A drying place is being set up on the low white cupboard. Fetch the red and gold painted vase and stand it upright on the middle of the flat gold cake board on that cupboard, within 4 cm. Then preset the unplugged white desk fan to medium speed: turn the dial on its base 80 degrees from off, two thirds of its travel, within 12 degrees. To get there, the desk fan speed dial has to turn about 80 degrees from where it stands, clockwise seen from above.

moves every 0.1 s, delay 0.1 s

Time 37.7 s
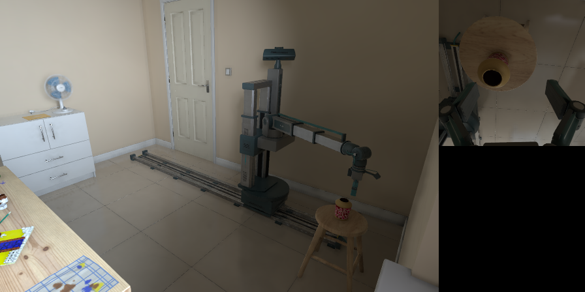C520 R686684566500600500448500414096e677629589

hold
R500501502500497501500
R500503504499492503500
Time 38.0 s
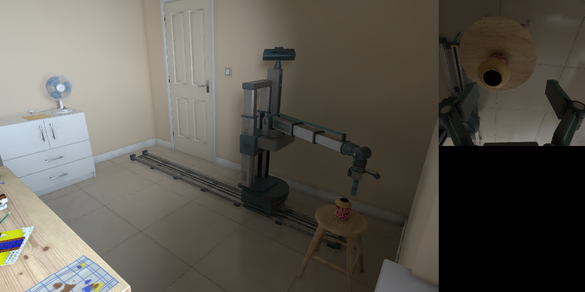C520 R686684566500600500449500414096e677629589

R500505507498486505500
R499506510497482506500
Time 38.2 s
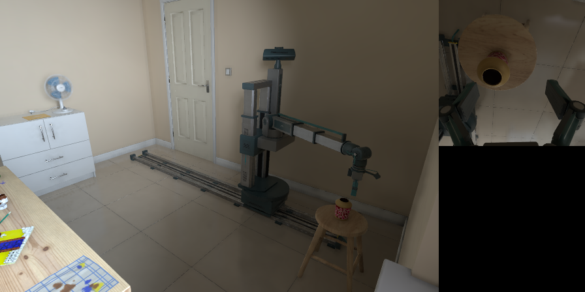C520 R686685567497600499455498411096e678629591

R499506511497479507500
R500507512497478508500
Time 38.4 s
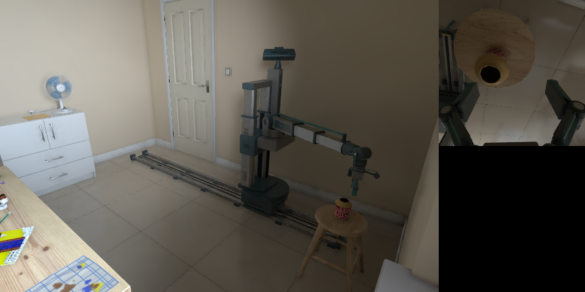C520 R685686569494600496466495406096e680630594

R500507512497477508500
R500507512497477508500
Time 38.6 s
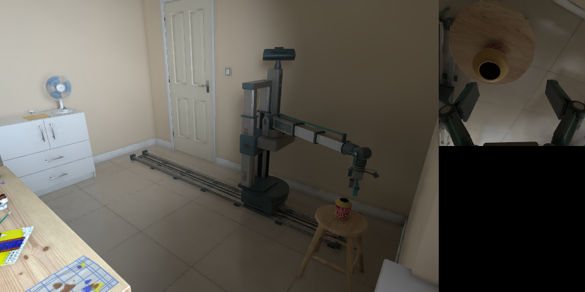C520 R686688571490599494480492402096e682632598

R499507512497477508500
R500507512497477508500
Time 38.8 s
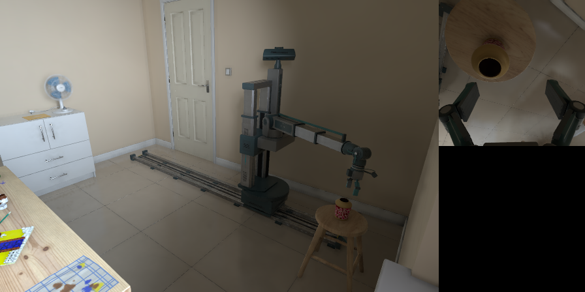C520 R685689573486599490494489401096e683633601

R500507512497477508500
R500507512496477508500
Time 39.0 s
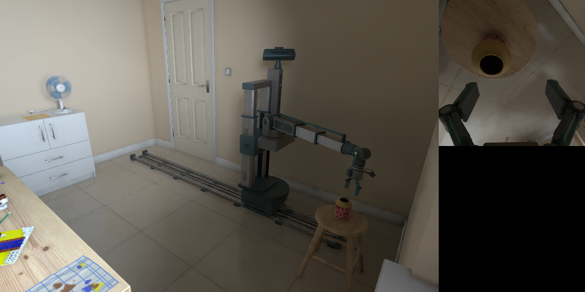C520 R685690575483598486508488401096e685635606

R500507512496477508500
R500507512497477508500
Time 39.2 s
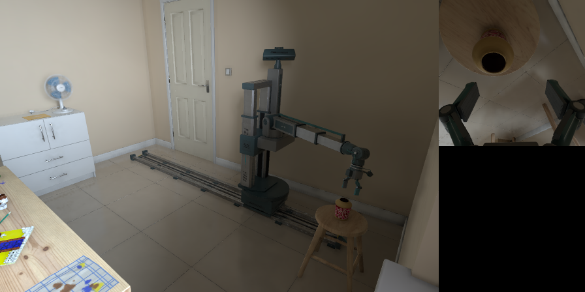C520 R685691577481596481522486404096e686636610

R500507512497478508500
R500507512497478508500
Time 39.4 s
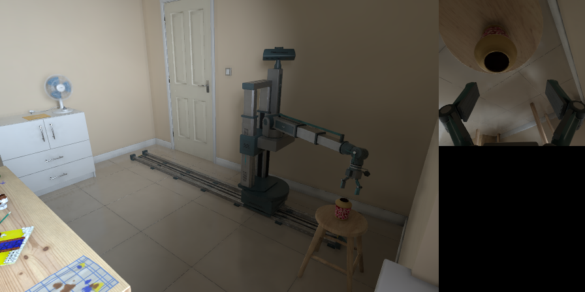C520 R685692579479595478533486407096e686637612

R500507512497478508500
R501506512497477508500
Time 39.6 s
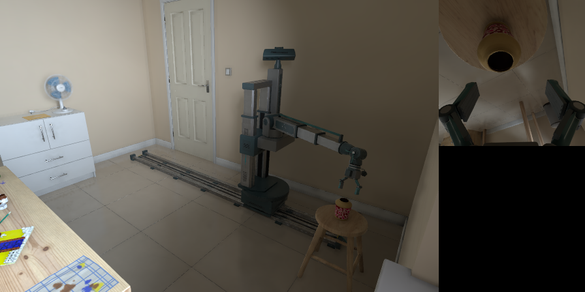C520 R685694581478594473548486414096e687640619

R500507512497477508500
R500507512497477508500
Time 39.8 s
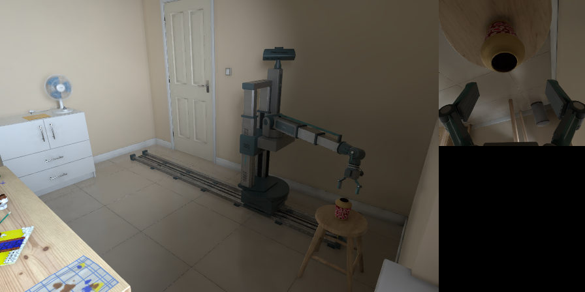C520 R686695583478592468560487421096e687641624

R500507512496477508500
R501507512496477507500
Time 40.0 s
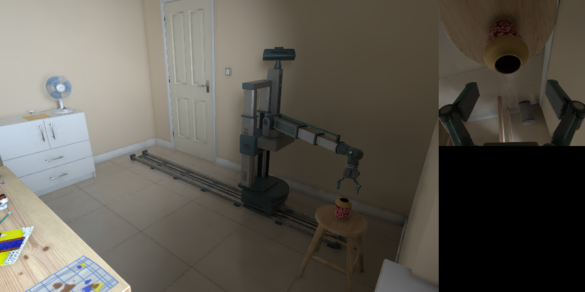C520 R685696585478590463571489431096e686644628

R501507512497477507500
R501507512497477508500
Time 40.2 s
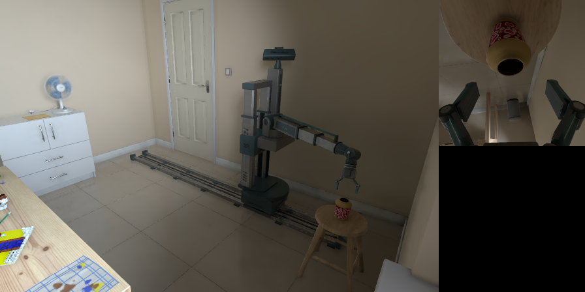C520 R686697587479589459578490439096e686644631

R501507512497478508500
R500506512497479508500
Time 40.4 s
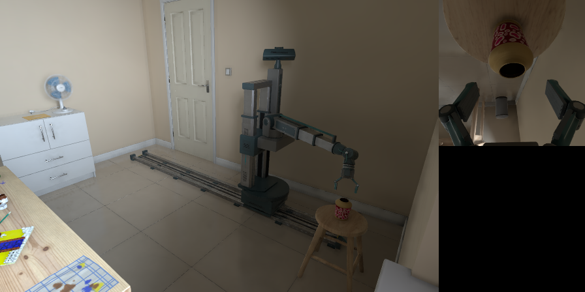C520 R686698589481587455586493450096e685646635

R500505510497481506500
R500505508498484505500
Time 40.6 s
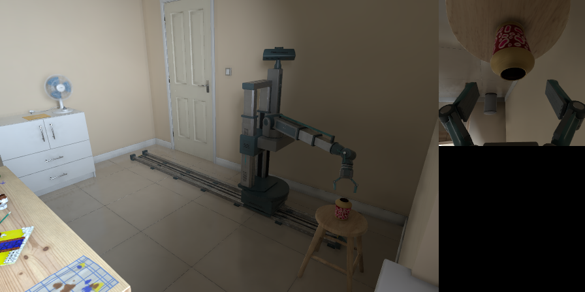C520 R686699591483585450593497464096e683649641

R500504506498488504500
hold
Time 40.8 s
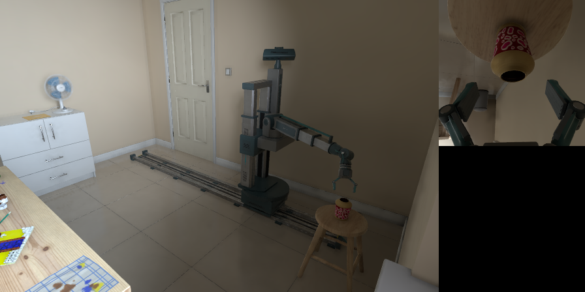C520 R686700592485584448596499472096e682650644

hold
R500500500
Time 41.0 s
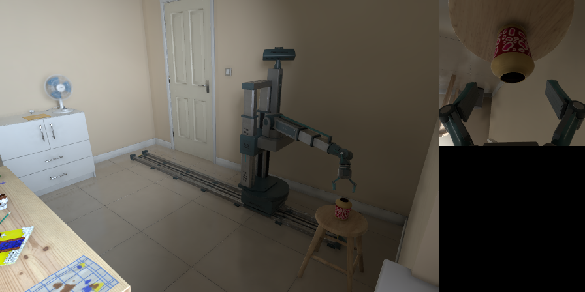C520 R686700593486584447597500474096e682650644

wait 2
R498513492
R496526485
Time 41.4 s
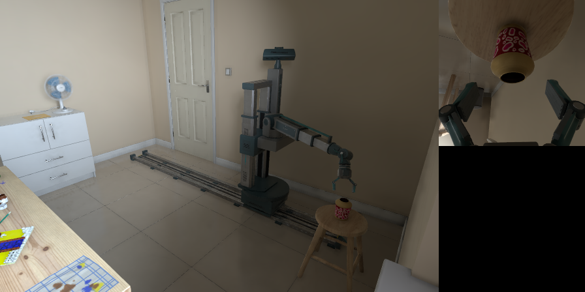C520 R686700593486584447597500474096e682650644

R495534479
R495534480
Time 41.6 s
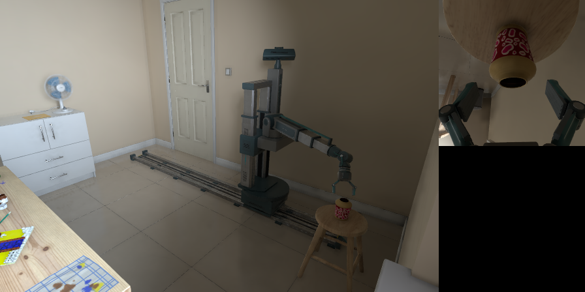C520 R685707589486584447597500474096e681656641

R496530482
R496526484501500500500
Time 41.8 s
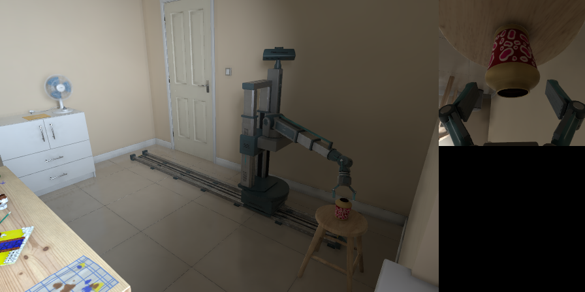C520 R684711586486584447597500474096e681658639

R496522486
R497518489
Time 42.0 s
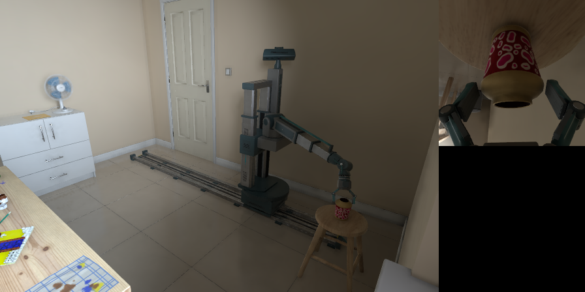C520 R683716583486584448597500474096e681664634

R498512493
hold
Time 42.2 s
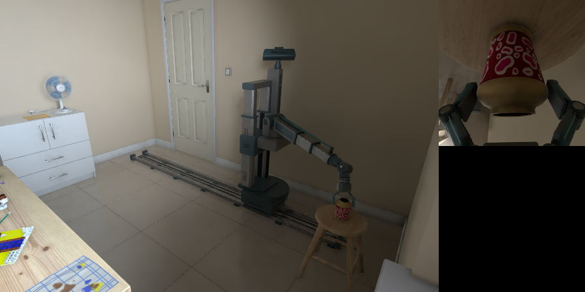C520 R683719581485584448597500474096e680666633

hold
R500500500500500499460
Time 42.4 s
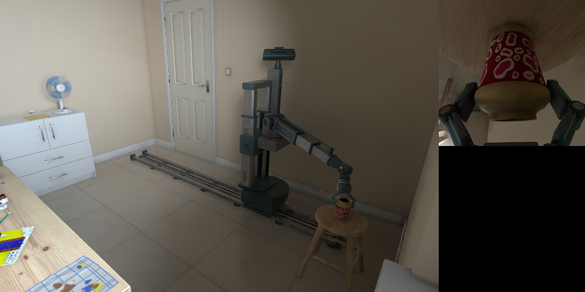C520 R683720581486584448597500474096e680667633

R500500500500500499460
R500500500500500500460
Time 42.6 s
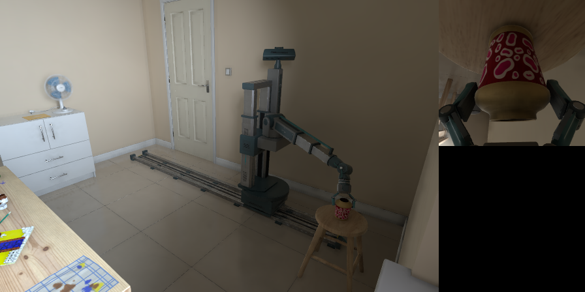C520 R683720581486584448597500474096e680667633

R500500500500500500460
R500500500500500500490
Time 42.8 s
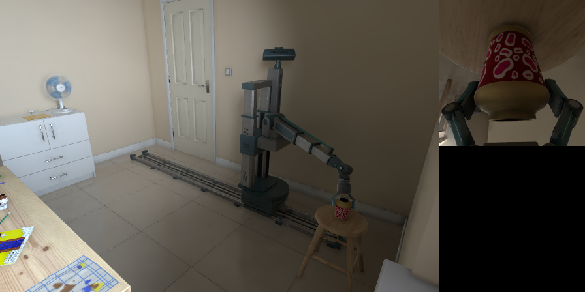C520 R683719581486584448597500474091e680667633

R500500500500500500490
R500500500500500500490
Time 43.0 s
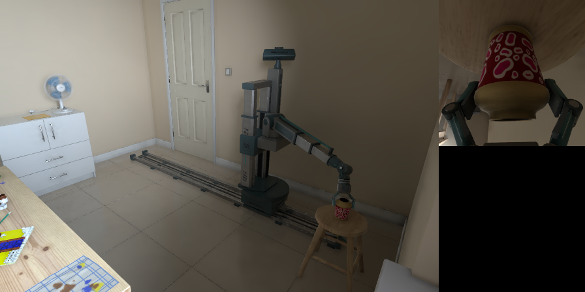C520 R683719581486584448597500474091e680667633

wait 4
R500499500
R500495500e502495501
R500489500e502489501
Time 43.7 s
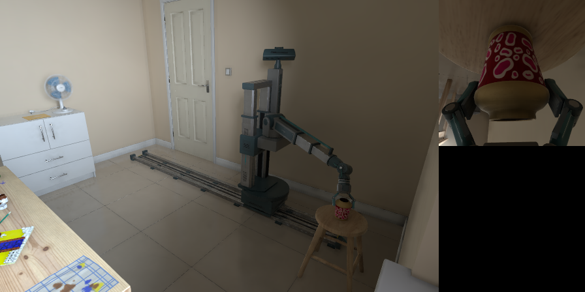C520 R683719581486584448597500474091e680666633

R500481500e501481500
R500475500e501476501
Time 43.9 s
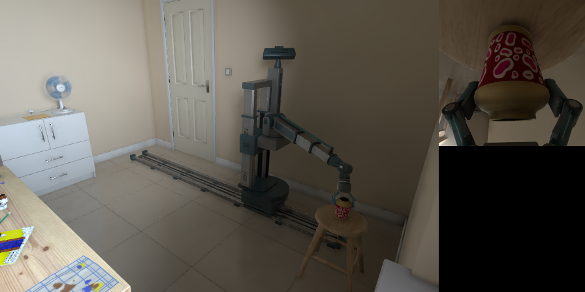C520 R683717581486584448596500474091e680665633

R500469500e501470501
R500467500e501468501
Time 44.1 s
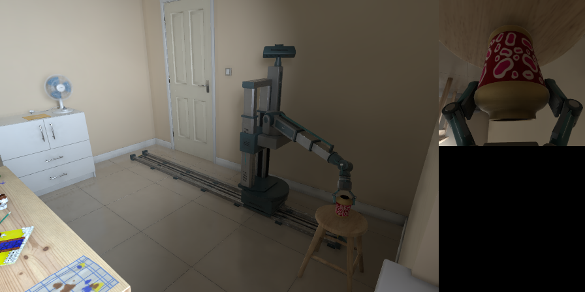C520 R683711581486584448596500474091e680659633

R500468501e500468501
R500469501e500470501
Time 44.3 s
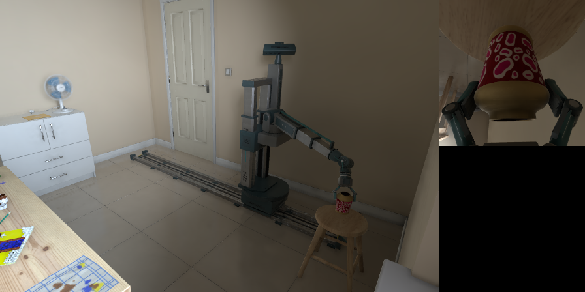C520 R683706581486584448596500474091e680653633

R500477500e501478501
R500481500e501481500
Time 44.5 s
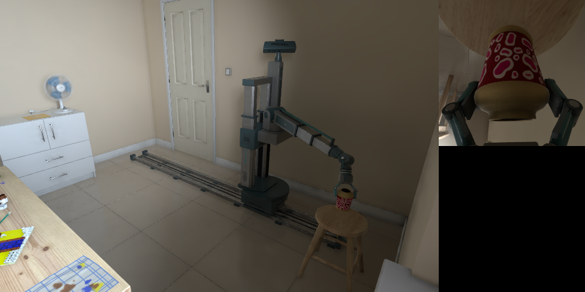C520 R683701581486584448597500474091e680649633

R500481500e501481501
R500477500e502477501
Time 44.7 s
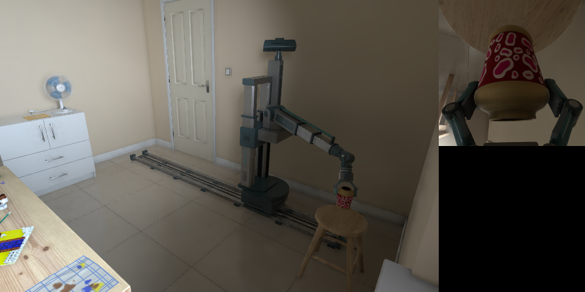C520 R683699581486584448596500474091e680647633

R500473500e501473500
R500474500e501474500
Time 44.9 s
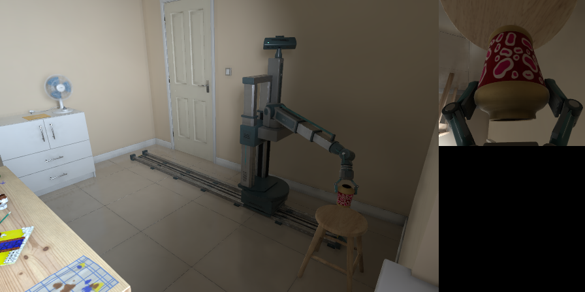C520 R683695581486584448596500474091e680644633

R500477500e501477500
R500480500e500480500
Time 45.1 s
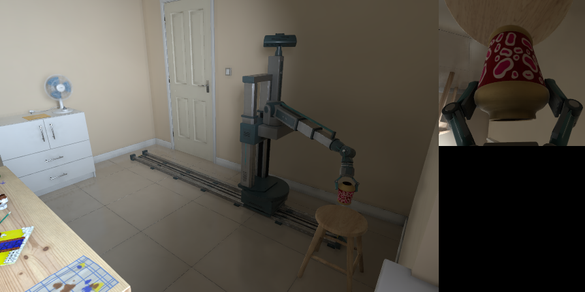C520 R683690581486584448596500474091e680637633

R500477500e500477500
R500475500e501475501
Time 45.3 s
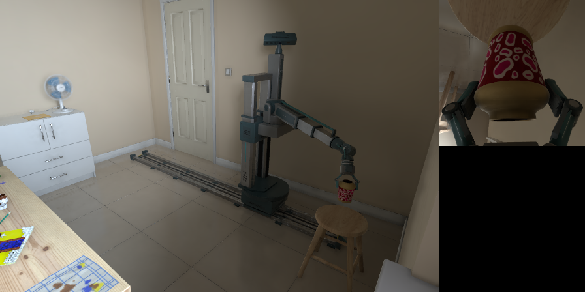C520 R683686581486584448597500474091e680634633

R500471501e500472501
R500477501e500477501
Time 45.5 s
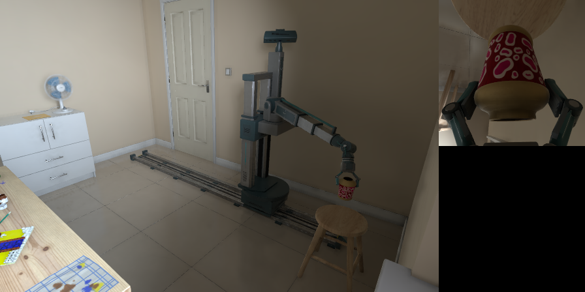C520 R683683581486584448596500474091e680631633

R500476501e501476501
R500477500e501477501
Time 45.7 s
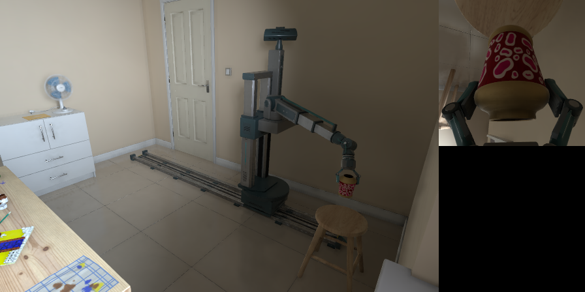C520 R683678581486584448597500474091e680625633

R500476500e501476500
R500478500e501478500
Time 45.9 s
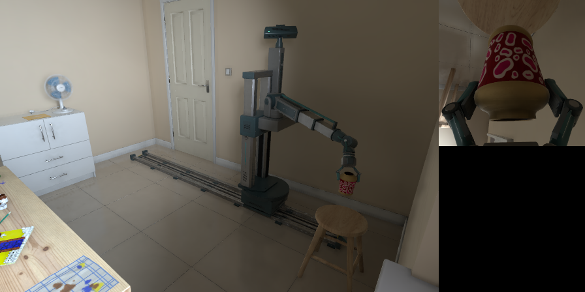C520 R683674581486584448597500474091e680621633

R500483500e501483501
R500489500
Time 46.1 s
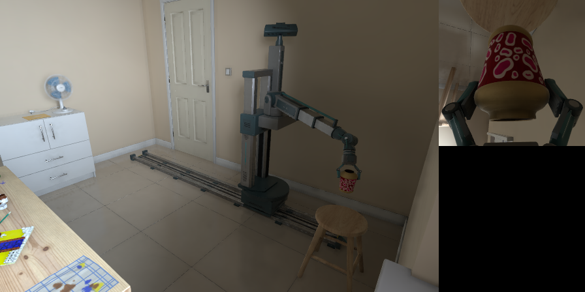C520 R683671581486584448596500474091e680618633

hold
hold
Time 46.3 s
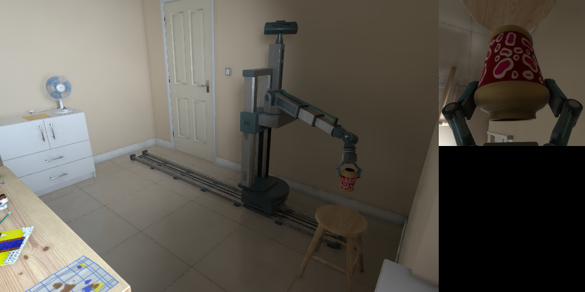C520 R683670581486584448597500474091e680617633

hold
hold
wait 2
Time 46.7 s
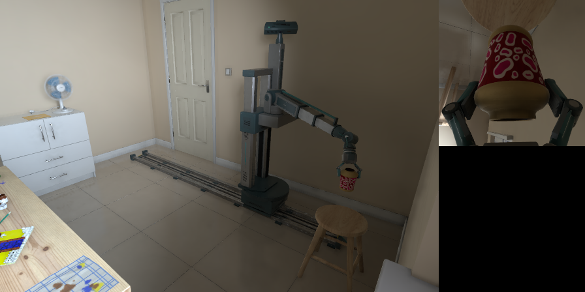C520 R683670581486584448597500474091e680617633

B499500499
B495500498
B489500496
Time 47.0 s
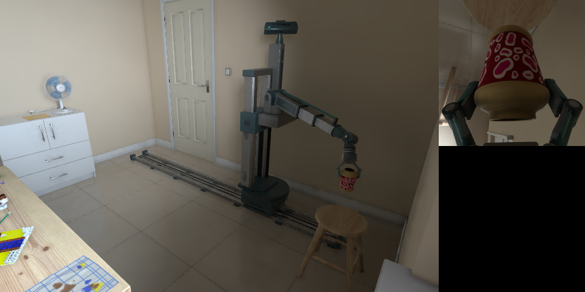C520 R682670581486584448596500474091e679617633

B483500494
B478499491
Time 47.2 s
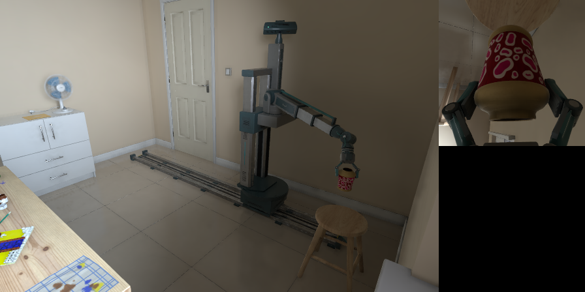C520 R679670582486584448596500473091e678617633

B473499489
B467499487
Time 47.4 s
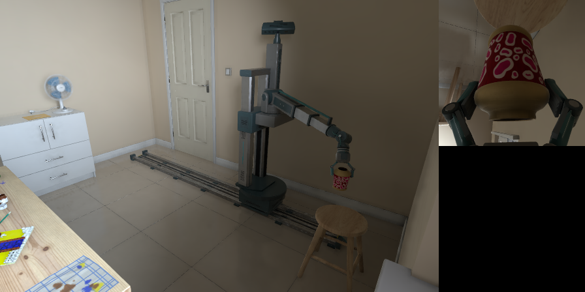C520 R670670585485584448596500471091e668617637

B462499486
B458498484
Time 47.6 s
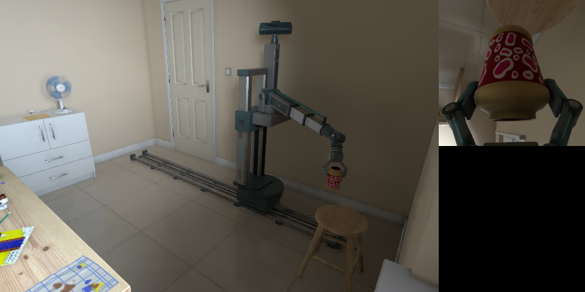C520 R660670588484584449595500469091e659617640

B454497482
B449496480
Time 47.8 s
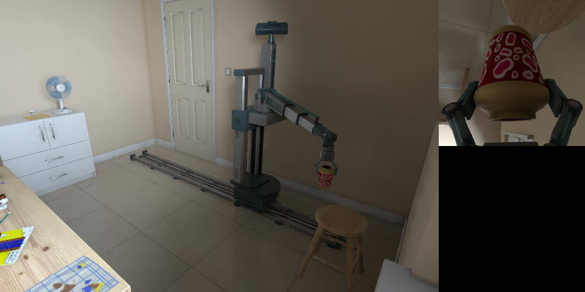C520 R647670593482584449594500467091e648617645

B445495479
B441494478
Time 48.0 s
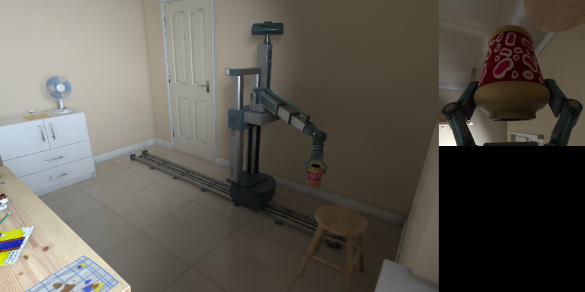C520 R632670598481584450593500464091e634617650

B438493476
B435491475
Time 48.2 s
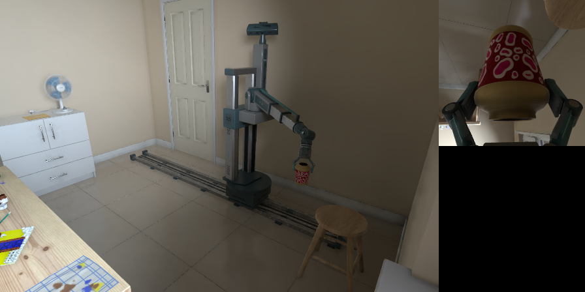C520 R614670605479584450592500461091e618617656

B432489474
B430488473
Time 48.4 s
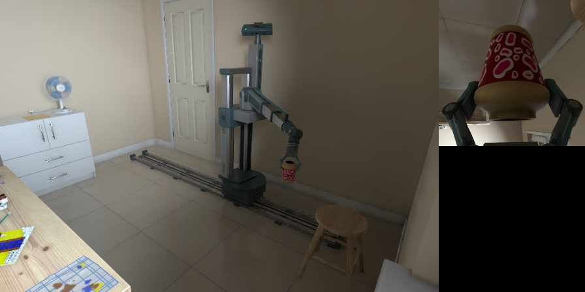C520 R595670612477584451590500457091e601617663

B429487472
B428484472
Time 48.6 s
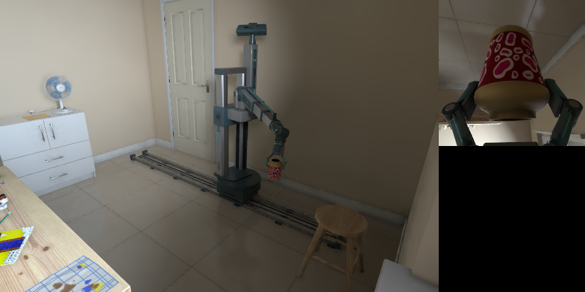C520 R574670620475584452588499453091e583617672

B427482472
B426481472
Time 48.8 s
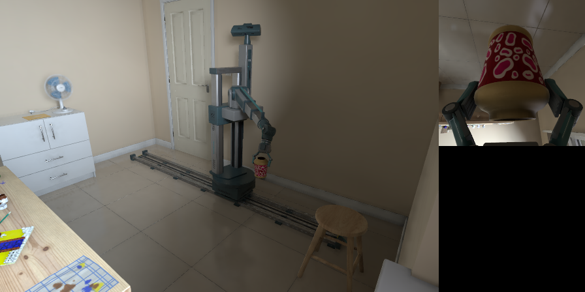C520 R553670629473584453586499450091e563617680

B427480472
B428478472
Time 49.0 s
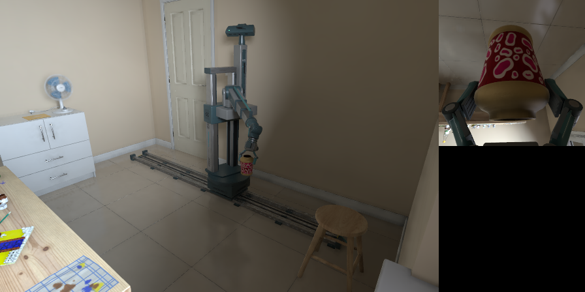C520 R532669639471584454584499446091e544617689

B430477472
B431476472
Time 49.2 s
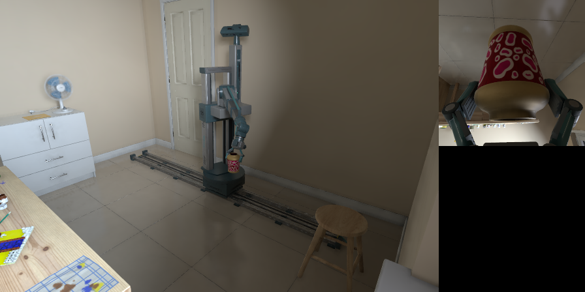C520 R516670646470584455583499444091e534617693

B433475473
B436474474
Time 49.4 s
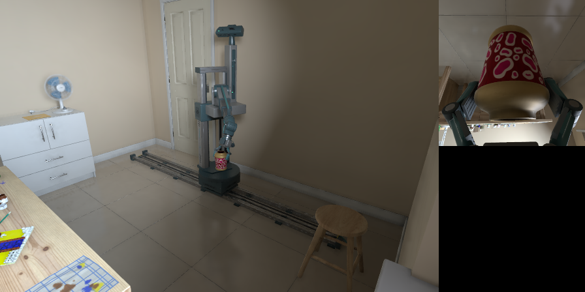C520 R495670655468584457580499440091e516617702

B439474475
R501499500500500501500 B443475476
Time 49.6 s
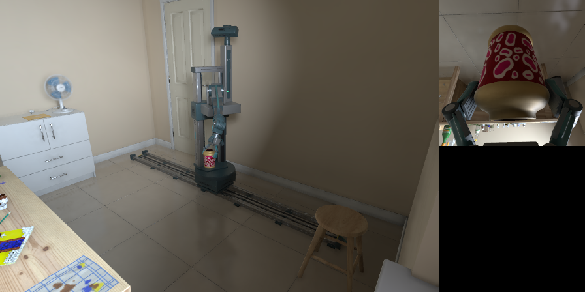C520 R471670667466584458577499436091e489617715

B446475477
B450475478
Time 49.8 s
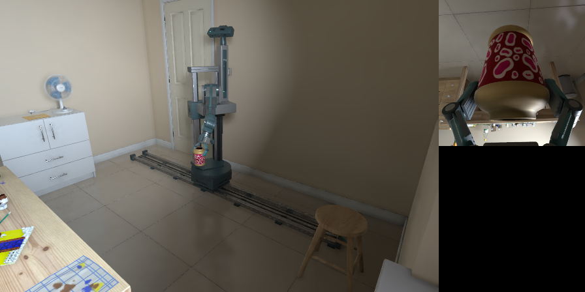C520 R458669674465584459576500434091e481617720

R500500500 B454476480
B458478482
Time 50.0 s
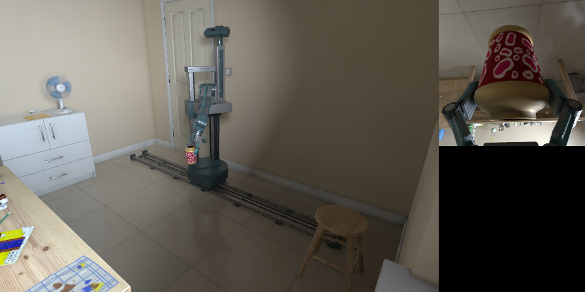C520 R438669683463584460573500432091e460617730

B462480483
B467481485
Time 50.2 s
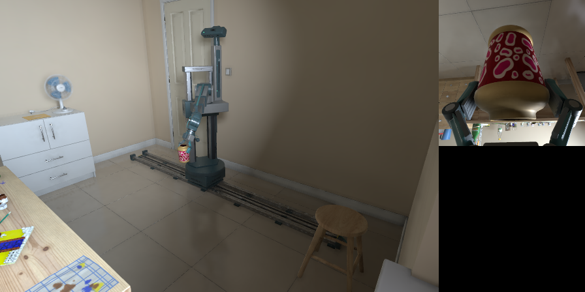C520 R428670689462584461572500430091e454617734

B471483487
B476486489
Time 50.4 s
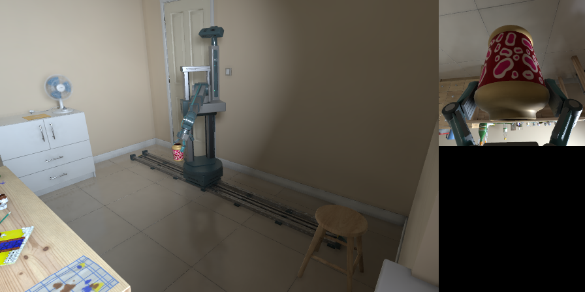C520 R418670694461584462570500429091e444617739

B481488491
B485491494
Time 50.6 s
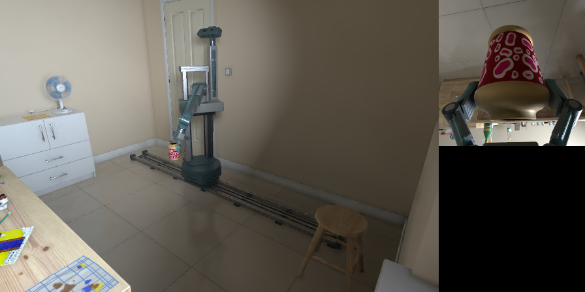C520 R409669699461584463569500427091e433617745

B490494496
B495496497
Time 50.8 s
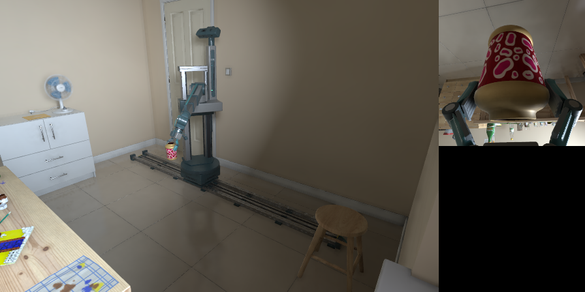C520 R405669701460584463568500427091e430617747

B497498498
B496498498
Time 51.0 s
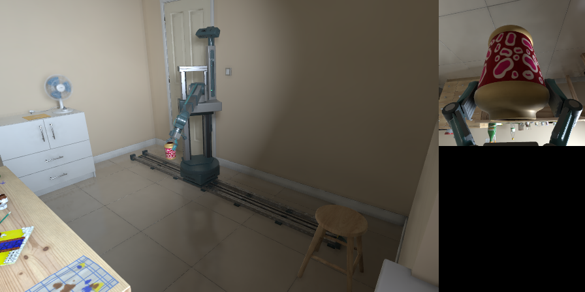C520 R404670701460584463568500427091e429617747

B492495497
B487491494
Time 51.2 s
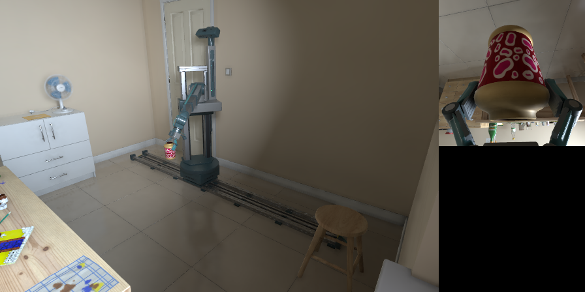C520 R402670703460584463568500426091e427617748

B482488491
B477485489
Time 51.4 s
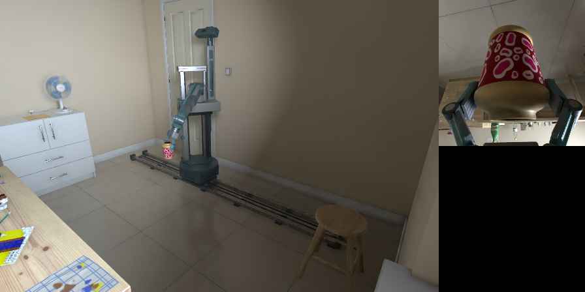C520 R398670705460584464567500426091e425617749

B473482488
B469479486
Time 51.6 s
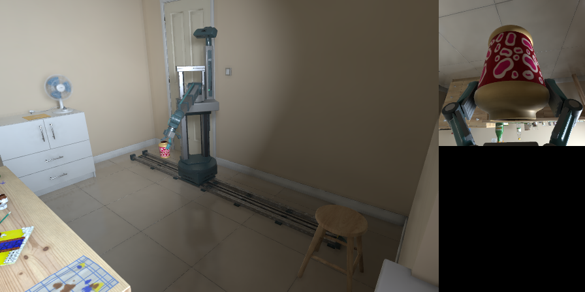C520 R387670711459584465565500424091e414617755

B466476483
B462473481
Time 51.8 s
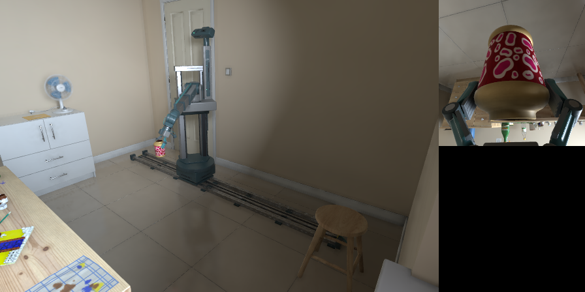C520 R379670716458584465564500423091e409617758

B459471480
B456467479
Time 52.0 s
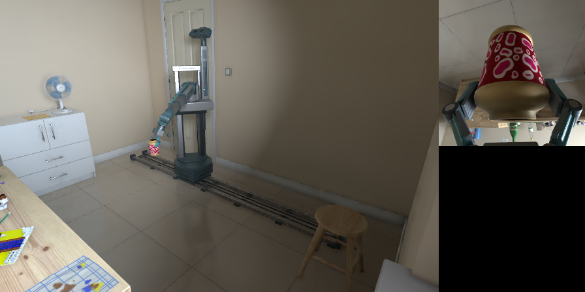C520 R361670726457584467561500421091e390617769

B454464477
B452461476
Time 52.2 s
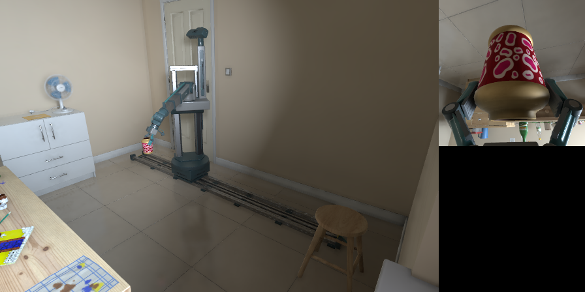C520 R344670736456584468559500419091e375617778

B450458475
B448456474
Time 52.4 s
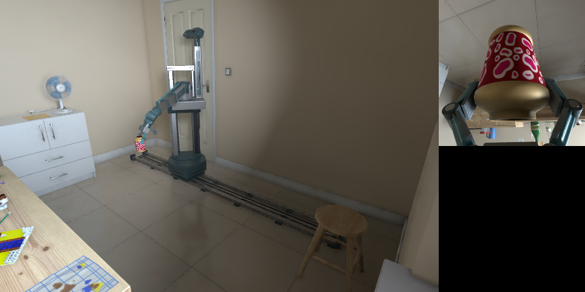C520 R326670747455584470556500417091e358617788

B447453473
B447450472
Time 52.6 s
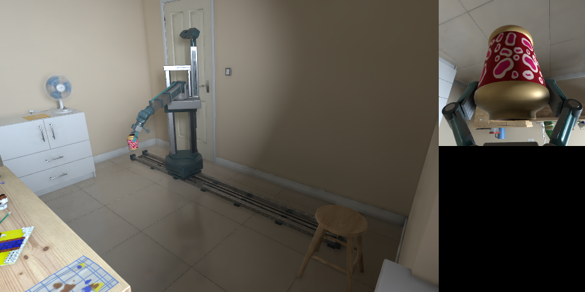C520 R307669760454584472552500415091e340617799

B447448472
B448447471
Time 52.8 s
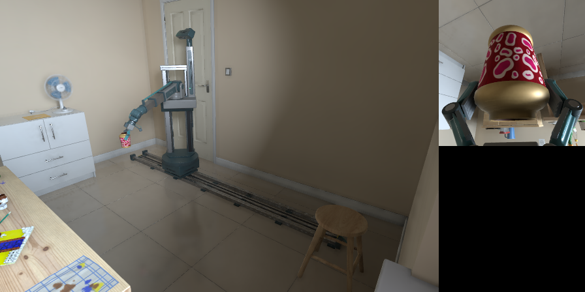C520 R291670769453584473549500413091e331617805

B448446471
B449444471
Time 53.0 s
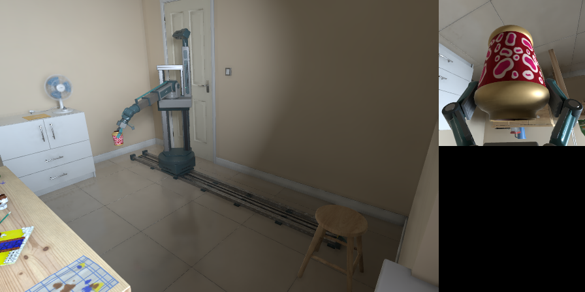C520 R265670787451584476545500411091e302617824

B451443471
B452443471
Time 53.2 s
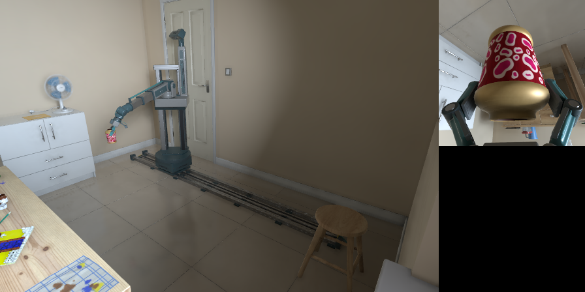C520 R244670802451584478541500409091e283617836

B454443472
B457443473
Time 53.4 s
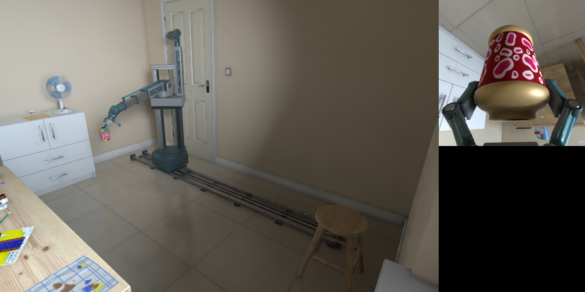C520 R229670813450584479538500407091e273617843

B460444474
B462445474
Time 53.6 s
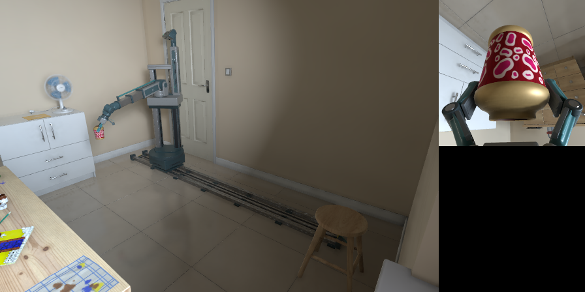C520 R206670830449584482533500406091e247617862

B464447475
B467449477
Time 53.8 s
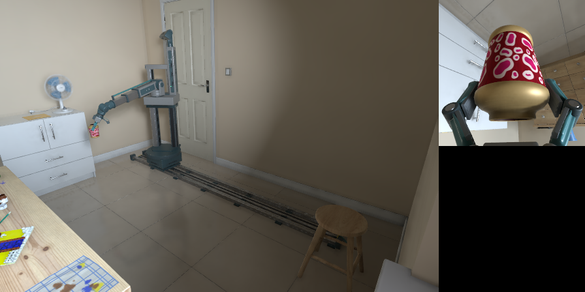C520 R188670843448584484530500404091e231617874

B471452478
B474455480
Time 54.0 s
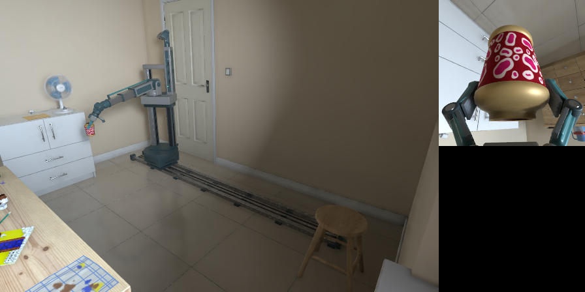C520 R173670855448584486527500404091e217617884

B476458481
B479462483
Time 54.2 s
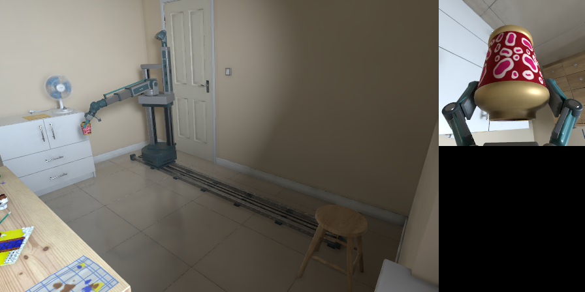C520 R163670863447584487524500403091e210617889

B482466485
B484470487
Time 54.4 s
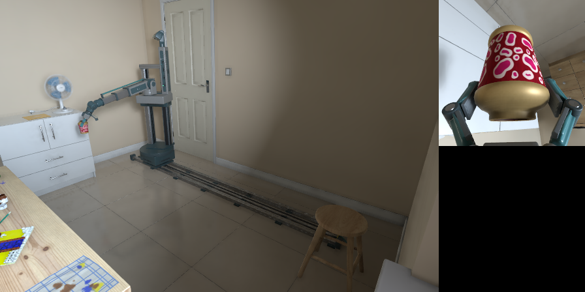C520 R152670872447584488522500402091e199617897

B487474489
B490479491
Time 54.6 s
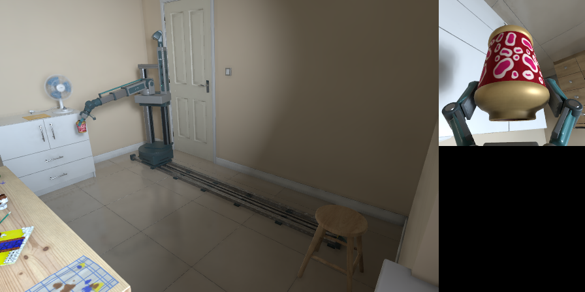C520 R142669881447584489520500402091e187617906

B492484493
B495489495
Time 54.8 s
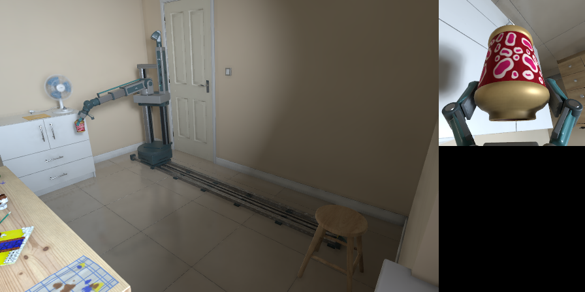C520 R137670885447584490519500402091e183617910

B497494497
hold
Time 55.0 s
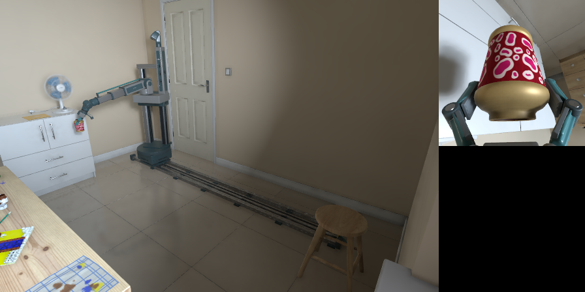C520 R135670887447584490518500402091e181617912

hold
hold
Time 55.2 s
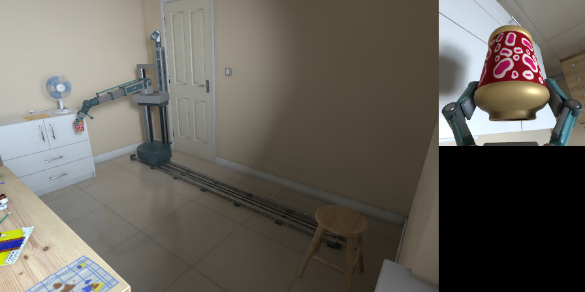C520 R135669887447584490518500402091e181617912

hold
hold
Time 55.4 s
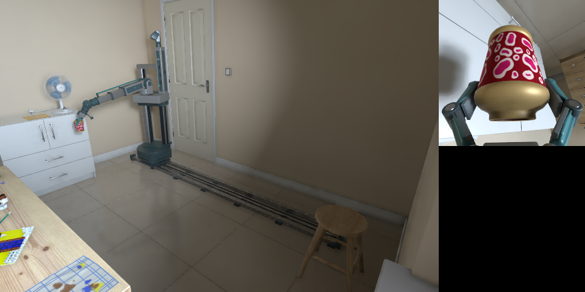C520 R135670887447584490518500402091e181617912

hold
R494486500
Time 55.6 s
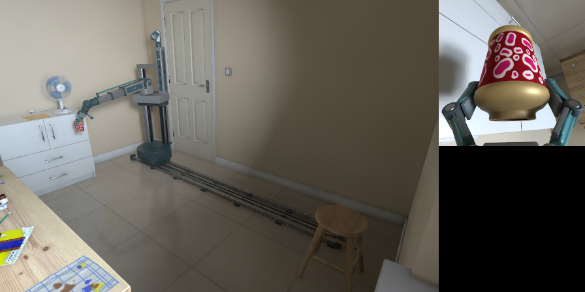C520 R135670887447584490518500402091e181617912

R487472500500501500500
R479456500
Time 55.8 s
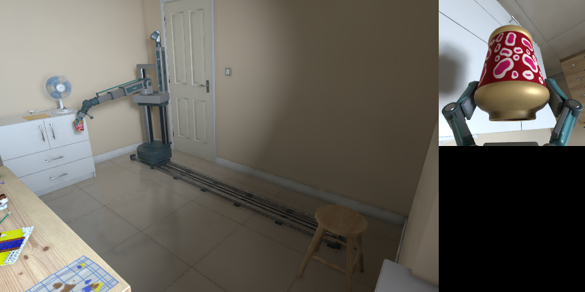C520 R134667887446584490518500402091e181616912

R475449501500502500500
R472443501
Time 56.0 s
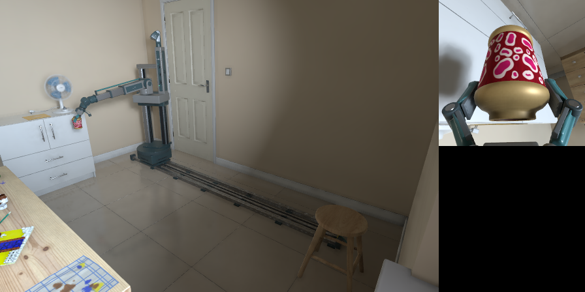C520 R131660887447584491517500402091e178610911

R471441501500502500500
R469441500500502500500
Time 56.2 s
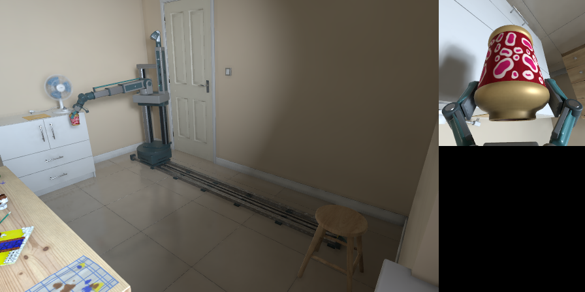C520 R125648887447584491516500401091e171598911

R468444500
R464449501500502501500
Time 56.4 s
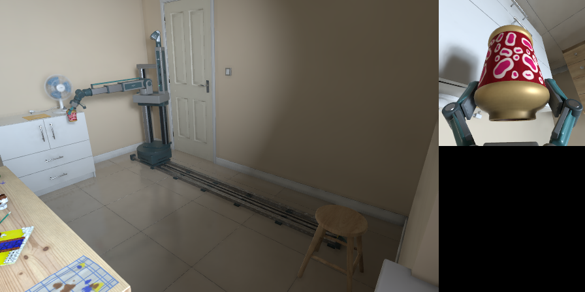C520 R119638887447584492515500401091e166589910

R461454501500502501500
R457461501
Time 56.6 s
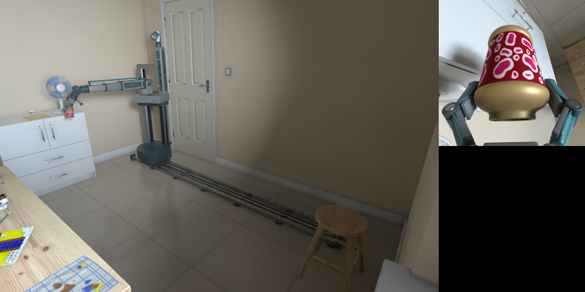C520 R115632887447584492514500401091e163586910

R453467501500502500500
R450474501500502500500
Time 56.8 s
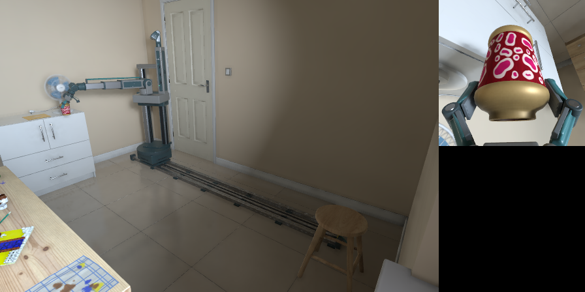C520 R105624887446584493513500401091e153577909

R446479501500502500500
R442487501500502501500
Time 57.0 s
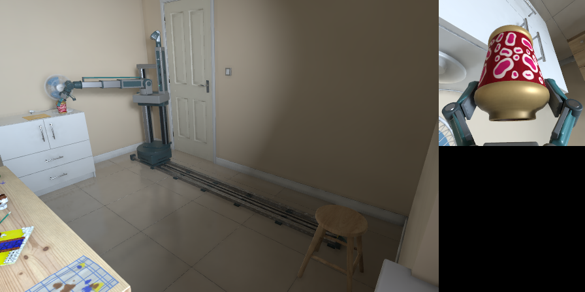C520 R098621887446584494512500401091e149575908

R438492501500502501500
R436496501500502501500
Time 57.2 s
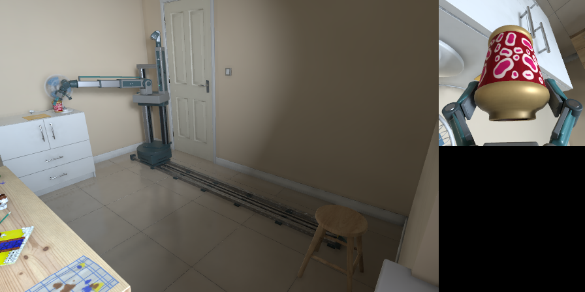C520 R088619887446584494511500401091e140573908

R434498501500502500500
R434500501500502500500
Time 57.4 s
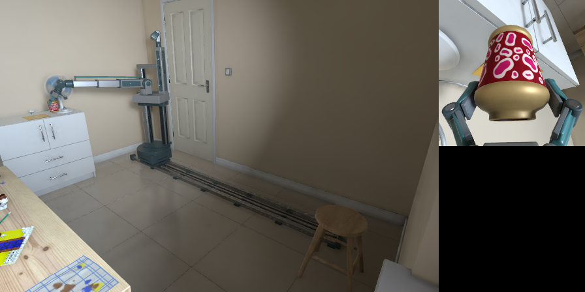C520 R074618888446584495509500400091e124572906

R433501501500502500500
R433501501500502500500
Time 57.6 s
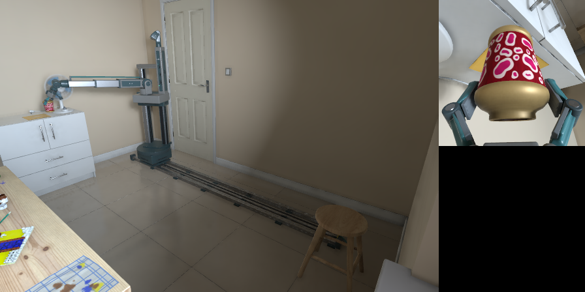C520 R066618888446584496508500400091e119572906

R433500501500502500500
R435500501500502500500
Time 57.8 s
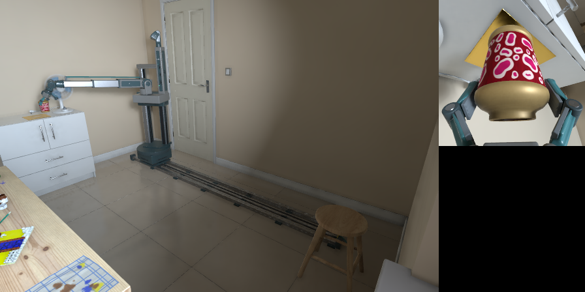C520 R051619888446584497507500400091e102572905

R439501501
R450506501500501501500
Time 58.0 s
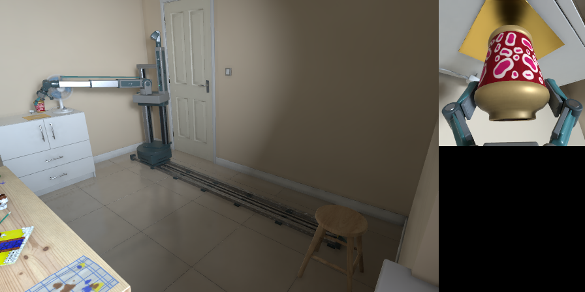C520 R043619888446584497506500400091e096572904

R463512501500501501500
R479520501
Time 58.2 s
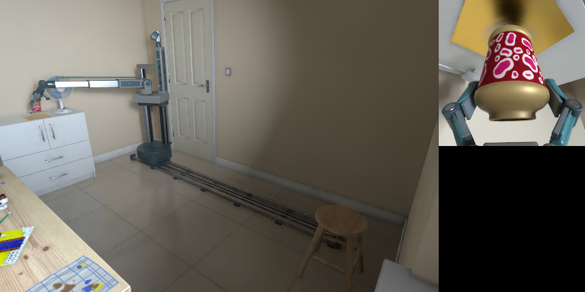C520 R033621888446584498505500400091e084574904

R490524500
R498523500
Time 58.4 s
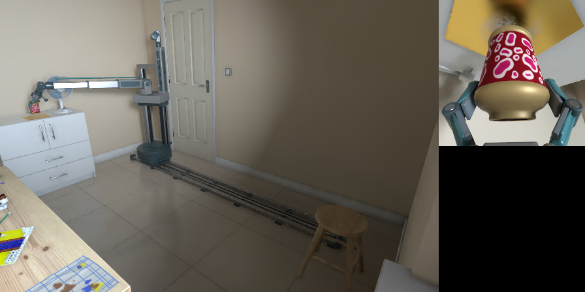C520 R030625888446584498505500400091e082578903

R500520500
R501515500
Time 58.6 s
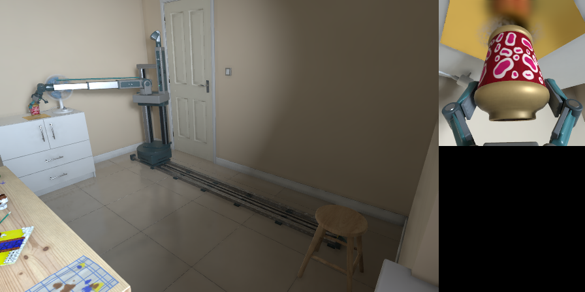C520 R030628888446584498505500400091e082580903

R500512500
hold
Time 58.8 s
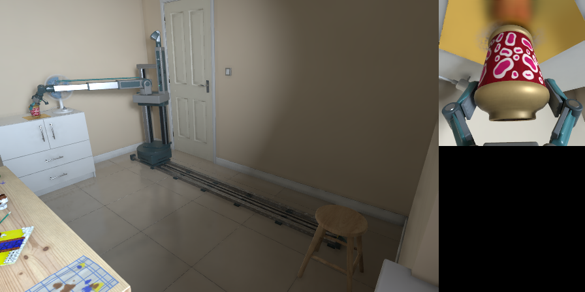C520 R030631888445584498505500400091e082583903

hold
hold
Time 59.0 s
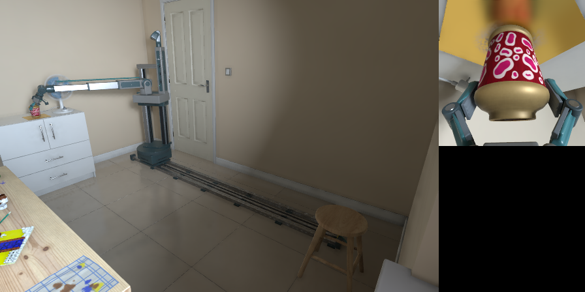C520 R030631888446584497505500400091e082584904

R500500500500500500500
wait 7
R500499500500500500510
R500500500
hold
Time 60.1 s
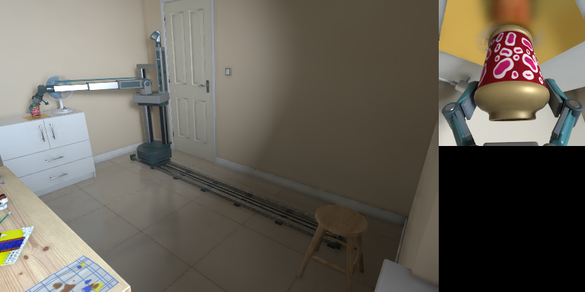C520 R030631888446584497505500400091e082584904

hold
hold
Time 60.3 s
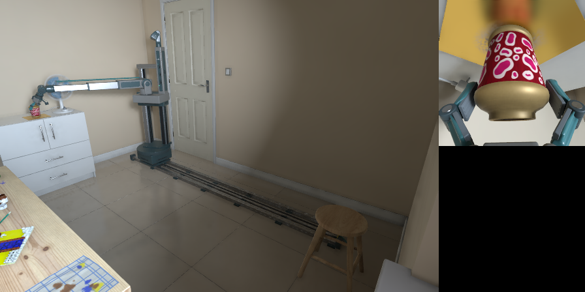C520 R030631888446584497505500400096e082584904

R503497500
R507493500
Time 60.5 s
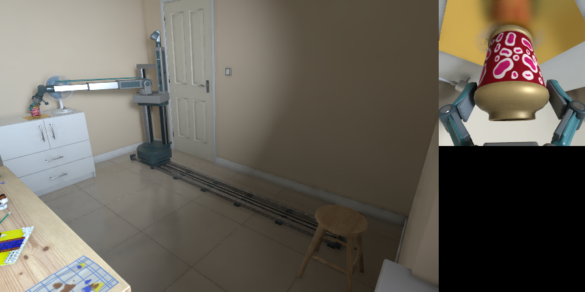C520 R030631888446584497505500400096e082583904

R512486500
R515480500
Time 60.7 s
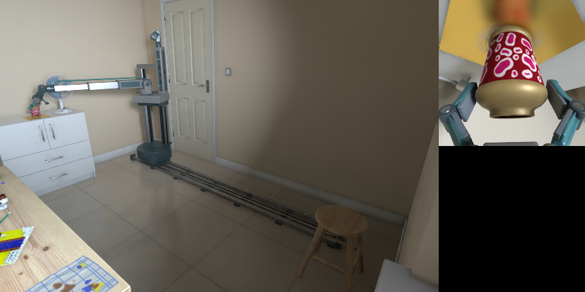C520 R032630888446584497505500400096e083583904

R518474500
R521469501
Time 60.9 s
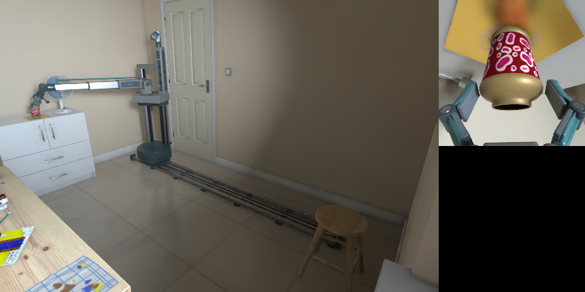C520 R035625888445584497505500400096e087578904

R522468502
R520468502
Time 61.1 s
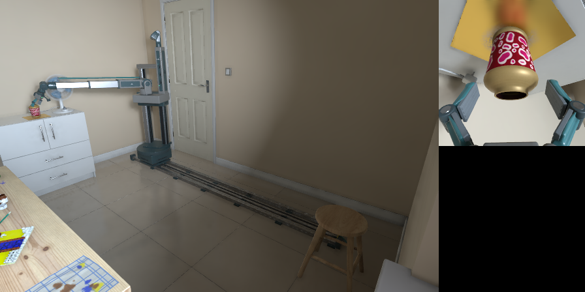C520 R039619888445584497505500400096e090573904

R515477501
R508487500
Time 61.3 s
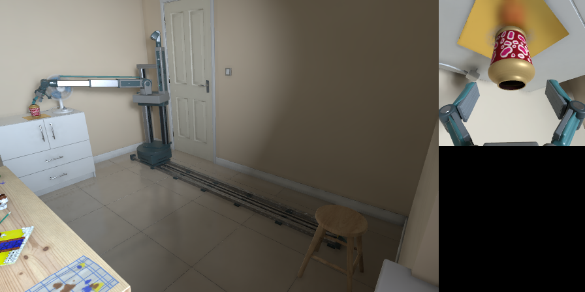C520 R042614889445584497505500400096e093569905

hold
hold
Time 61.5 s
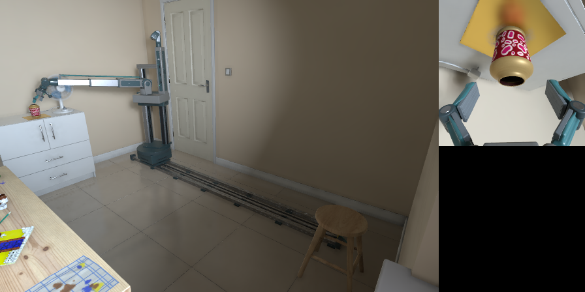C520 R043613889445584497505500400096e094568905

hold
R513503506500500502460
R527506513500500503460
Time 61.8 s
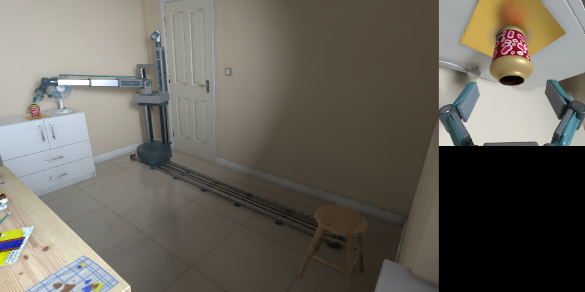C520 R043613889445584497505500400096e095568905

R542509520500499506460
R550509524500498507460
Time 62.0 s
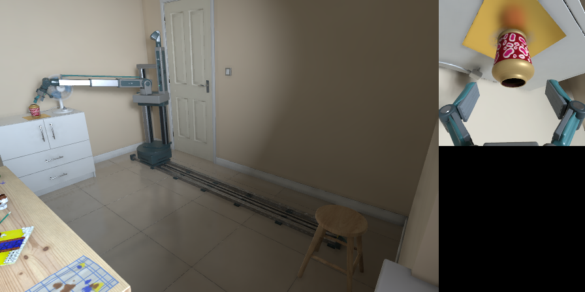C520 R048614891444583497505500400091e102570908

R555511526499498508467
R557511528499499508500
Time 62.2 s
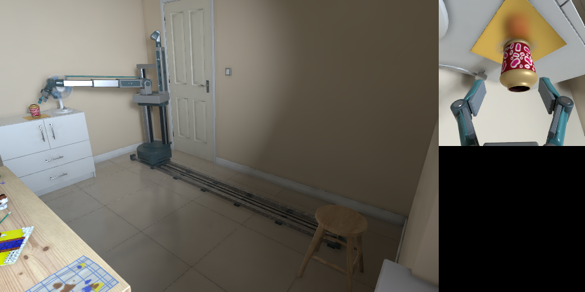C520 R057616895440580496506500400066e114573914

R556512529499499508500
R554512531500499508500
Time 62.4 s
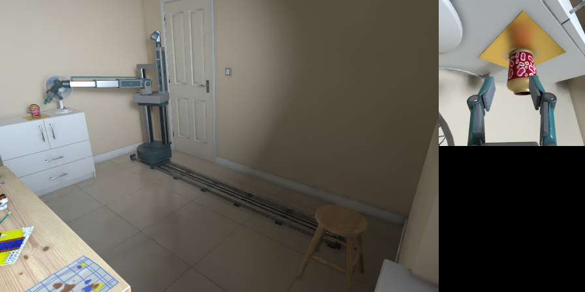C520 R066618900436577495507500400053e125576919

R549512535500498508500
R543511540500498508500
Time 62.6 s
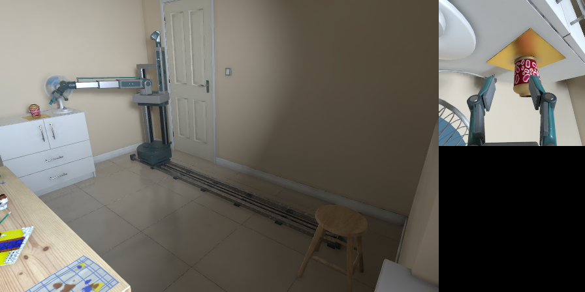C520 R073619904434575495507500400053e131578922

R535511547499498508500
R527512552499499508500
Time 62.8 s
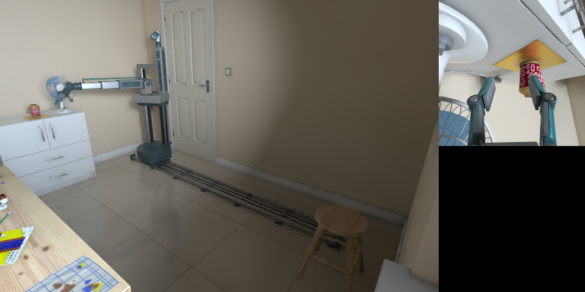C520 R081621911430571494509500400053e141582929

R521511555499499508500
R516510555500499507500
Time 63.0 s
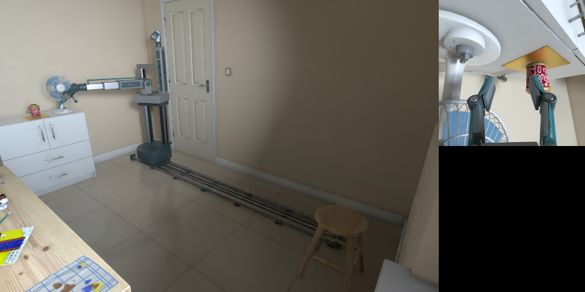C520 R086623919427568493510500400053e148585938

R513509549500499506500
R510507540500499505500
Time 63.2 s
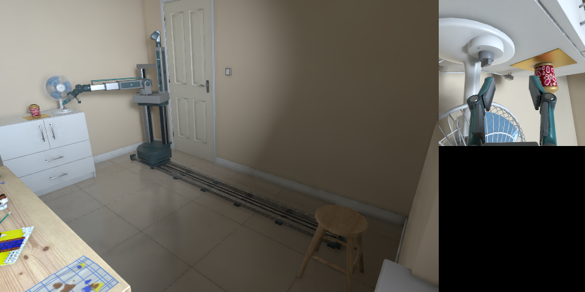C520 R090626931423564492510500401053e155590952

R506505525
R503503513
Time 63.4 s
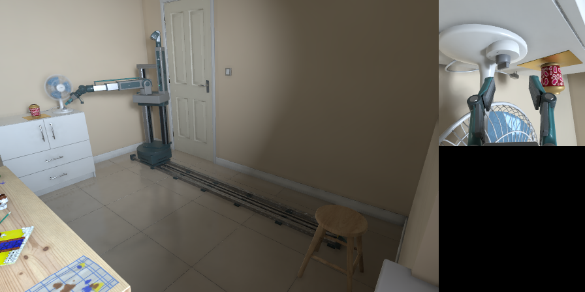C520 R091626936422562491511500401053e157591955

R500501504
hold
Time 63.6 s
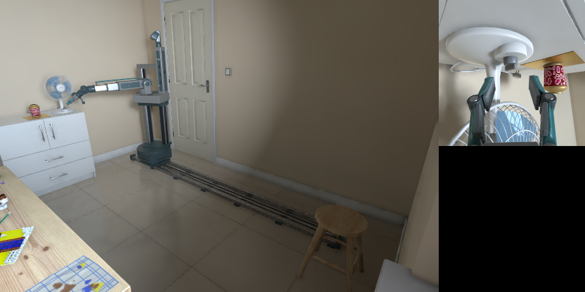C520 R092627939421561491511500401053e158592958

hold
R490507499
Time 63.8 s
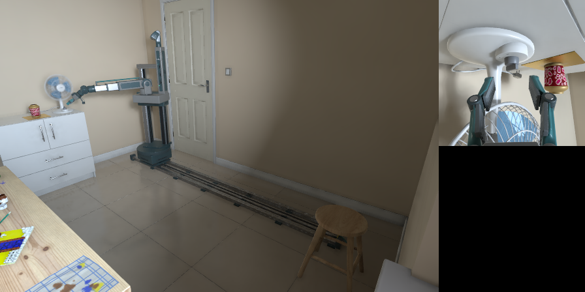C520 R092627940421561491511500401053e158592958

R481515498500500501500
R474520497
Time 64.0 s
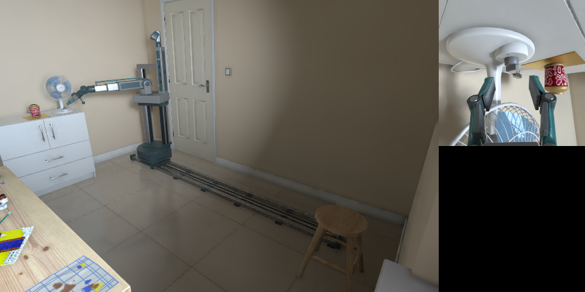C520 R089629939421561491511500401053e156593958

R474519497
R478516498
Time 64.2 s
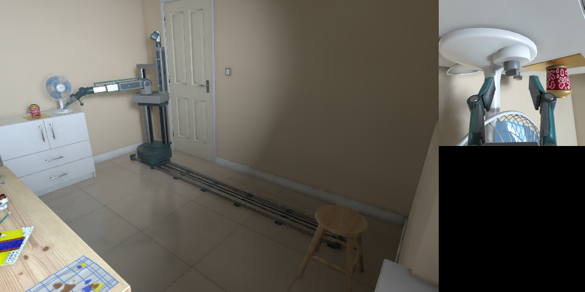C520 R085632939421560491511500401053e151597957

R481514499
R485511499
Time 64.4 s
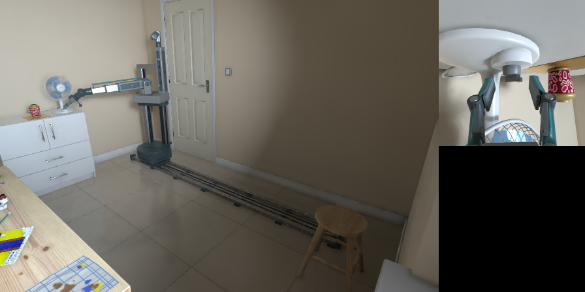C520 R081635938421560491511500401053e148599956

R488509499
R493506499
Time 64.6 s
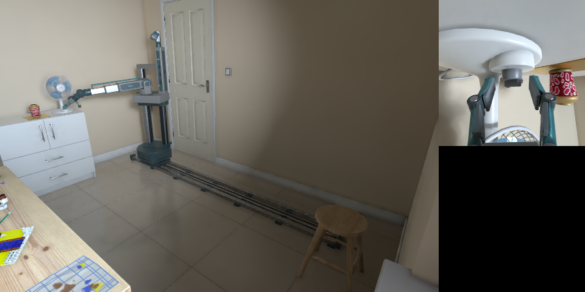C520 R079637938421560491511500401053e146600956

hold
hold
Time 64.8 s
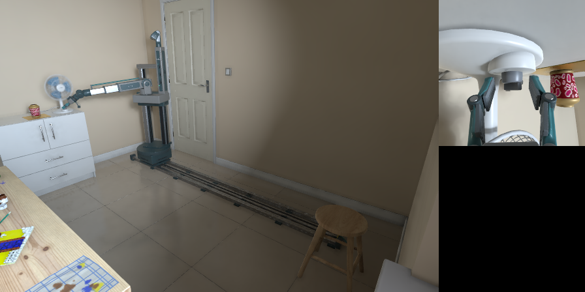C520 R078637938421560491511500401053e145601956

R500500500500500500460
R500500500500500500460
R500500500500500500460
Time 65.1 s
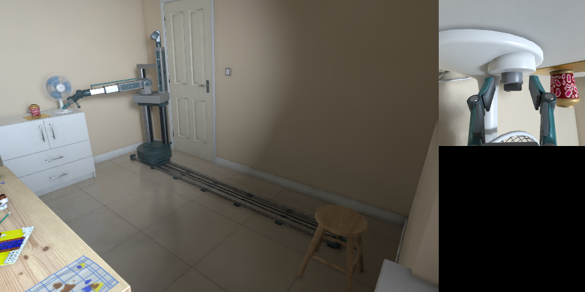C520 R078637938421560491511500401053e145601956

hold
R500500500500500500460
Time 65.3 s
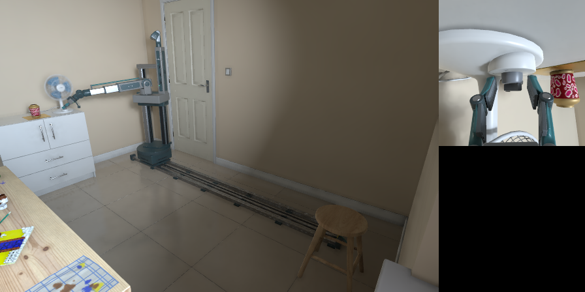C520 R078637938421560491511500401036e145601956

R500500500500500500464
hold
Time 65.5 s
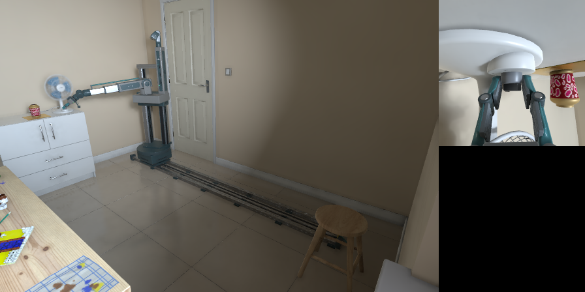C520 R078637938421560491511500401031e145601956

hold
hold
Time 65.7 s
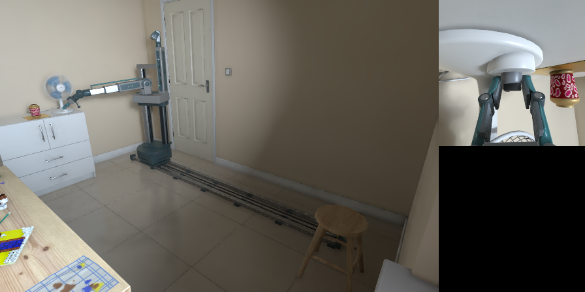C520 R078637938421560491511500401031e145601956

hold
R500500500500505500500
R500500500500510500500
R500500500500516500500
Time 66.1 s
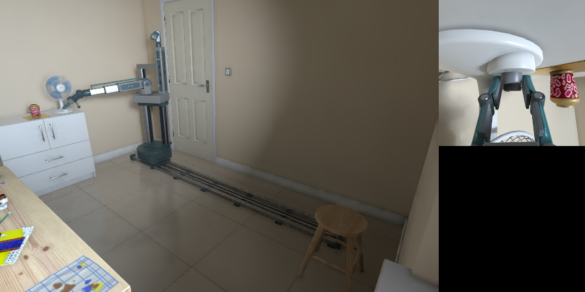C520 R078637938420560493508500400031e145601954

R499500500500520500500
R499500500500522500500
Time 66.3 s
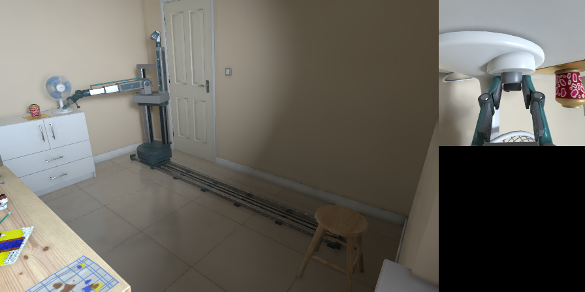C520 R078637938420560501499500400031e145601949

R499500500500522500500
R499500500500522500500
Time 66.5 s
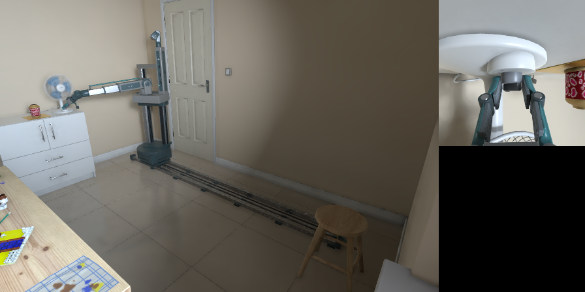C520 R078637938421560512485500401031e144601944

R499500499500522500500
R499500499500523500500
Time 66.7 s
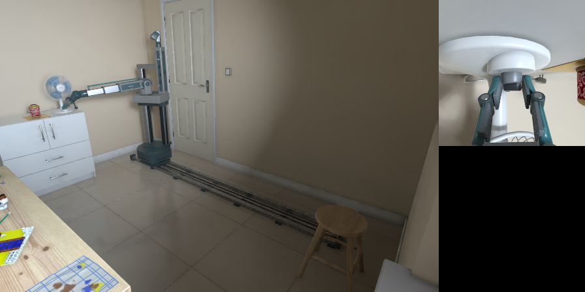C520 R078637938422560520475500403031e143601941

R499500499500523500500
R499500499500523500500
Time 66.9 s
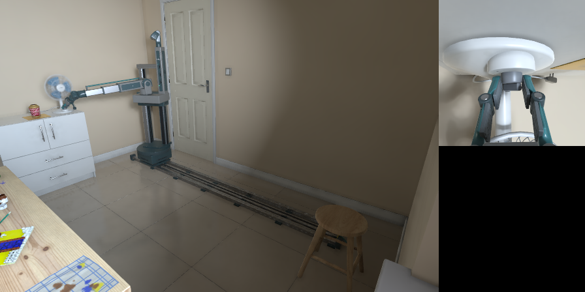C520 R078637938427560533459500409031e139601932

R499500500500522500500
R499500500500522500500
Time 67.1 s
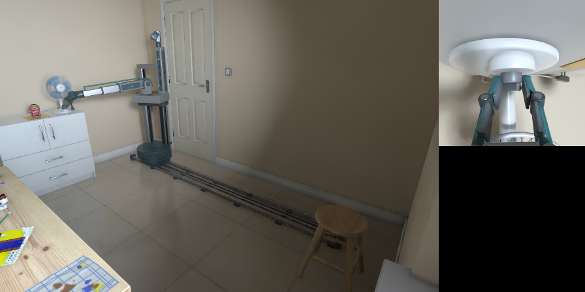C520 R078637938432560543447500415031e136601927

R499500500500522499500
R499500499500522499500
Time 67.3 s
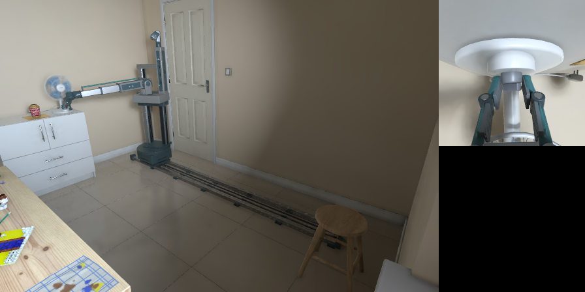C520 R078637938438560551436499423031e132601923

R499500499500522499500
R499500499501522500500
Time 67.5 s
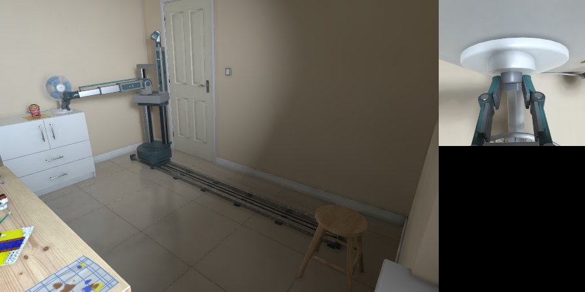C520 R078637938446560559426499433031e127601918

R498500500501523500500
R498500500501523499500
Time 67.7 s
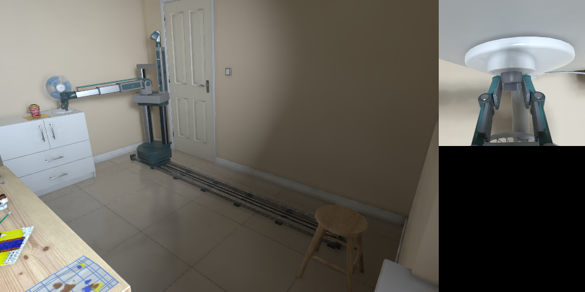C520 R078637938454560566418499443031e122602914

R498500500500522499500
R498500500500519499500
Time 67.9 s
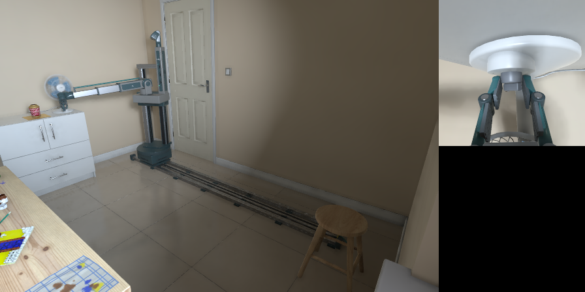C520 R078637938464560572411500455031e117602911

R498500500500515499500
R498500500500509499500
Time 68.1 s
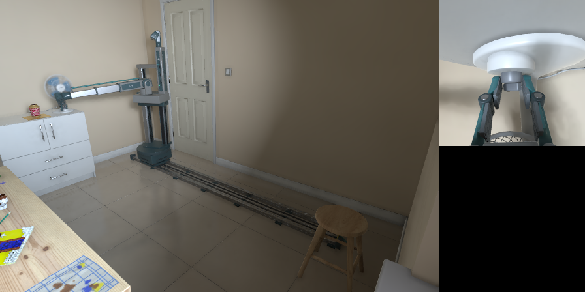C520 R078637937472560575406500466031e112602909

hold
R499500500500501499500
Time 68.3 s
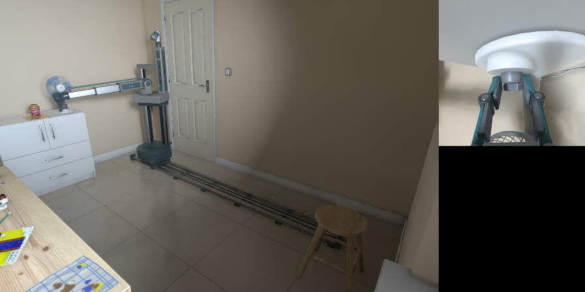C520 R078637937476560577404500471031e111602909

hold
hold
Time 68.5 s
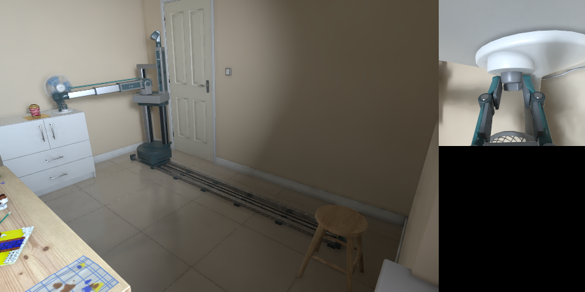C520 R078637937477560577404500472031e111602909

R499500500500499499527
hold
hold
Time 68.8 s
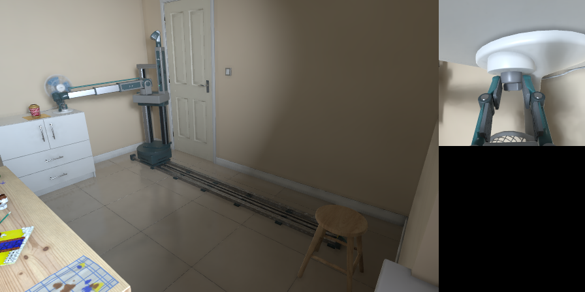C520 R078637937477560577404500472031e111602909

hold
hold
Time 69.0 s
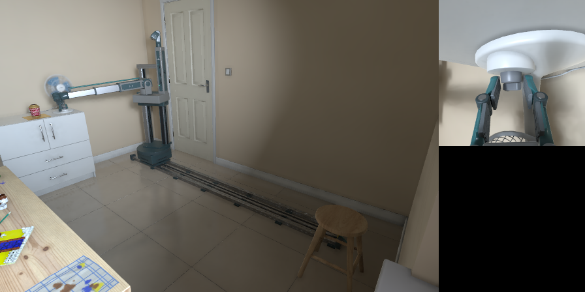C520 R078637938477560577404500472042e111601909

R500501500500500500500
R500500499
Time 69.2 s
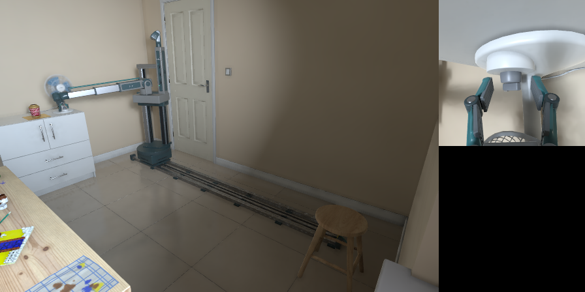C520 R078637938477560577404500471058e110601909

R502495493
R504489486500500500538
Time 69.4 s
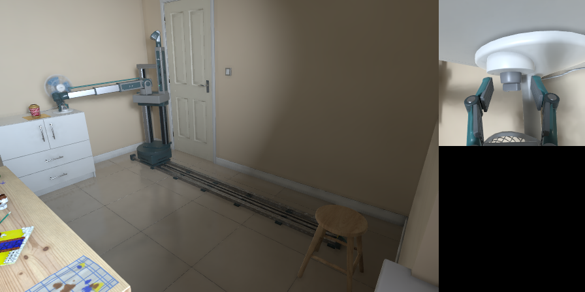C520 R078637937477560577404500471058e111601908

R507483478
R509480473500499500500
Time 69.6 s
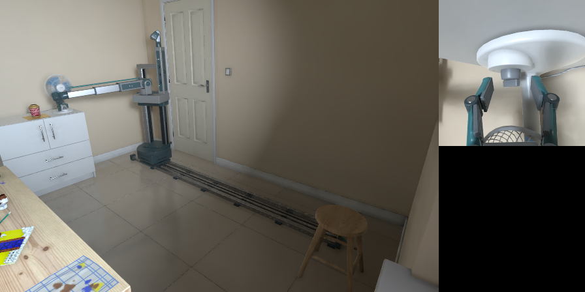C520 R078635935477560577404500471059e111600907

R511477467500498500500
R514474463500496500500
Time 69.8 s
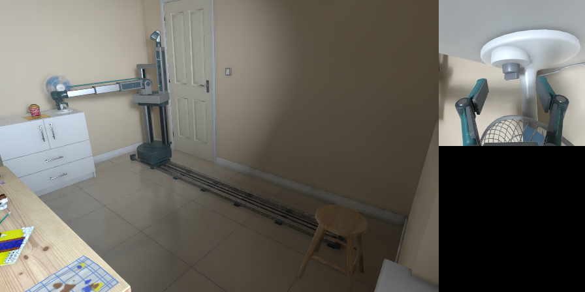C520 R080631928476560577404500471086e113596901

R517471458500494500500
R519470455500493500500
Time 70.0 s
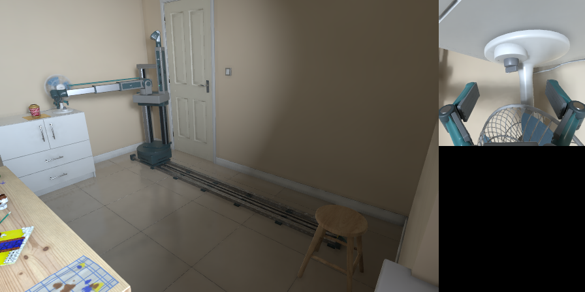C520 R083626921474560576405500468096e117591895

R519472456500493500500
R517474460500494500500
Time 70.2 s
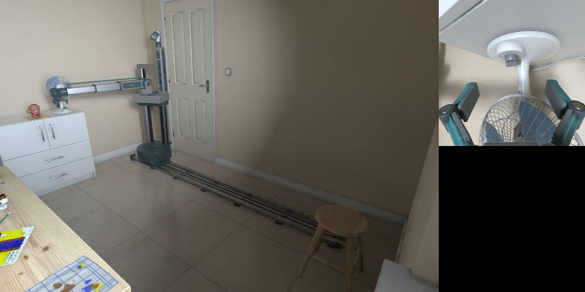C520 R086621914471560575407500464096e121587888

R514479468500495500500
R511484475500496500500
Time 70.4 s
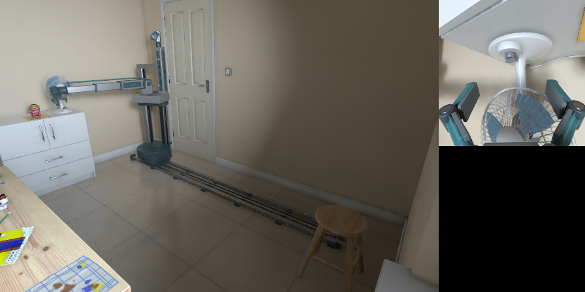C520 R089617908468560574408500461096e125583883

R507490485
hold
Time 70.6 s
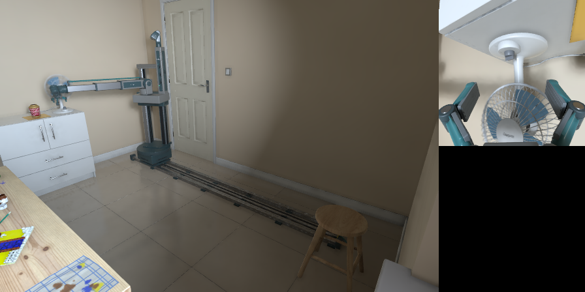C520 R090615905467560573409500459096e126582882

hold
hold
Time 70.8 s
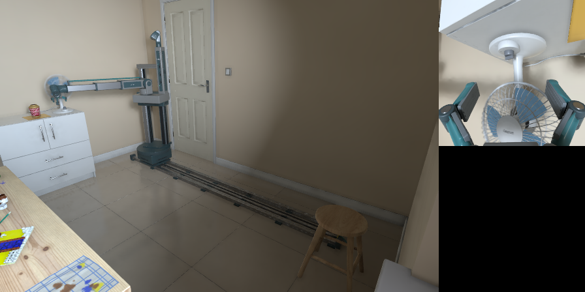C520 R091614904467560573409500459096e127581880

hold
hold
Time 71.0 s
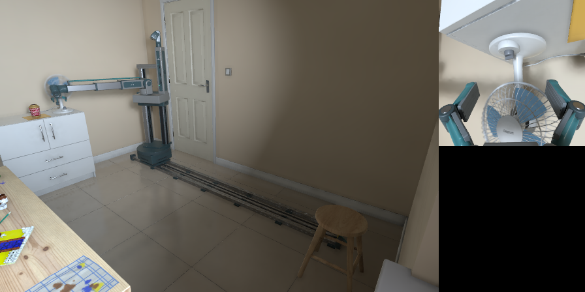C520 R091614904467560573409500459096e127581880

hold
hold
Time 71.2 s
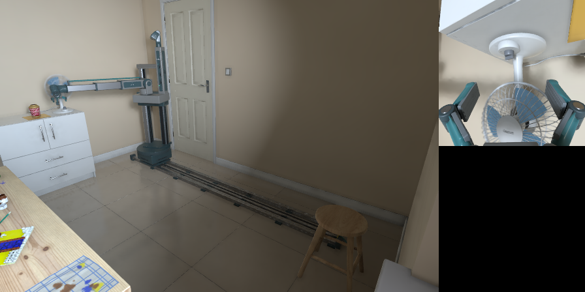C520 R091614904467560573409500459096e127581880

hold
hold
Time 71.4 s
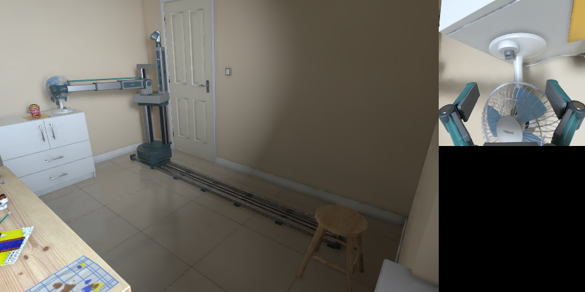C520 R091614904467560573409500459096e127581880

done
